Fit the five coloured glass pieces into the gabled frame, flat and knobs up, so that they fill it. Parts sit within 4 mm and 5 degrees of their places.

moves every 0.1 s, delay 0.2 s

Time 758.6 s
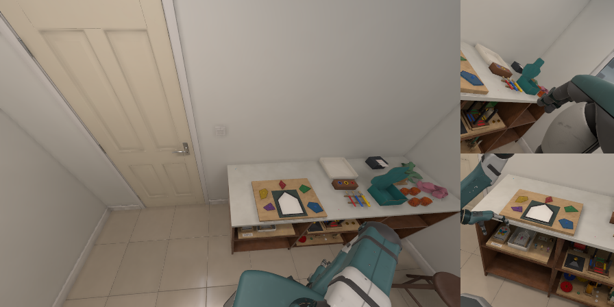C542 R605728289535588531572453551096t515488623i521606624m504606625e618632293

hold
B501500497
B502500488
B504500475
B506500461
R501500500 B508500450
B510499439
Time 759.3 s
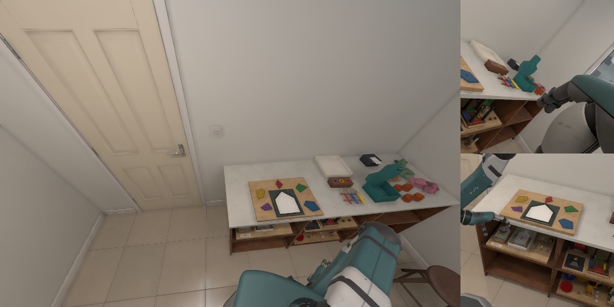C542 R605728289535588531572453551096t515488623i521606624m504606625e616632294

B512499431
B513499425
B513499422
R500500499 B514499418
B514499417
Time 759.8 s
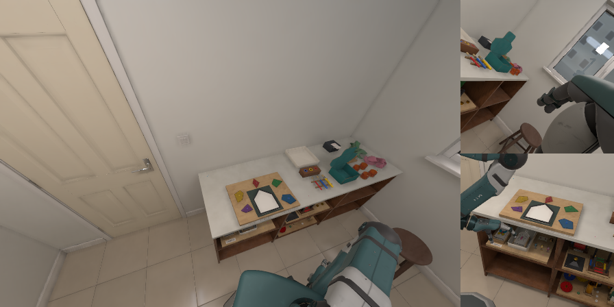C542 R605728289535588531572454551096t515488623i521606624m504606625e618632293

B514499420
B513499423
B512499430
B510499437
B509499447
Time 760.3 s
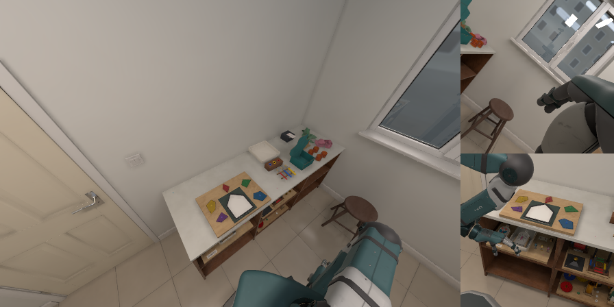C542 R605728288535588531572454551096t515488623i521606624m504606625e618632293

B507499458
R500500500 B505500471
B503500483
R499500500 B502500496
B506500511
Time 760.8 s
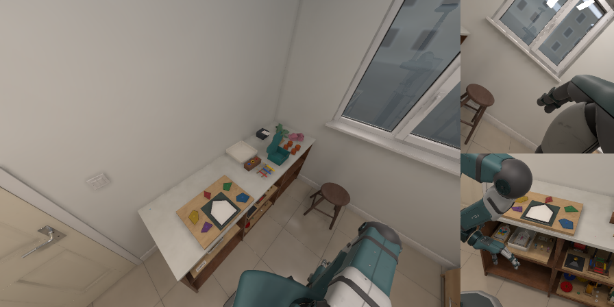C542 R605728289535588531572454551096t515488623i521606624m504606625e618632293

B514500526
B524501541
B532501553
R500500502 B538502564
B542502571
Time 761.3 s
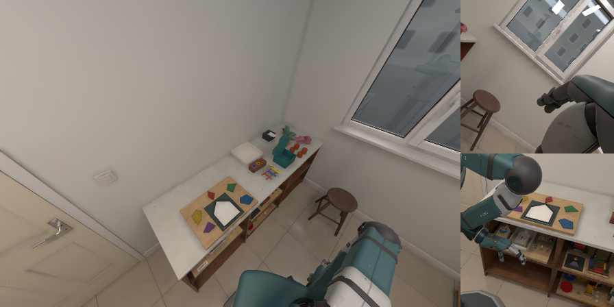C542 R605728289535588531572453551096t515488623i521606624m504606625e618632290

B545503578
B547503580
R500500501 B548504581
B547503578
B544503573
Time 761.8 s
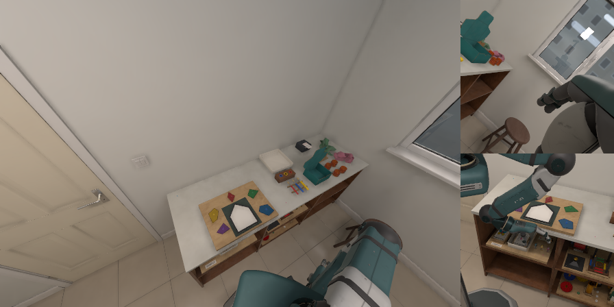C542 R605728289535588531572454551096t515488623i521606624m504606625e617632293

B538503564
B532502555
B525502540
B517501527
R500500499 B508501513
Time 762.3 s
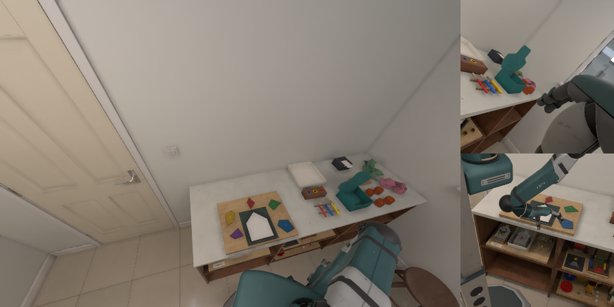C542 R605728289535588531572454551096t515488623i521606624m504606625e618632291

hold
hold
hold
hold
B500500500
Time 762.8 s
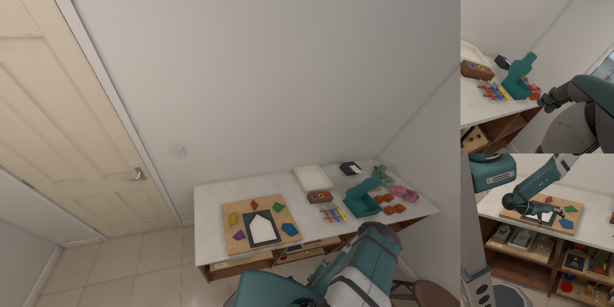C542 R605728289535588531572453551096t515488623i521606624m504606625e618632294

Ri499500500m500496500
Ri497500500m500476497
Ri496500500m501449480
Ri495500500m502444456
Rm502463456
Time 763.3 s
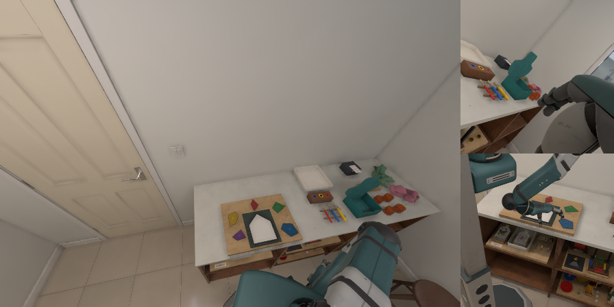C542 R605728289535588531572453551090t515488623i519606624m504581622e618632294

Rm501486471
hold
Rm500499494
hold
R499500502499498501500t500510501i500485501
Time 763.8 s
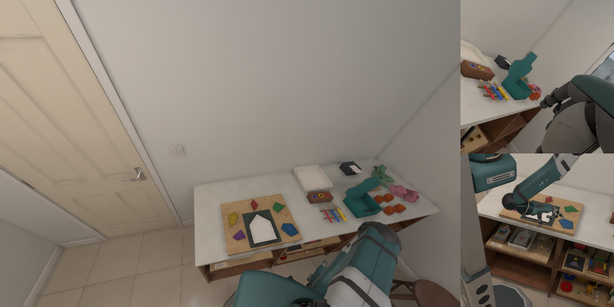C542 R605728289535588531572453551072t515488623i515605624m506544576e618632293

R495500508496495502500t500512501i500483498
R490499518492489503500t500513501i500485496
R484499532486482505500t500510497i500486483
R478499542481476507500t500511491i501488485
R473498549478473507500t500513483i501490488
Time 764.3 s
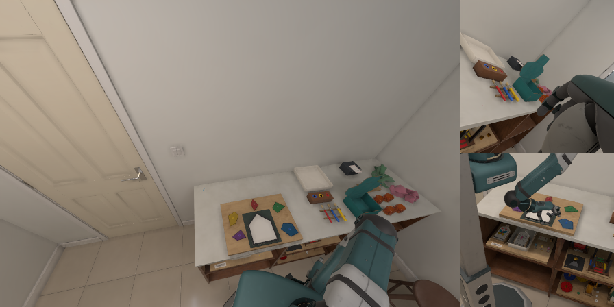C542 R599728298525594523563466570043t515504623i515581615m506544574e612622301

R471498552476471507500t500510485i501490496
R469498554475471506500t501511490i501488500
R468498554475472505500t501511496i501488500
R468499554476472504500t502510499i501495500
R468502555476473503500t501510500i500496500
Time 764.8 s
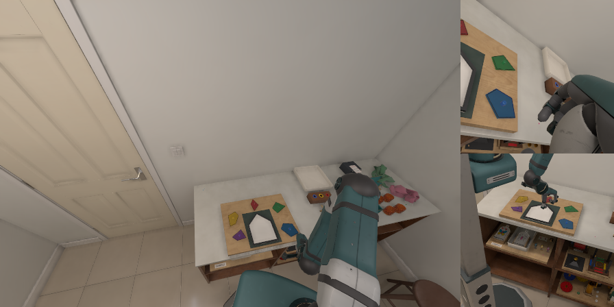C542 R586728320512599494526503597020t516520607i517566608m506544574e586589314

R467507555476474503500t501507500i500498500
R468514550478477502500i500499500
R473525541482481502500t500499498i501495498m500500499
R480529529487487501500t500498500i500499500m500500501
R489524515493493501500t500501499i501496499m501500500
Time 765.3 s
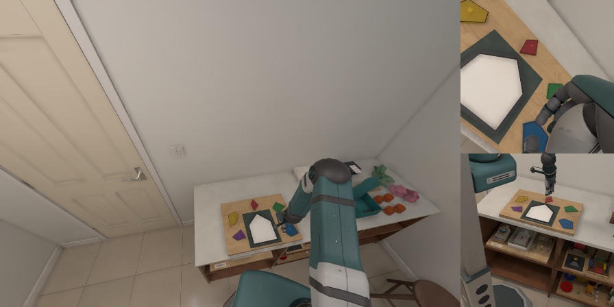C542 R572733344518591463484540590008t518530607i518563608m506543574e567587320

R495514505t501509497i502492496m500500498
R498507500499499500500t500501500i500500499m500501500
R499502500500500500500t500500501i499504501m500500501
Rm500500502
hold
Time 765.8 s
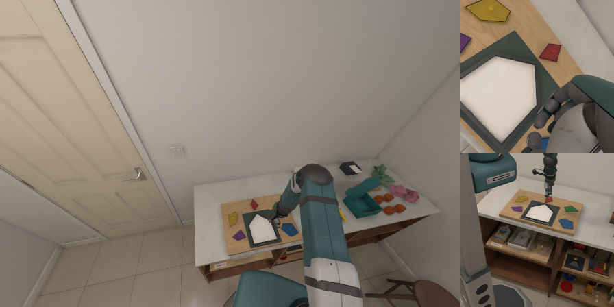C542 R569740348520588458478546586004t518532606i519559606m506544573e564595323

hold
hold
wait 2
Re500500499
R500499500e499500498
Re499500497
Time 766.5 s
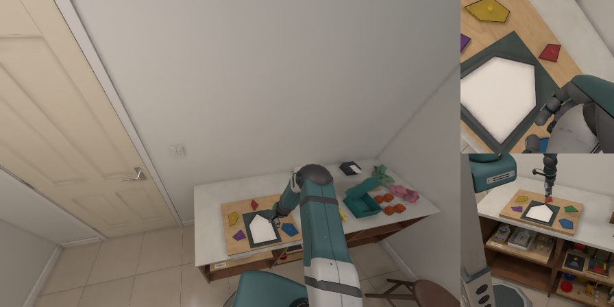C542 R569740348520588458478546586007t518531607i518563607m506544574e564595323

Re499500497
Re499501497
Re499501496
Re499501496
Re499501495
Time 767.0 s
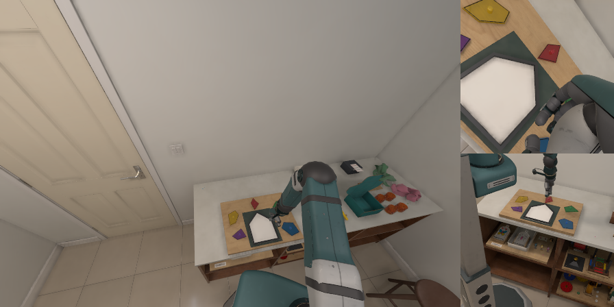C542 R569734348520589458478546586007t518531607i518563607m506544574e564590321

Re499501494
Re499502493
Re499502492
Re499502491
Re498503491
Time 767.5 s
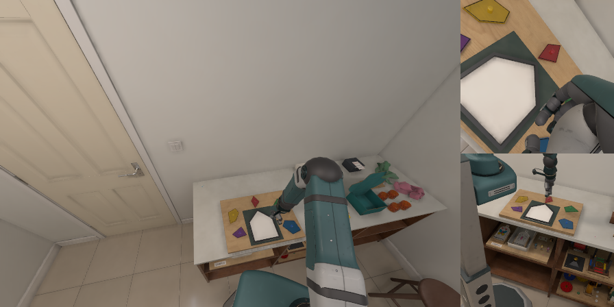C542 R569724348520589458478546586007t518531607i518563607m506544574e563581318

R500499500e498503490
Re498504490
Re498504489
Re498505489
Re498505488
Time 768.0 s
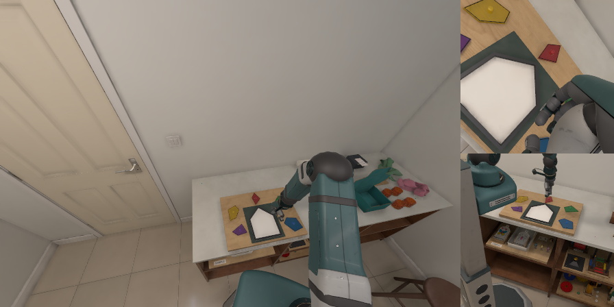C542 R569714348520589458478546586007t518531607i518563607m506544574e563573313

Re498505488
Re498506488
Re498506488
Re498507488
Re498507487
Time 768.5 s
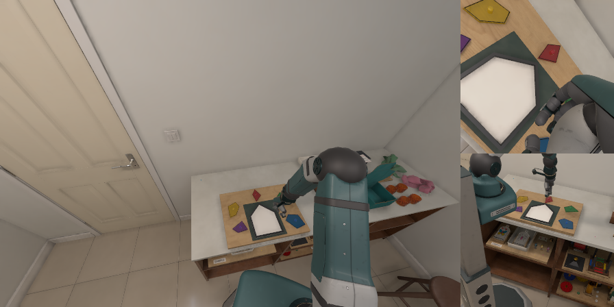C542 R569702348520589458478546586007t518531607i518563607m506544574e562563307

Re498508487
Re498508487
Re498508487
Re498509487
Re498510487
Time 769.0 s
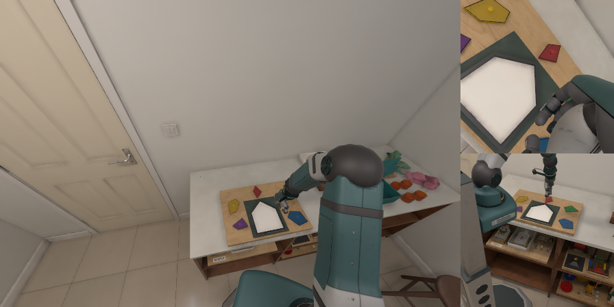C542 R569690348520589458478546586007t518531607i518563607m506544574e561555300

Re498510487
Re498510487
Re498511487
R500501500e498512487
Re498511488
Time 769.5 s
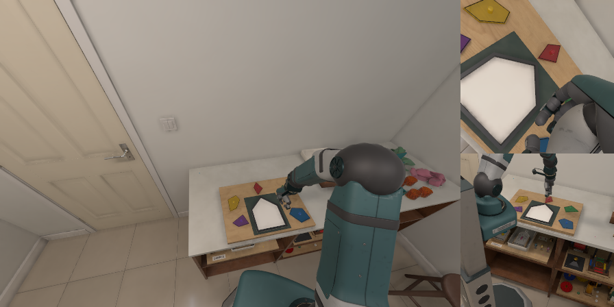C542 R569681348520589458478546586007t518531607i518563607m506544574e559550293

Re498509490
Re499507493
Re499506494
Re499506495
hold
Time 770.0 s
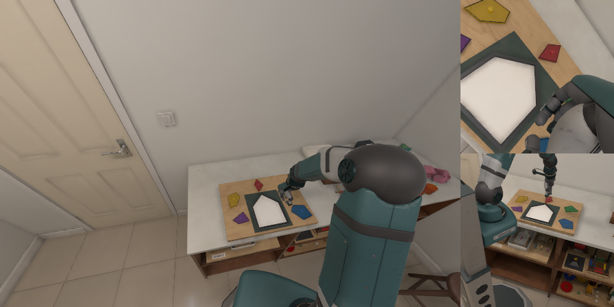C542 R569673348520589458478546586007t518531607i518563607m506544574e559547288

Re500504497
hold
hold
hold
hold
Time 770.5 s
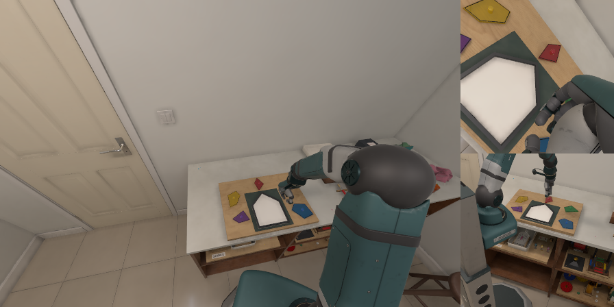C542 R569670348520588458478546586007t518531607i518563607m506544574e558546286

R494504500500497500500
R486508500501493499500
R472514500502487499500
R459519500502482498500
R449523500502478498500
R443526500503475498500
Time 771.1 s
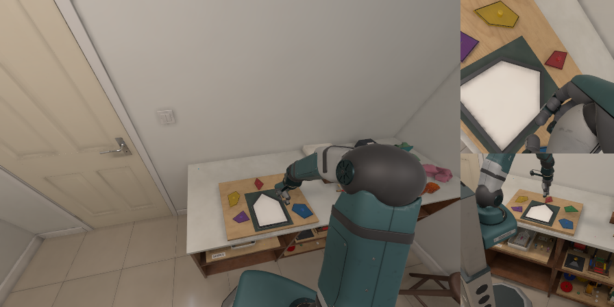C542 R561674348527589462468545583007t518531607i518563607m506544574e554547289

R441527500504474498500
R440527500504474498500
R444525500504477498500
R450522500504479499500
R462516499503485499500
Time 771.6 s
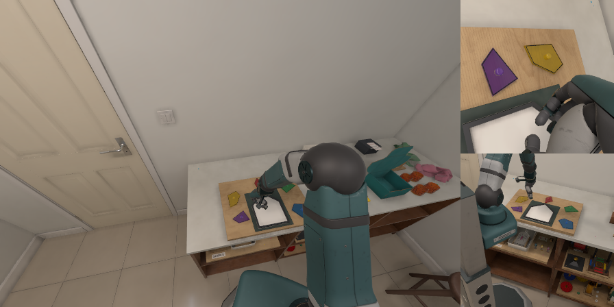C542 R532689349543589485434543562007t518531607i518563607m506544574e540554297

R475510499502490500500
R487505499
hold
R498500500500500500500
hold
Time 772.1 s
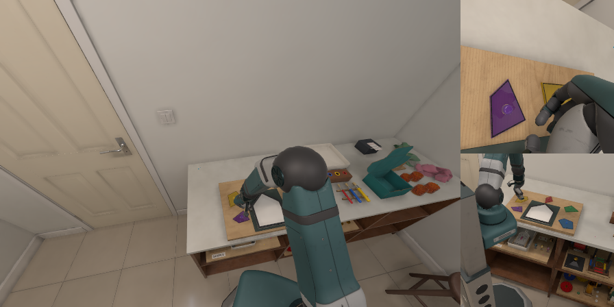C542 R521694349546589495425542552007t518531607i518563607m506544574e533557299

R500500500t500499506
Rt500508507
Rt500508507
Rt500507505
Rt499502504
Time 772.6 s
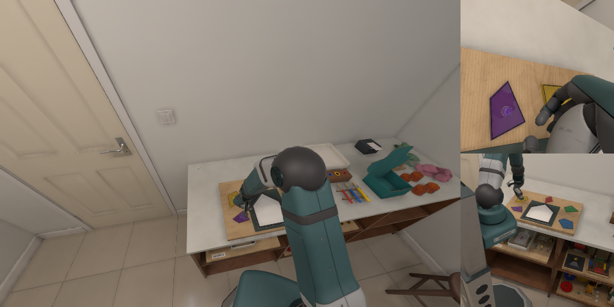C542 R520694349546589495425542552004t518533612i518563607m506544574e533557299

Rt499499504
Rt499498504
Rt499497503
Rt500497503
Rt500497502
Rt500498502
Rt499498502
hold
R500500499t501500500
R497503498500499500500t501499500
R494508496500498500500
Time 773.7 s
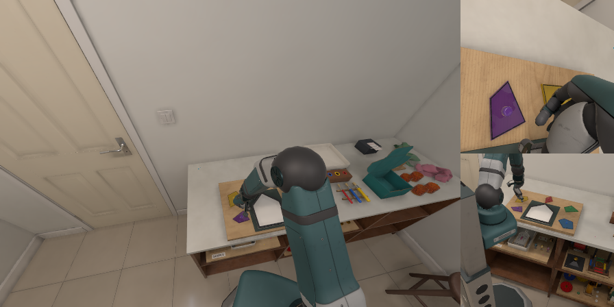C542 R520694349546589495425542552006t516532623i518563607m506544574e533557299

R490515495500497500500t501500500
R489521494500497500500
R492525496
R496527498t501500500
R499524499t501498500
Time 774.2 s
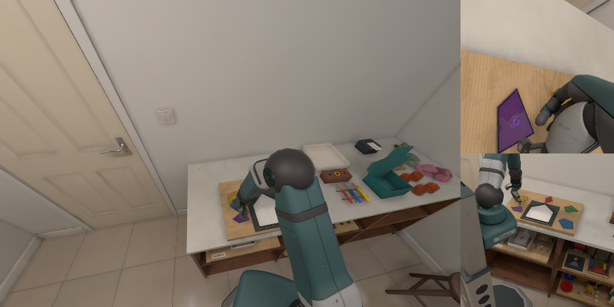C542 R516702347546589496423542549006t517532622i518563607m506544574e529563303

R500518499
R500510500
R500504500t501500500
R500501499
R501500499t501501500
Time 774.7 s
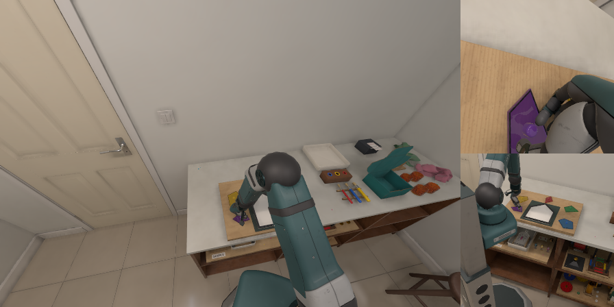C542 R516710347546589496423542549007t519530622i518563607m506544574e527569307

R501500499
hold
R501500500t500501500
hold
Rt500499500
Rt500498500
Rt500496500
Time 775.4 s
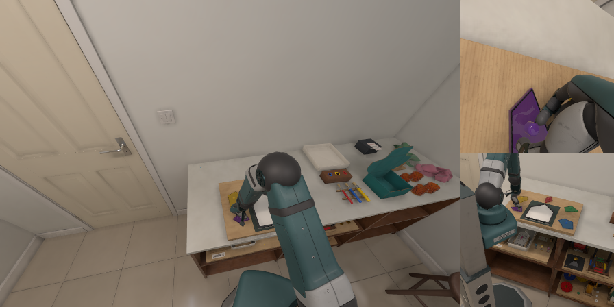C542 R517710346546589496423542549009t519529622i518563607m506544574e528568307

hold
Rt501509499
Rt501509499
Rt501509498
Rt501509498
Rt502508498
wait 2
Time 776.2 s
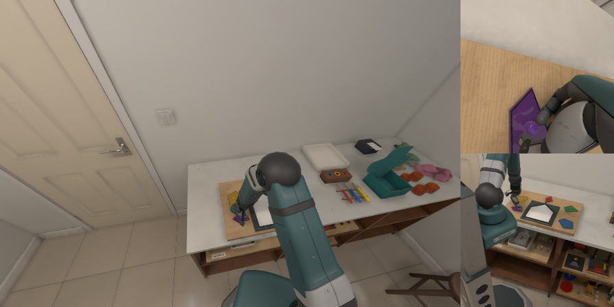C542 R517710347546589496423542549000t520538621i518563608m506544574e528568307

Rt501506499i500499500
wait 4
R500501500
R500499500
R500495500
R501489500500501500500t505504498
R504481501500506501500
R508475503499513503500t504503499
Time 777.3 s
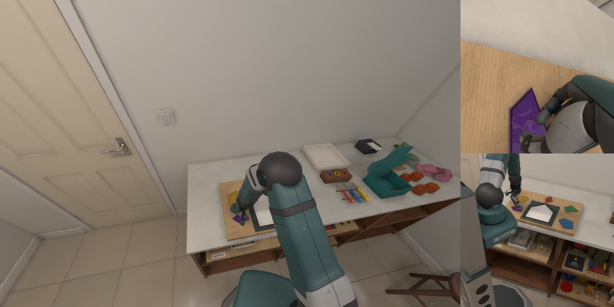C542 R517707346546589496423542549000t521540622i518564608m506544574e528567305

R514480506498523505500
R519488508498531507500
R522495509498535508500t499503499
R524498509498537508500
R524500509498537508500
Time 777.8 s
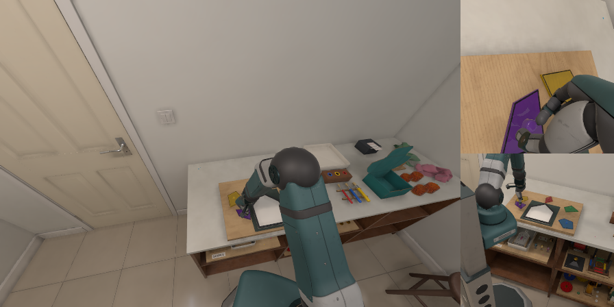C542 R524699349529592475451537579000t525540622i518564608m506544574e535561303

R524501509498537508500
R524500508499537508500
R524500508499537509500
R523500508500536508500
R522501508500535508500
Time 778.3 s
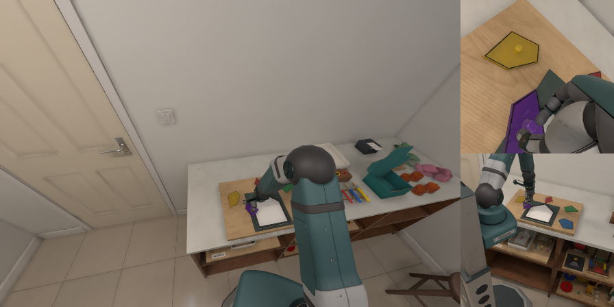C542 R534700353493593464504536593000t524540622i518564608m506544574e544561305

R519501506500530507500
R515501504500523506500
R509502503500514503500
R505503502
R502502501500502500500
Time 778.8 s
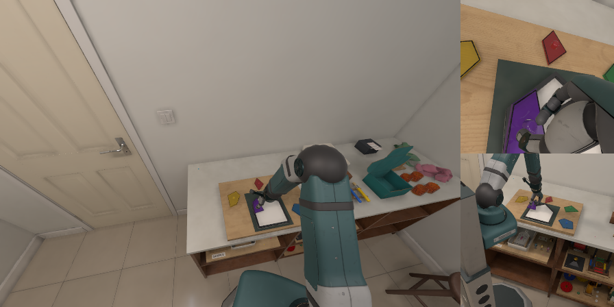C542 R540700356471591472537538585000t524540622i518564608m506544574e549562306

R501500500
hold
hold
R502500499500498499500
R504500499500496498500
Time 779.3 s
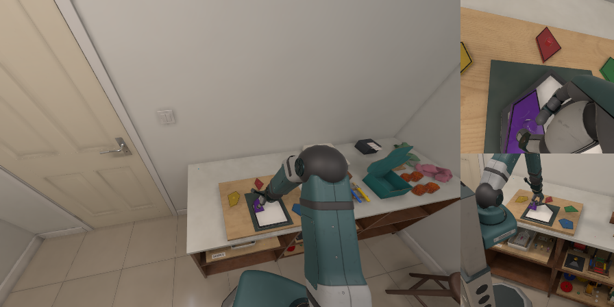C542 R541701356470591472539538584000t524540622i518564608m506544574e550563307

R506500499499493498500
R506501499499492497500
R505503499
R503506499500498499500
R501508500
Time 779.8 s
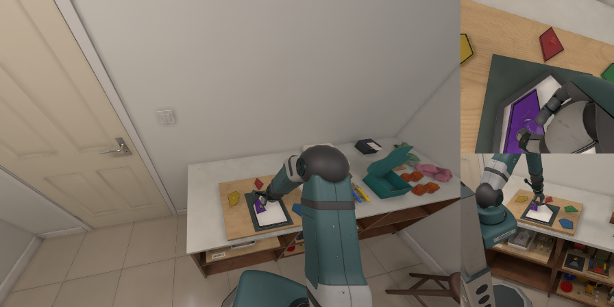C542 R543701355476592469531538587000t524540622i518564608m506544574e551563307

R501509500
R499508500
R498507501500499500500
R497506501
R497505501
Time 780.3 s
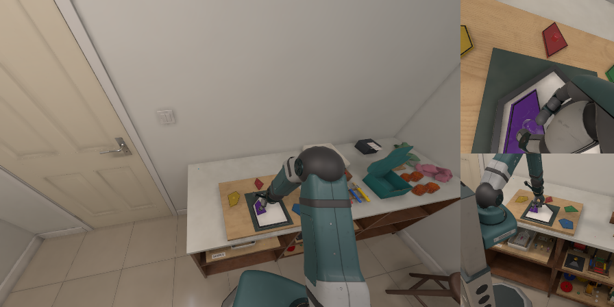C542 R543705356477592468531538587000t524540622i518564608m506544574e551566309

R496503501
R496501501500499500500
R497501501
hold
R499501500
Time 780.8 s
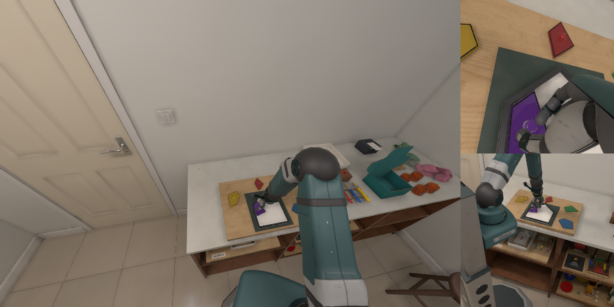C542 R542707356477592468529538588000t524540622i518564608m506544574e550568310

hold
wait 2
Rt499498499i500499500
Ri500499500
Ri500499500
Rt500498499i500500499
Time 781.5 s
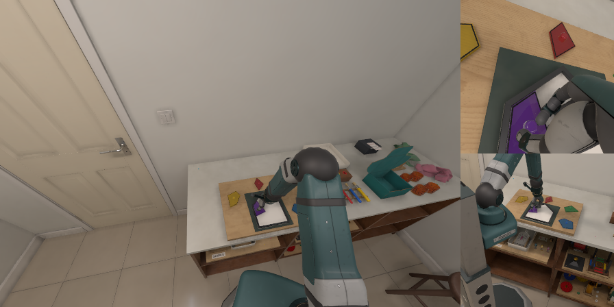C542 R541707356477592468530538588000t524539622i518564608m506544574e549568311

Rt499495501i500500499
Rt499494501i500501500
Ri500500501
Rt498497501
Rt498499501
Rt498500500
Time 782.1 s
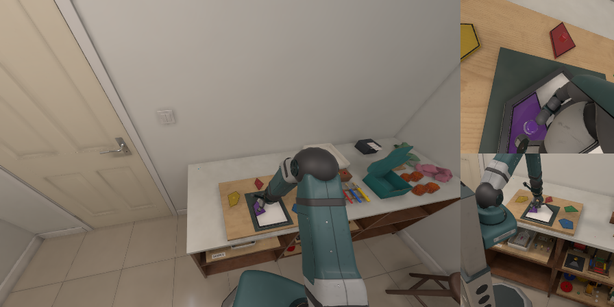C542 R541707356477592468529538588007t522531622i518564609m506544574e549568311

Rt498499500
hold
Rt498490499i500498499
R501497501t497488492
R501493502t497487484
R501487504t497493486
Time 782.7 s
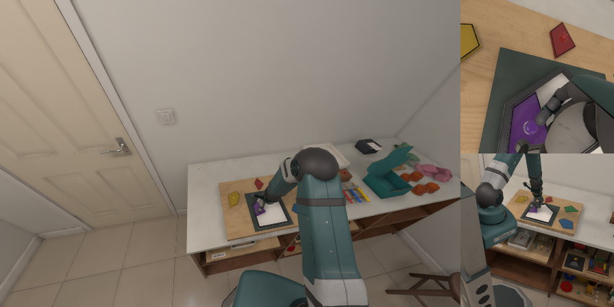C542 R542707356477592468529538588015t518523618i518563608m506544574e550568310

R502481506500501500500t499499491
R504478512t500506497
R507479520499502500500t501512499
R509484530499502500500
R511490538499503500500t500503499i501495498m500500499
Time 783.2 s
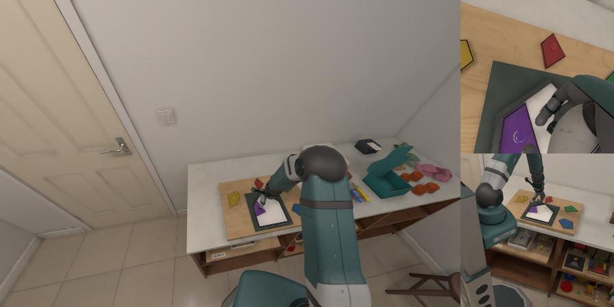C542 R543698361476592468531538587014t517524607i518563608m506544574e551563307

R513496542498503500500t501500500i500499500m499500500
R514498545498503500500t501502500i500501500m499500500
R515500545499503500500
R514500543499503500500t500505498i501496498m500500499
R512500537t500501500i500501500m501500500
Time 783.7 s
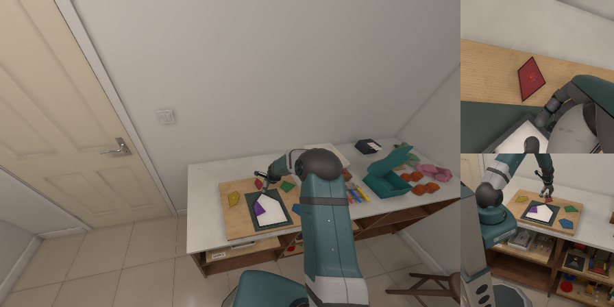C542 R550695385474591466536541584007t518531606i518562608m506543574e554572313

R510500531500501500500
R507500521500501500500m500500501
R504500513
hold
hold
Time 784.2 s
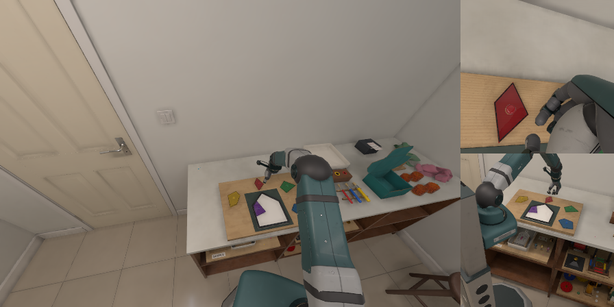C542 R553695397474590465537543583006t518531606i518563607m506543574e556582319

R500500500
hold
Rt500499507
Rt500508507
Rt500508507
Rt500507505
Rt499501504
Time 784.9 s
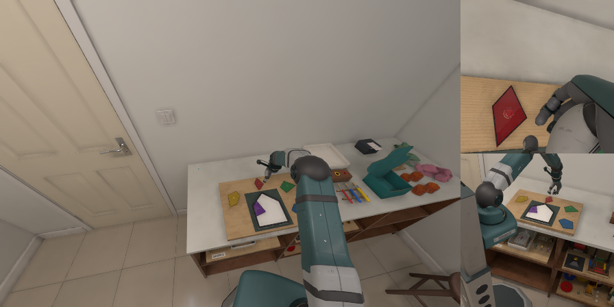C542 R553695397474590466537542583004t518534613i518563607m506543574e556583319

Rt499499504
Rt499497504
hold
Rt499497503
hold
Rt499498502
Rt500498502
Rt500498502
R500500501t501500500
R497504504t501499500
R492509507500499500500
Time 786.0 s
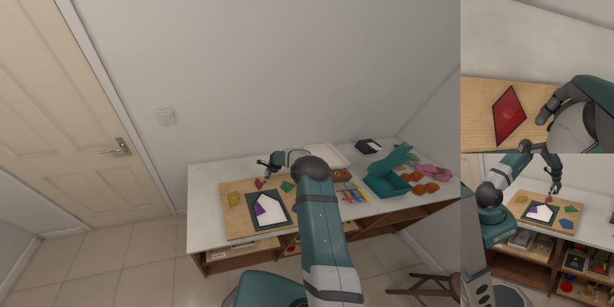C542 R553695397474590466537542583006t516532623i518563607m506543574e556583319

R487519511500498500500t501500500
R485526514500497500500
R489528510t501501500
R494524505t501500500
R499516501t501498500
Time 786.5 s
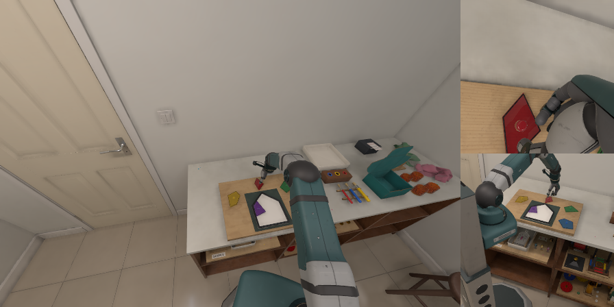C542 R548706402475590464534543584006t518532623i518563607m506543574e553594323

R500510500t500497500
hold
R500502499t501499500
Rt501501500
R499500498500499500500
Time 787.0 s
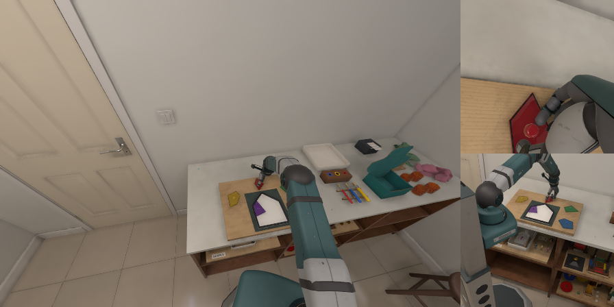C542 R547710402475590465534542584008t518529623i518563607m506543574e553597324

Rt501502500
Rt500501500
Rt500498500i500499500
hold
Rt500496500
Rt500496500
Rt501509499
Rt501509499
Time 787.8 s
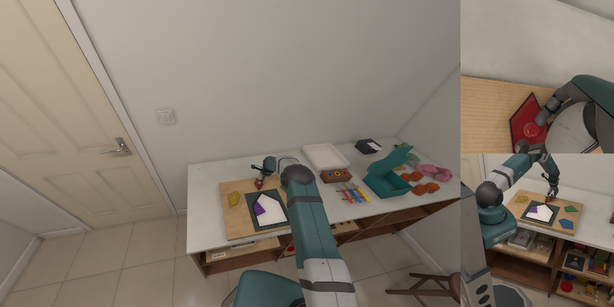C542 R547710402475590465534542584011t519527623i518563608m506543574e553597324

Rt501509499
Rt501509498
Rt502508498
hold
Rt501506499
hold
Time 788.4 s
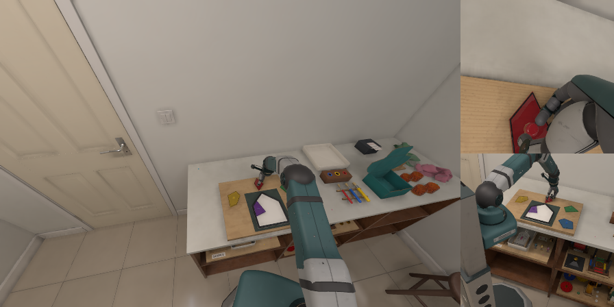C542 R547710402475590465534542584000t520538622i518562608m506543574e553597325

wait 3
R500501501
R501500501
R501495500
R501489500500501500500
R501479497499506501500
R503472494498511502500
R506474489496520504500
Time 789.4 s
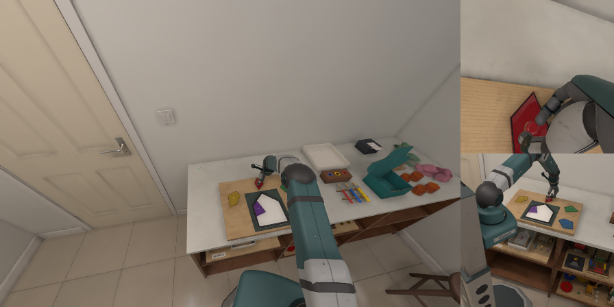C542 R547707402475590465535543584000t520539622i518564608m506543574e553593323

R508482485494527505500
R508491482493531505500
R508497482493533505500
R509499481493534504500
R509500481492534504500
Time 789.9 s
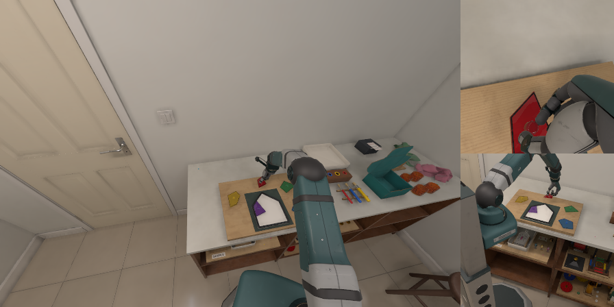C542 R550697395454585473562552559000t521539622i518564608m506543574e555583319

R509499481492534503500
R508500481492534502500
R508499482493534501500
R508500482493534500500
R508500482492534499500
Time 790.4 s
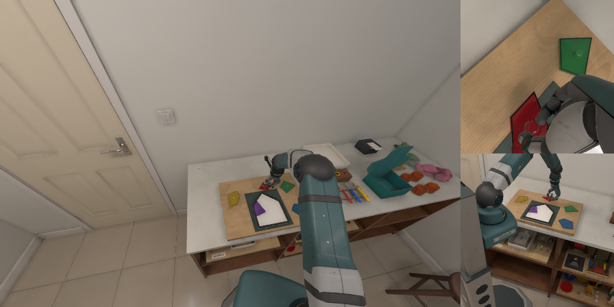C542 R553697387440580495580560507000t521539622i518564608m506543574e557578317

R508499482492533499500
R508499482492533498500
R508499483492533497500
R507500483492533496500
R507500483492532495500
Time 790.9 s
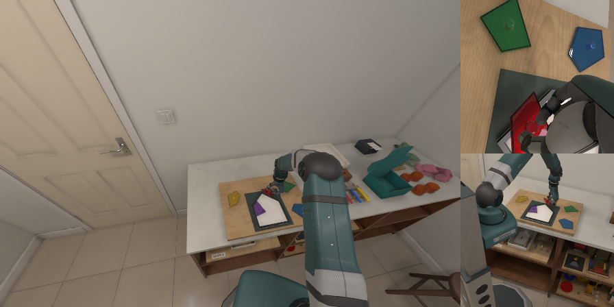C542 R558697378447582519569556454000t521539622i518564608m506543574e558575315

R507500483492532495500
R508501484492531494500
R506506487493526494500
R505511490495519495500
R503512494497512497500
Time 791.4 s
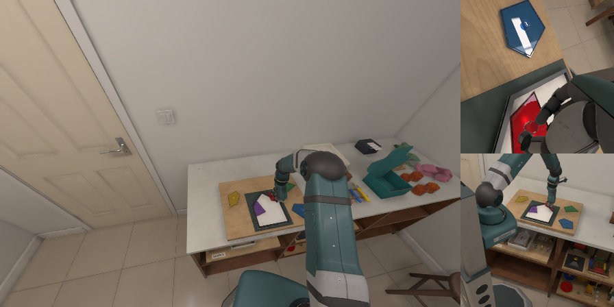C542 R563698370472590532533541415000t521539622i518564608m506543574e559575315

R502510498
R500506500499501500500
R500503500499500500500
hold
hold
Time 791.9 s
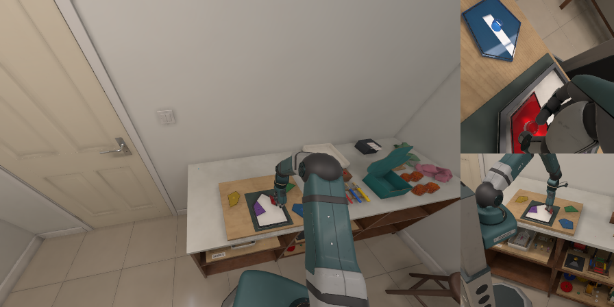C542 R564702368478592532525537410000t521539622i518564608m506543574e559578316

R499499499501501499500
R499500498502503499500
R498501497503503499500
R499503498502503499500
R499505499
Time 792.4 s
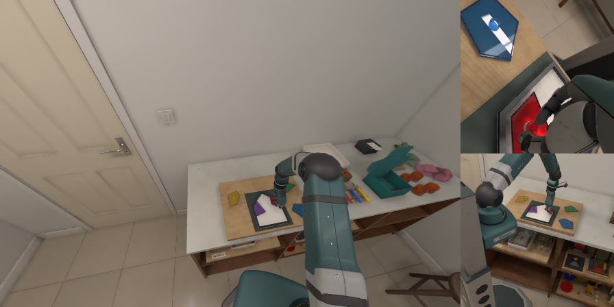C542 R564703368480591535522539411000t521539622i518564608m506543574e559577316

R500507500
R500507500
R501506500
R501505500
hold
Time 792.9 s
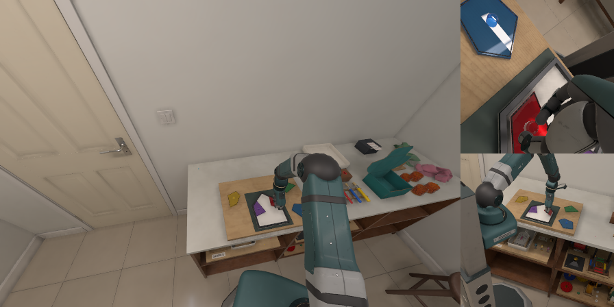C542 R564706368481591536521539411000t521539622i518564608m506543574e559578317

R501502500
R501501501500501500500
R501501501
R500501501
hold
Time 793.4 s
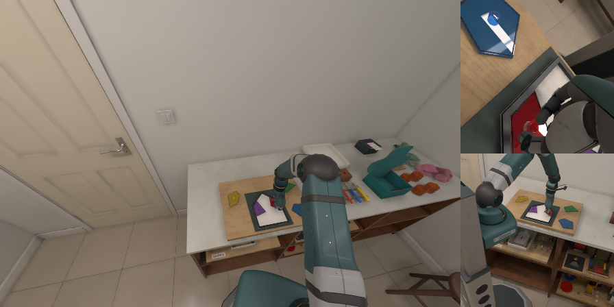C542 R565707368481592536521539410000t520539622i518564608m506543574e559579317

hold
hold
R501499500
R502499500
R502500501
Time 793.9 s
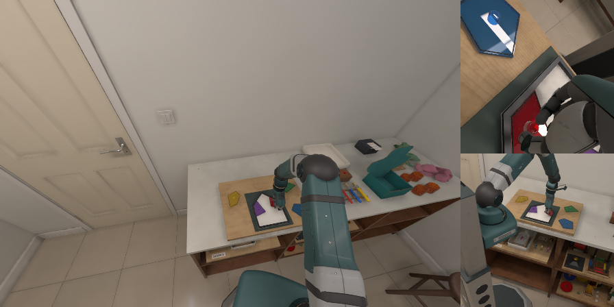C542 R565707368481591536521539410000t520539622i518564608m506543574e559580317

hold
hold
hold
Rt502497499i500499500
Rt501498499i500499500
Rt500498499i501500500
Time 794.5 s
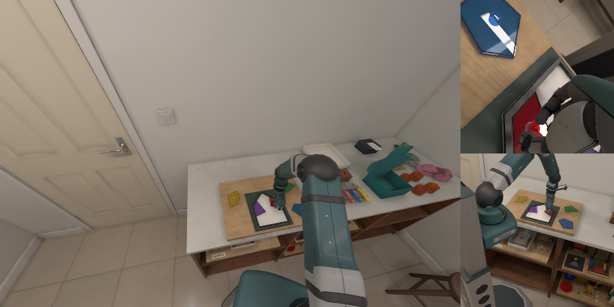C542 R565707368481591536521539410000t520539622i518564608m506543574e559580318

Rt500496500i500501500
Rt500493501i500501500
Rt499494502i499500500
Rt499497501
hold
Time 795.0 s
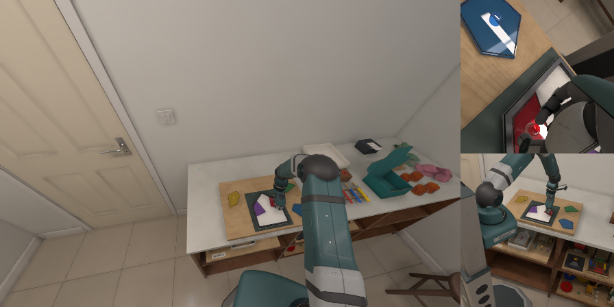C542 R565707368481591536521539410007t521532622i518565608m506543574e559580317

Rt499501500
Rt499499500
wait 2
R501495498t498488496i500498500
R501488497t497487487
R498478498501496501500t497488485
R494473499502491502500t498495488
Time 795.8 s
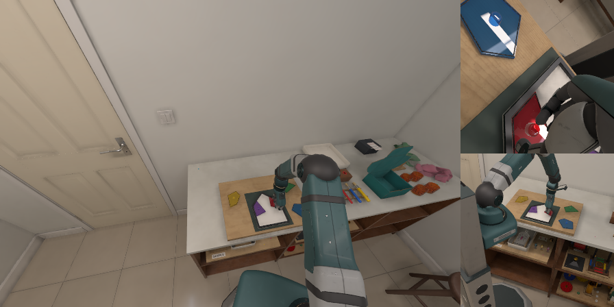C542 R565705368481591536521539410014t518524619i518563608m506543574e559578316

R488477500504482504500t500502494
R483486501505475505500t501511498
R479494502506469505500t501512499
R478498502507467505500t500502499i501497498
R478500501507466505500t500504498i501492496m500500498
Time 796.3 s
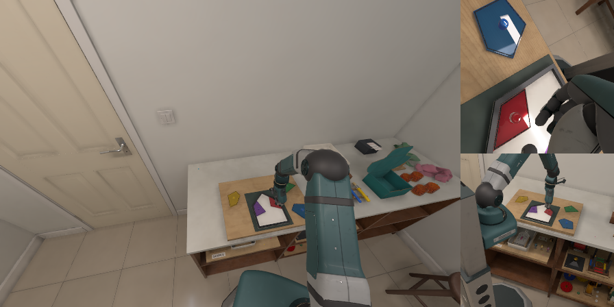C542 R558695368464587533546547425011t517527607i518563608m506543574e556569312

R478500502507466504500t500501500i500500499m500501500
R478500502507466503500
R478500502507466503500t500501501i499503502m500500501
R478500502507465502500t501505498i501495498m500500498
R478500503507465501500t501502500i500501501m500499500
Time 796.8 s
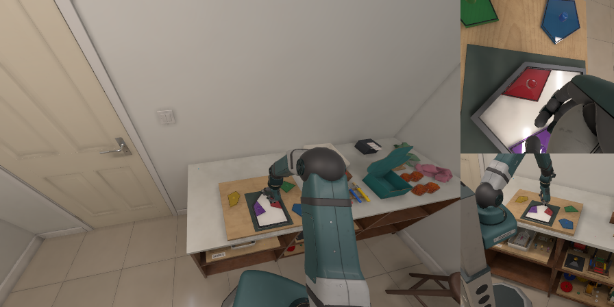C542 R545695368443581514575558470008t517530606i518562607m506544574e552567310

R478500503507465501500
R477500503507465500500t500499501
R477500503507465499500
R477500503507464499500
R476500503507464498500
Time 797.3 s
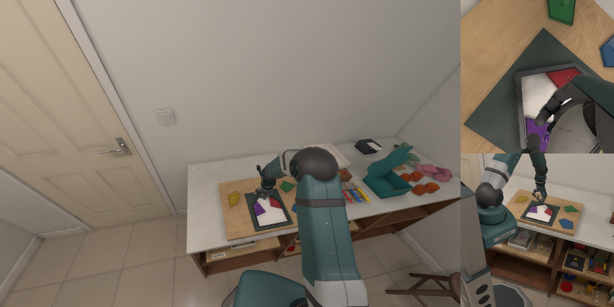C542 R534695368442580487576559526006t518532606i518562608m506543574e547567310

R476500503507464498500
R475500503507464497500
R475499504507465496500
R476499504507467496500
R479500503507470496500
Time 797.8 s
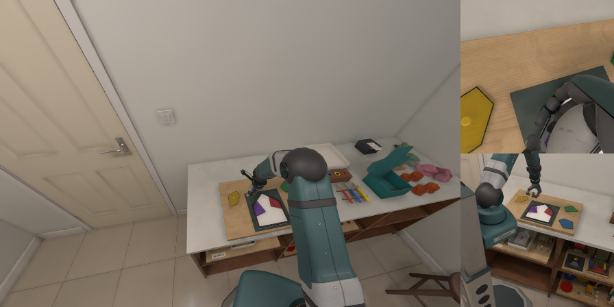C542 R522696369462586465546550573006t518532606i518562608m506543574e540568310

R484500501505477497500
R489500500503485498500
R495500500502493499500
R498500500
hold
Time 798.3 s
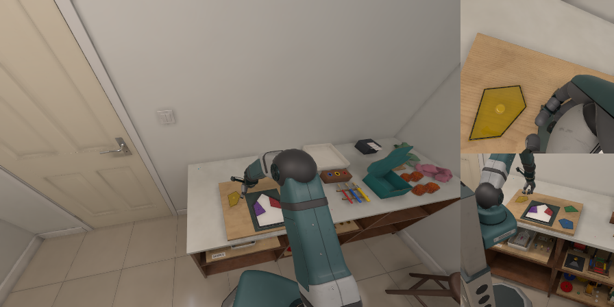C542 R516696370479590462519542589006t518532606i518562608m506543574e537568309

hold
Rt500499507
Rt500508508
Rt500508507
Rt500506505
Rt499501505
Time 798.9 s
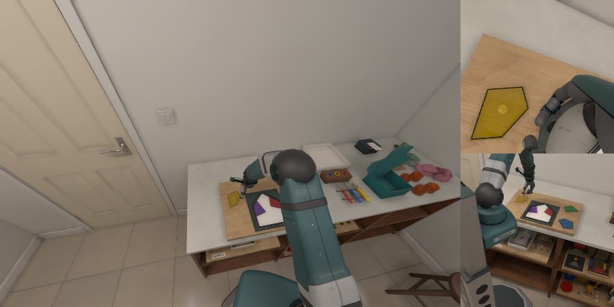C542 R516696370479590462519542589000t518537614i518562608m506543574e536568309

Rt499498505
Rt499497504
Rt499497503
Rt499497503
hold
Rt500498502
Rt500498502
Rt501499500
R496501502t501498500
R491503505500498500500
R484510509499497500500t501500500
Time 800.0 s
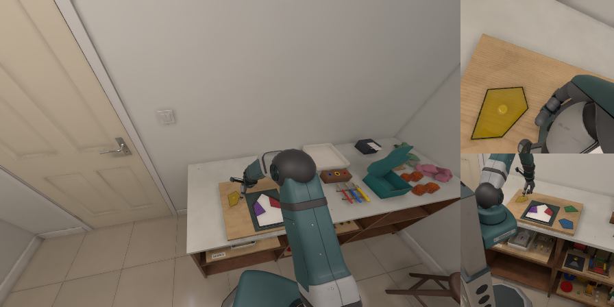C542 R516696370479590462519542589006t516532623i518562608m506543574e536568309

R479516512500496500500
R480523511500497500500
R484525508500497500500
R491523504
R497518501
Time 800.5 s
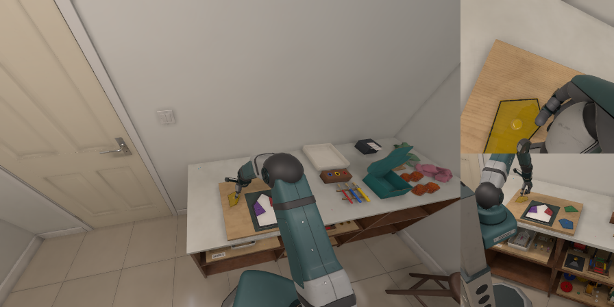C542 R507703375482590460514543589006t518531623i518562608m506543574e531578314

R500511500
R500505500
R500502499
R500501498
hold
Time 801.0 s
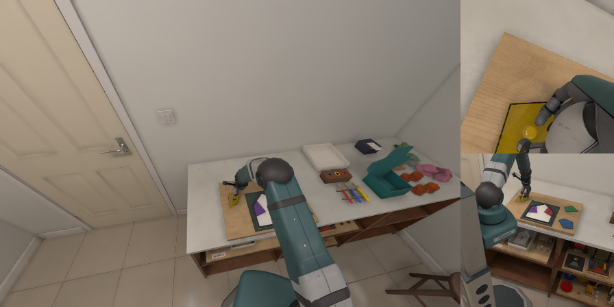C542 R506710375482590460513542590006t518532623i518562608m506543574e530582316

R500501498
R499501498500500500500
hold
hold
hold
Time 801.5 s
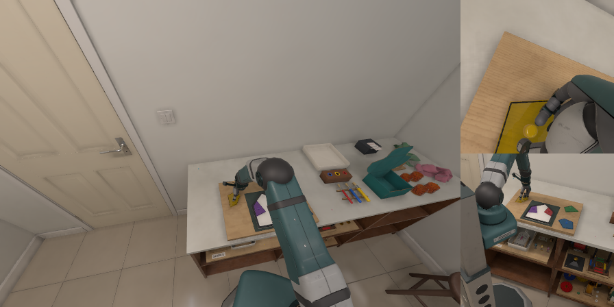C542 R506710375482590461513542590006t518532623i518562608m506543574e530582316

hold
Rt501508499
Rt501509498
Rt501509498
Rt502509498
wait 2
R500501501
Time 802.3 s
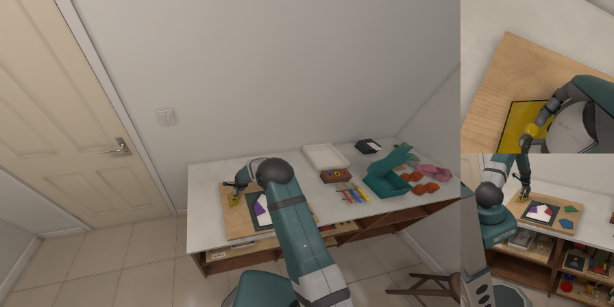C542 R505710375482590460513542590000t519538622i518563608m506543574e530582316

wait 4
R500501501
R500499501
R500495501
R502490500t505505498
R509481499501497499500
R518475497501494498500i500497499
R532478495501490497500t502503499
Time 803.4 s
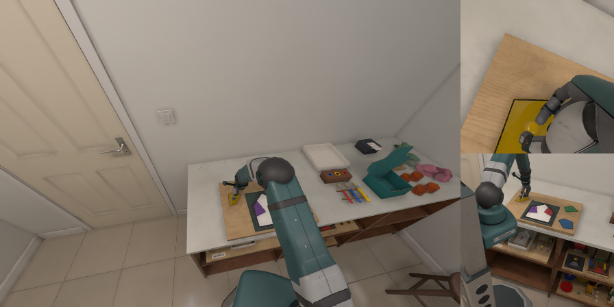C542 R506707374482590460513542590000t521540622i518565609m506543574e531578314

R545485493502487495500
R555492492502485494500
R559497491502483493500
R559499491502483493500
R556500491502484493500
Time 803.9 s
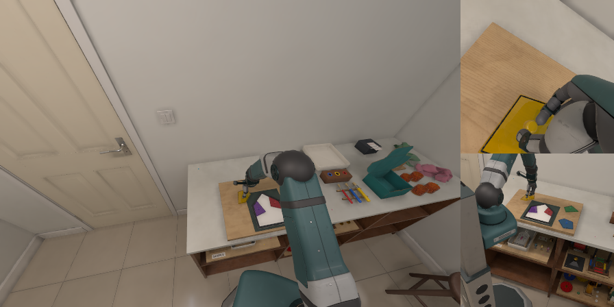C542 R530699371500592462495538592000t524540622i517564609m506543574e542570311

R548502493501487494500
R537505494500490495500
R522507496500494497500
R511507499
R504504500
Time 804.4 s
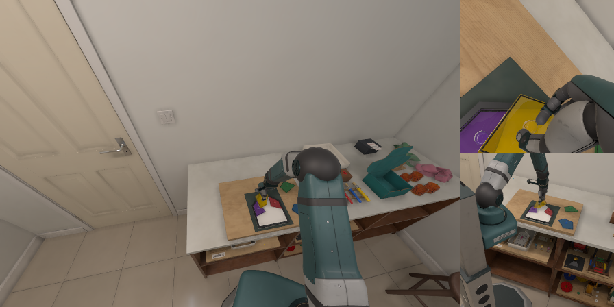C542 R551701368516592465479538590000t524540622i517564609m506543574e552568311

hold
R500499500500499500500
hold
R500500500500500500500
R500500500500500500500
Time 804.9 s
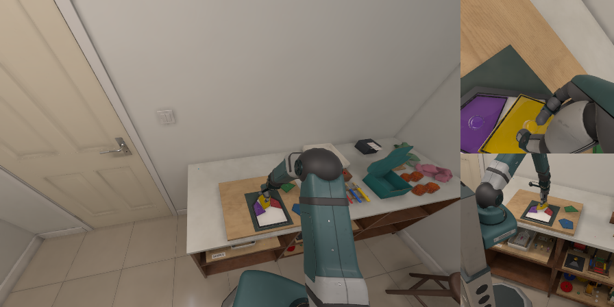C542 R552702368517592466478538590000t524540622i517564609m506543574e553569311

R500500500500498499500
R500499500501495499500
R500499500501489497500
R501500500501485496500
R501501500501486496500
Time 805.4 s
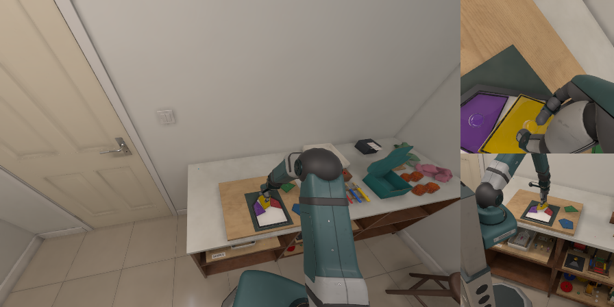C542 R553702368521592468472537589000t524540622i517564609m506543574e552569311

R500501500501489497500
R500502500501493498500
R500504499
R499506499
R499507500500500500500
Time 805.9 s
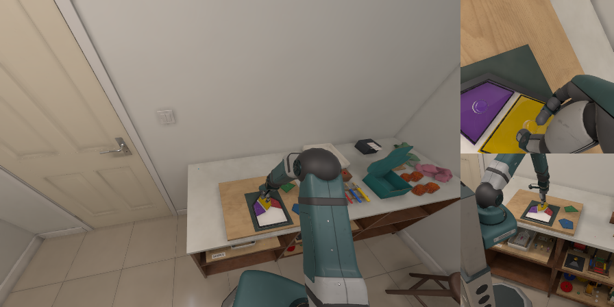C542 R553703368531591474460538583000t524540622i517564609m506543574e552569312

R498507500
R498506500500499500500
R499504501
R500503501500500500500
R501502502
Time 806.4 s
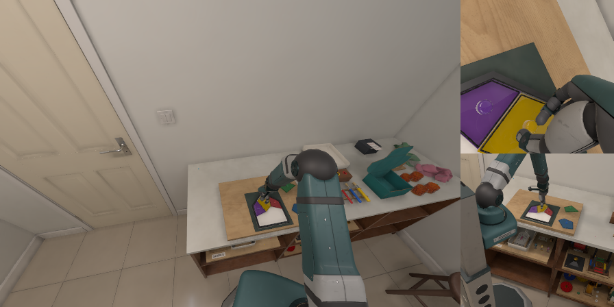C542 R553706368531591474459538583000t524540622i517564609m506543574e551572313

R501501503
R501501502
R500501501
hold
hold
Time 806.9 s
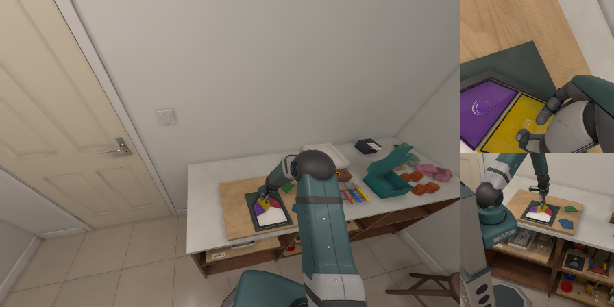C542 R553707369531591474459538583000t524540622i518564608m506543574e552573314

hold
Rt499498499i500500501
Ri500500501
Ri500500499
R501501500t500498499i500500499
Rt499495500
R500500500t499494501
hold
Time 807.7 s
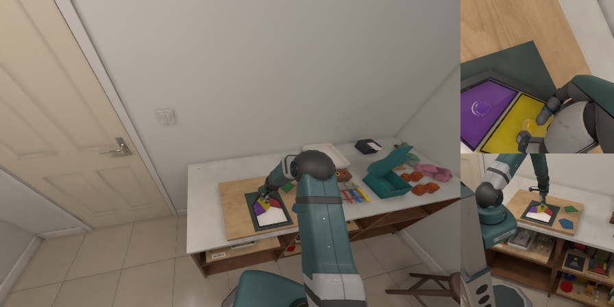C542 R553707369531591474459538583003t523535621i518564608m506543574e552573314

Rt497497501
Rt498500500
Rt498500500
Rt499500500
hold
R500499500t498490499i500498499
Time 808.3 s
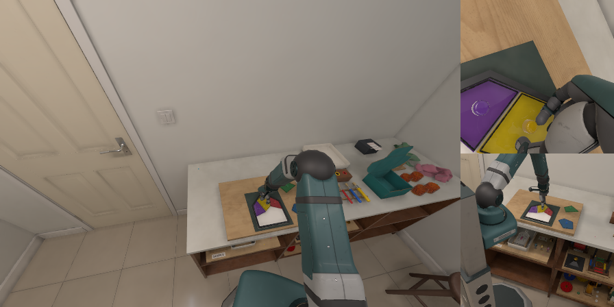C542 R553707369531591474459538583007t520532622i518564608m506543574e552573314

R500496501t497487492i500498500
R500491502t496486485
R503482504500501500500t497492486m500501500
R509475506500502500500t499499491
R519474511499505500500t500506497
R530477516499507500500t501512499
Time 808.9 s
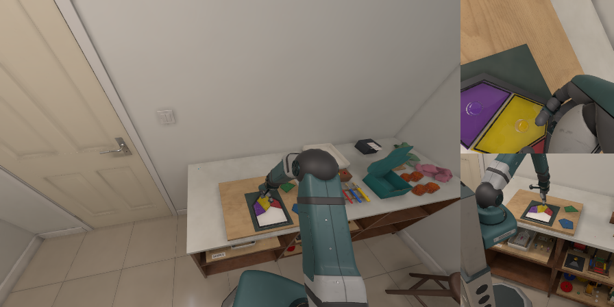C542 R554700371531591473460538584020t516518607i518563608m506543574e552569311

R541485522498509500500t501511500
R548492525498510501500t501503498i501495497
R551498526498511501500t500501500i500500499
R551499526499511501500t500501500i500501500
R551500526499510501500t500503500
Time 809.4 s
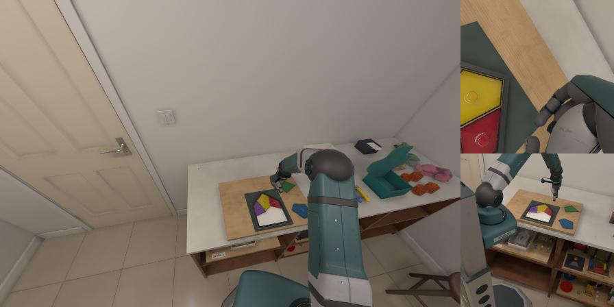C542 R574694382525591466474540588008t517528606i518560607m506544574e562572313

R550500526499509500500t501503498i501496498m500500499
R546501524499508500500t501501500i500500501m500500501
R539501520499507500500i500501500
R528500514500504500500t500500501m500500501
R517500508500502500500
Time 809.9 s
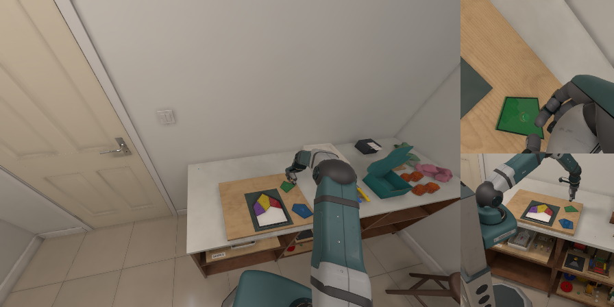C542 R597694394518590460487542590006t518531606i518561608m506544574e574587318

R509500504
hold
hold
hold
Rt500499507
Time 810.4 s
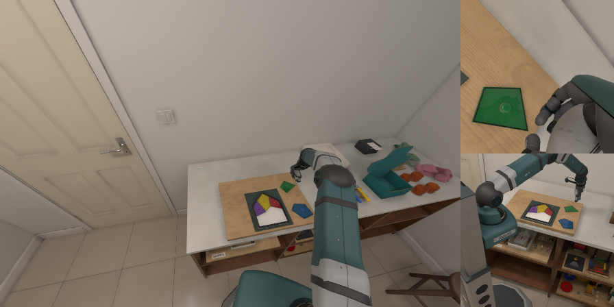C542 R602694397517590460489542590006t518532606i518563607m506544575e576591319

Rt500508508
hold
Rt499506505
Rt499501504
Rt499498504
Rt499497504
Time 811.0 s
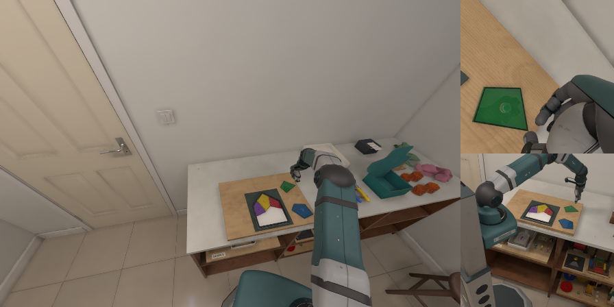C542 R602694397517590460489542590005t516533622i518563607m506544575e576591319

Rt499497503
Rt499497503
hold
Rt500498502
Rt500498502
R499500500t501500500
R496503501t501500500
R492507502500499500500t501500500
R486515504500498500500t501500500
R482521505500497500500
R485526504t501500500
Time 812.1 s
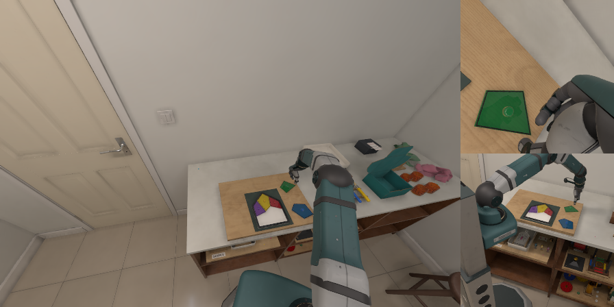C542 R598697398518590460488542590006t517532622i518563607m506544575e575593320

R491527503
R497523501501499500500t501498500
R499517500
R499510500
R500504500500500500500t501500500
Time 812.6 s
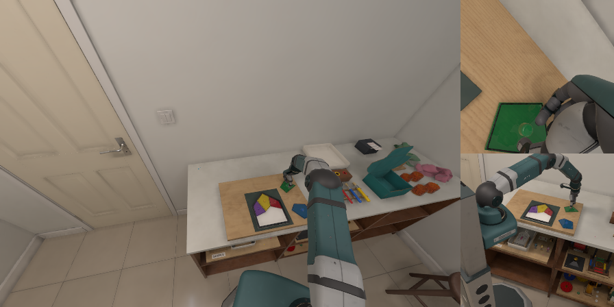C542 R594709399519590461485542590007t518531622i518563607m506544575e573601322

Rt501501500
R501501499
R500501498
hold
Rt501501500
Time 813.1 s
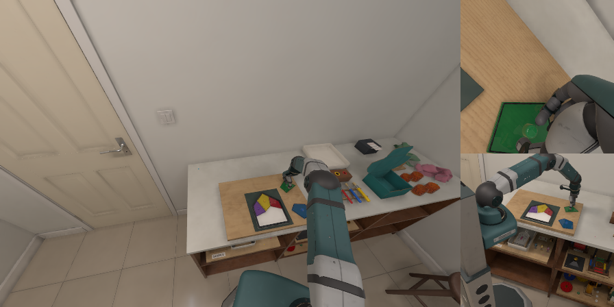C542 R594710399519590461485542590006t519531622i518562607m506544575e573601322

R501500499t500501500
Rt500499500
Rt499498500
Rt500496501
Rt500496500
Rt501509499
Rt501509499
Rt501509499
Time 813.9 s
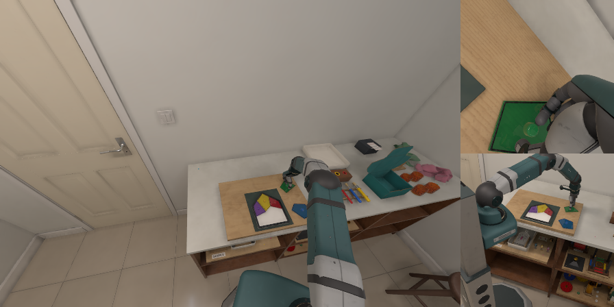C542 R594710398519590461485542590009t519529623i518562607m506544575e573601322

Rt501509498
Rt502509498
hold
hold
Ri500499500
hold
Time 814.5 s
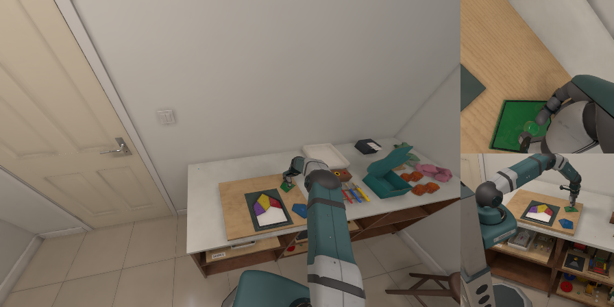C542 R594709398519590461485542590000t521539622i518563608m506544575e573601322

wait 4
R500499501
R500495501
R499489499
R495481493500502500500t504505498
R489475485500504501500
R479477474501506502500t504504498
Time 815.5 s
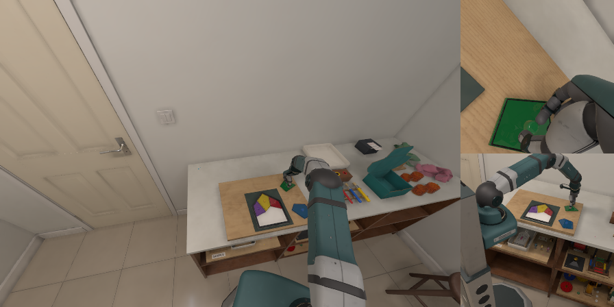C542 R593704396518590461487542590000t523540622i518564608m506544575e573597321

R471484463501508502500
R465492456501509503500t501503499
R463497452501510503500t499503499
R462500451501510504500
R462500450500509504500
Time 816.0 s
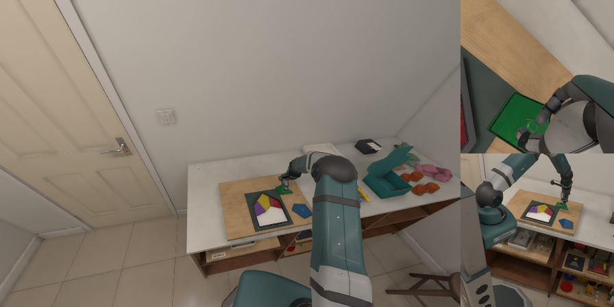C542 R577699376508592462498539592000t525540622i518564608m506544575e566575313

R461500451500509504500
R461500451501508504500
R462500452501507504500
R464500454500507504500
R470502462500505503500
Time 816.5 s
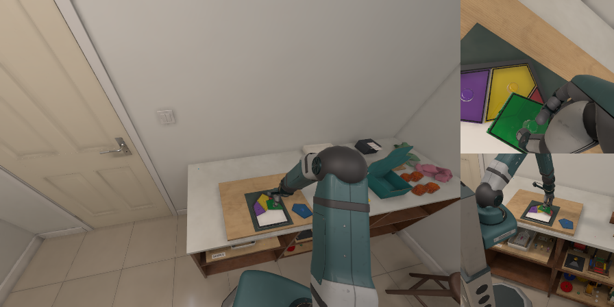C542 R560699354497593463508537593000t525540622i518564608m506544575e558561305

R476505471500504502500
R485507483
R493507492499501501500
R497505498
hold
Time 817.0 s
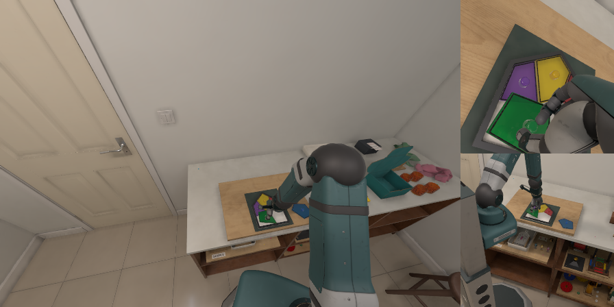C542 R550701341492593464512537592000t525540622i518564608m506544575e553559303

hold
hold
R502499501500498499500
R503499503501495499500
R505500504501492498500
R506501505501490497500
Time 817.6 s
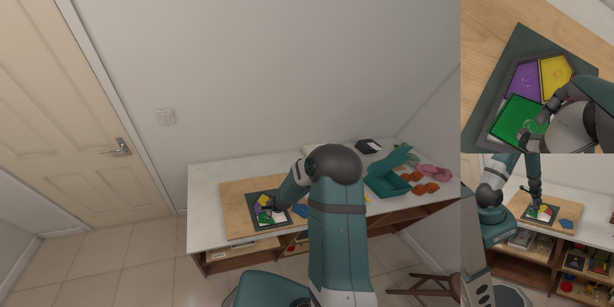C542 R550702341493593463511537592000t525540622i518564608m506544575e553559303

R506502504501491497500
R505503503501493498500
R503505501
R501506500
R500506499500500500500
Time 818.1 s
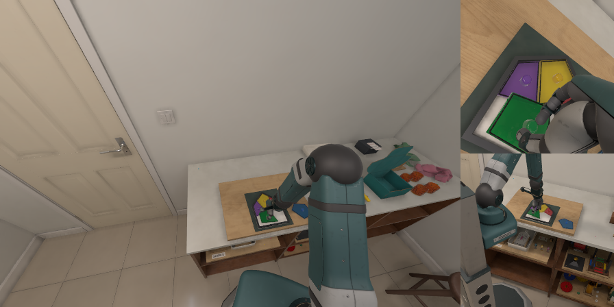C542 R553703343502593464499536593000t525540622i518564608m506544575e554561305

R500506499
R498506498
R497506498500499500500
R496504498
R496502499500499500500
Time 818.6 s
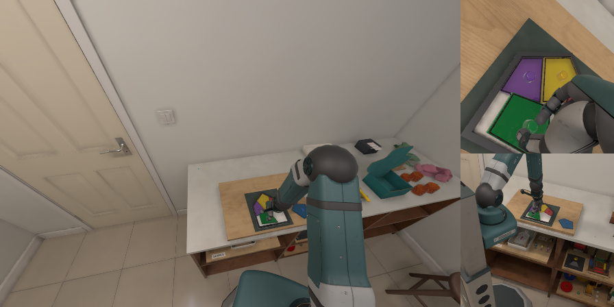C542 R552706342502593464499536593000t525540622i518564608m506544575e554563307

R495501499500499500500
R495501499
R496501499500499500500
R498501499500499500500
hold
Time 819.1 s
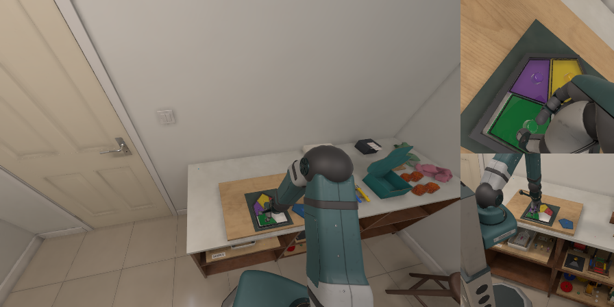C542 R550707342503593464497536593000t524540622i518564608m506544575e553564307

hold
Rt499498499i500499500
Rt498498499i500499500
Ri500501500
Rt500498499i500501500
R500500500t500496500
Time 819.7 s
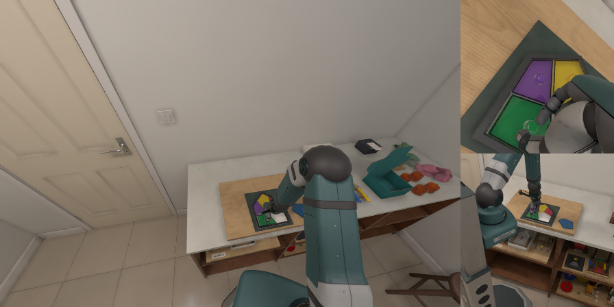C542 R550707341503593464496536593001t523538621i518564608m506544575e552564307

Rt498493502
Rt497495502i500499500
hold
Rt498500500
Rt498499500
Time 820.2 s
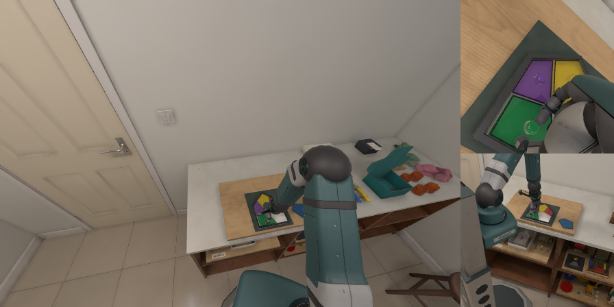C542 R550707341503593464496536593007t520532622i518564608m506544575e552564307

Rt499498500
Rt499499500
Rt499490499i500498499
R500496501t498488492
R501490503t497487485
R506480503t497493486i500499500
R513474502499501499500t499499490
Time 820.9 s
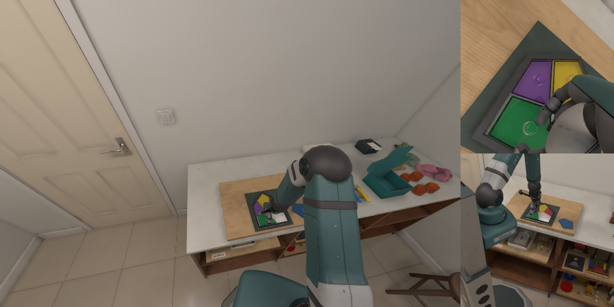C542 R550705342503593464496536593018t517520612i518563607m506544574e552562306

R527474503499503499500t501508496
R540480504499504498500t501512499
R551488505498505498500t501511500
R558495506498505498500t500502499i501495498m500500499
R562499506498505498500t500499500i500499500m500500499
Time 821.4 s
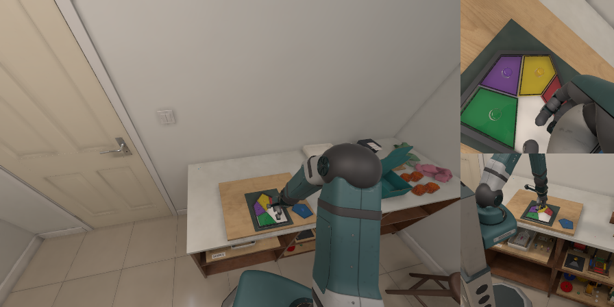C542 R565695344503593463502537593009t517528607i518562608m506544574e560556299

R563500506498505498500t500501500i500501500m500499500
R562500505498504498500m500500501
R561501505498503498500t500503499i500497499m500500499
R556500505498502498500t501508496i502491496m500500497
R550500504t500501500i500501500m500501500
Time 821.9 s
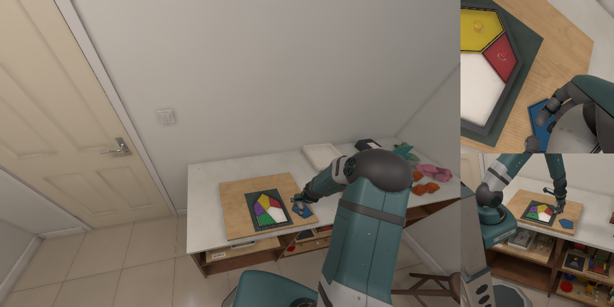C542 R595695347503591459511541591007t517531606i518562607m506543574e576560299

R537500503499501499500m500500501
R524500502m500500502
R511500501i499502501
hold
R500500499500500500500
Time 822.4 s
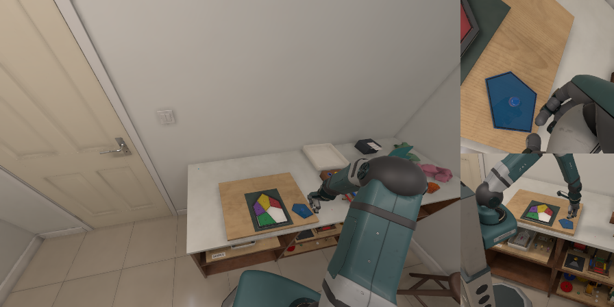C542 R611695349504590457513542590006t517532606i518562608m506543574e584564299

hold
Rt500499507
Rt500507508
hold
Rt500506505
Rt500501504
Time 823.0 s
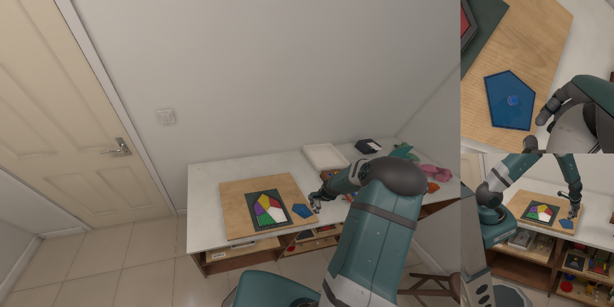C542 R611695349504590457513542590001t517537614i518562608m506543574e584564299

Rt499499504
Rt499498504
Rt499498503
Rt499497503
hold
Rt500497502
Rt500498502
Rt500498502
R500500501t501500500
R498502504500499500500t501500500
R494506507500498500500t501499500
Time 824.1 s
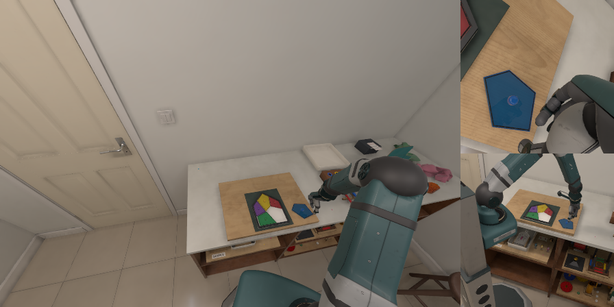C542 R611695349504590457513542590006t516532623i518562608m506543574e584564299

R489513513500496500500t501500500
R486519518500495500500
R487524517500495500500
R490526512t501500500
R495522506
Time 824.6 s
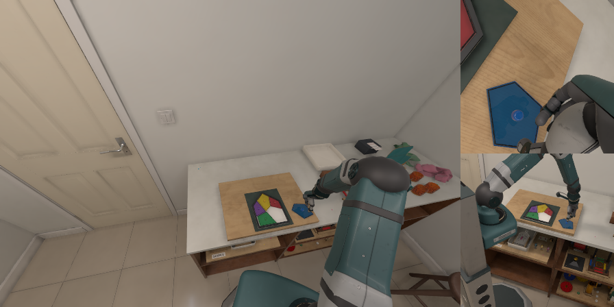C542 R606703356507590457507543590006t517532623i518562608m506543574e582570305

R497517502
R499510500t500498500
R500505500
R500501500t500498500
R500500499t501500500
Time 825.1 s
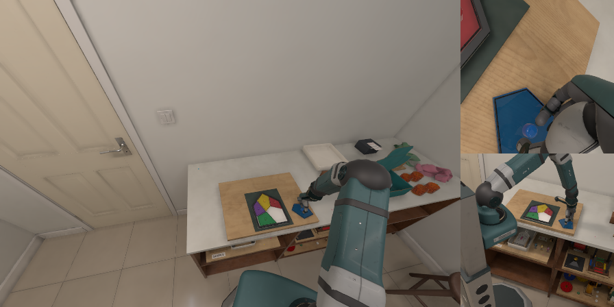C542 R605710357507590457507542590007t518530623i518562607m506543574e583576309

R500500498
Rt501501500
Rt500501500
Rt500501500
Rt500501500
hold
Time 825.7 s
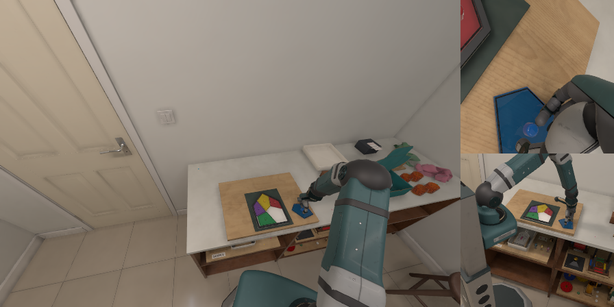C542 R605710357507590457507542590006t519531623i518562608m506543574e583576309

Rt500496500
hold
Rt501509498
Rt501509499
Rt501509499
Rt501509498
Rt502509498
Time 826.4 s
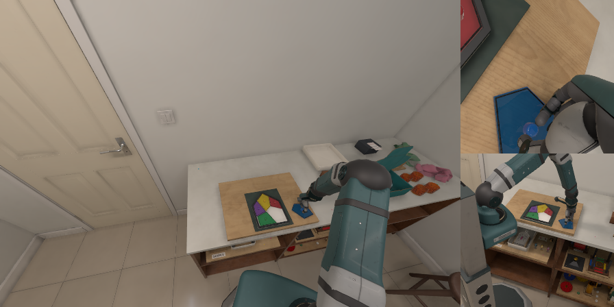C542 R605710356507590457507542590000t520538622i518562608m506543574e583576309

Rt502509498
Rt502509498
R500501500
Rt502509498
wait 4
R500501501
R500499501
R500495500
R498489500t504507497
R490481498501501500500t504507498
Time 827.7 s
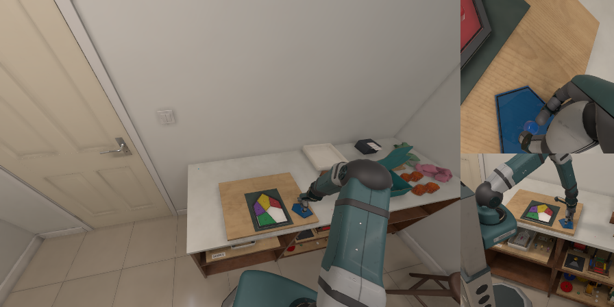C542 R605709356507590457507542590000t521541623i517565609m506543574e582575308

R479476495501502501500t503506498
R463479492502504502500
R450488490502505503500t499506498i501496498
R442495488503505503500t498507498
R440499488503505504500
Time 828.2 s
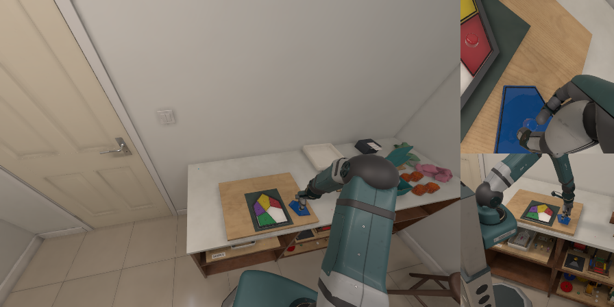C542 R594700354504591459509540591000t524542622i517565609m506543574e574565304

R448502489502504503500
R459505492501502503500
R474507496501501502500
R487507498
R495505499
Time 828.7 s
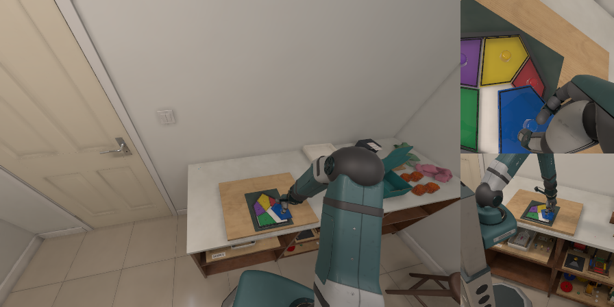C542 R569701349497593463513537592000t522542623i518565608m506543574e563562305

hold
hold
hold
R499500500502501500500
R499500500503502500500
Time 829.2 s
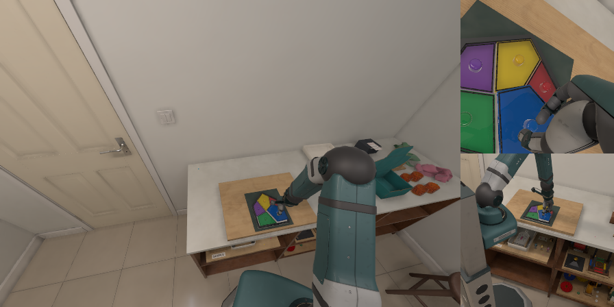C542 R567703348496593463513537592000t522542623i518565608m506543574e563562305

R499501500504502500500
R499503500504502500500
R499505499
R500507499
R503507499
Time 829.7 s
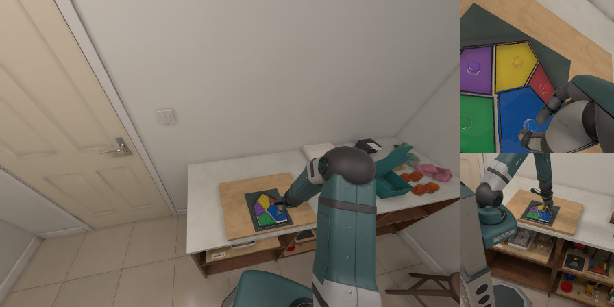C542 R567704348495595468516532593000t522542623i518565608m506543574e563563306

R504507499500501500500
R503506499
R501506500
R500504500
R499505500t502504499
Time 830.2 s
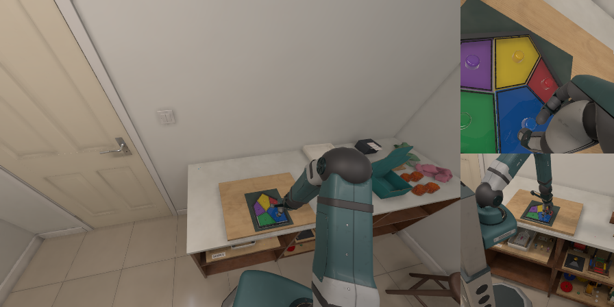C542 R568707348495595468517532593000t523542623i518565608m506543574e564565307

Rt503504499
Rt504505498
Rt505505498
hold
Rt503493501i500500501
Rt504495500i500500501
Rt505495500i500501500
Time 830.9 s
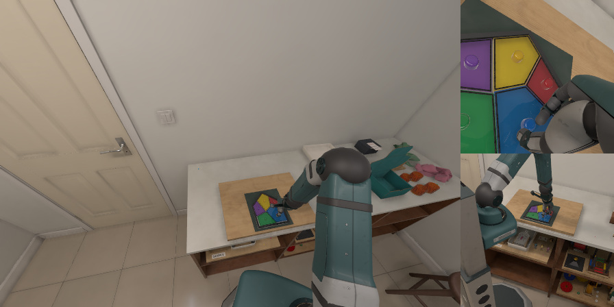C542 R567707349495595469517532593000t524541623i518564608m506543574e563565308

R500505498t504496500i500500499
Rt502498500
Rt500499500
hold
hold
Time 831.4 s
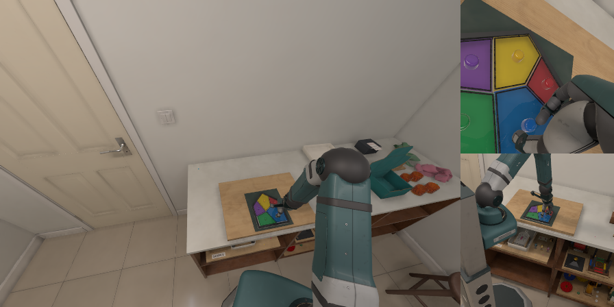C542 R567707349495595469517532593003t527535623i518564607m506543574e564566308

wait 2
R500501500t489474493i498519509
R501498500t485465490i497521510
R501492501t489468492i498517507
R501487499499500500500t495488498i498515505
R501481496497500500500t501501502i499512503
R501475491496501501500t500505502i500504501
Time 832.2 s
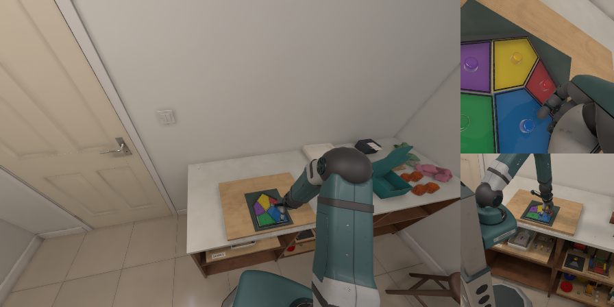C542 R567704349495595468517532593046t514503615i515583617m506543574e563563306

R502472487494501501500i500499500
R502471486493501501500t500502500i500497499
R502470488494501501500t501501500
R501470492496501501500
R501472496i500499500
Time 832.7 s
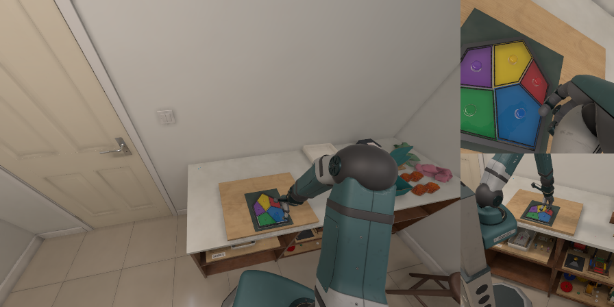C542 R568690343493591460517541590041t515508617i515586618m506543574e562553296

R501474499
R500477500
R500482500
R500488500
R500493501
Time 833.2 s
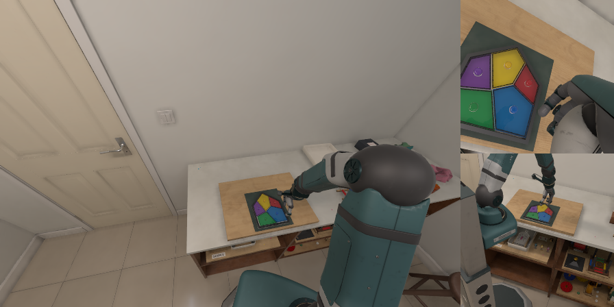C542 R568677342492591459518542589041t515508617i515585618m506543574e561546287

R500497500
hold
hold
hold
hold
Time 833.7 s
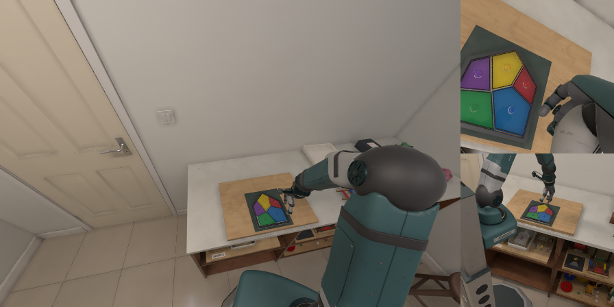C542 R568676342492591458518542589041t515508617i515585618m506543574e560545285

hold
hold
hold
hold
hold
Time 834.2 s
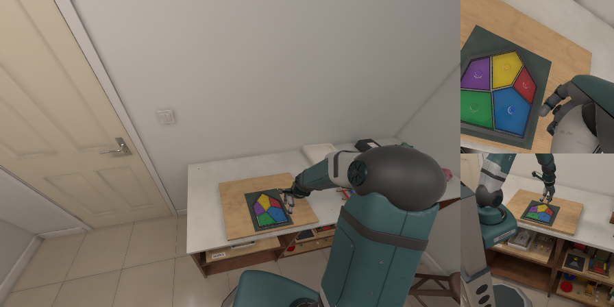C542 R568676342492591458518542589041t515508617i515585618m506543574e560545285

done
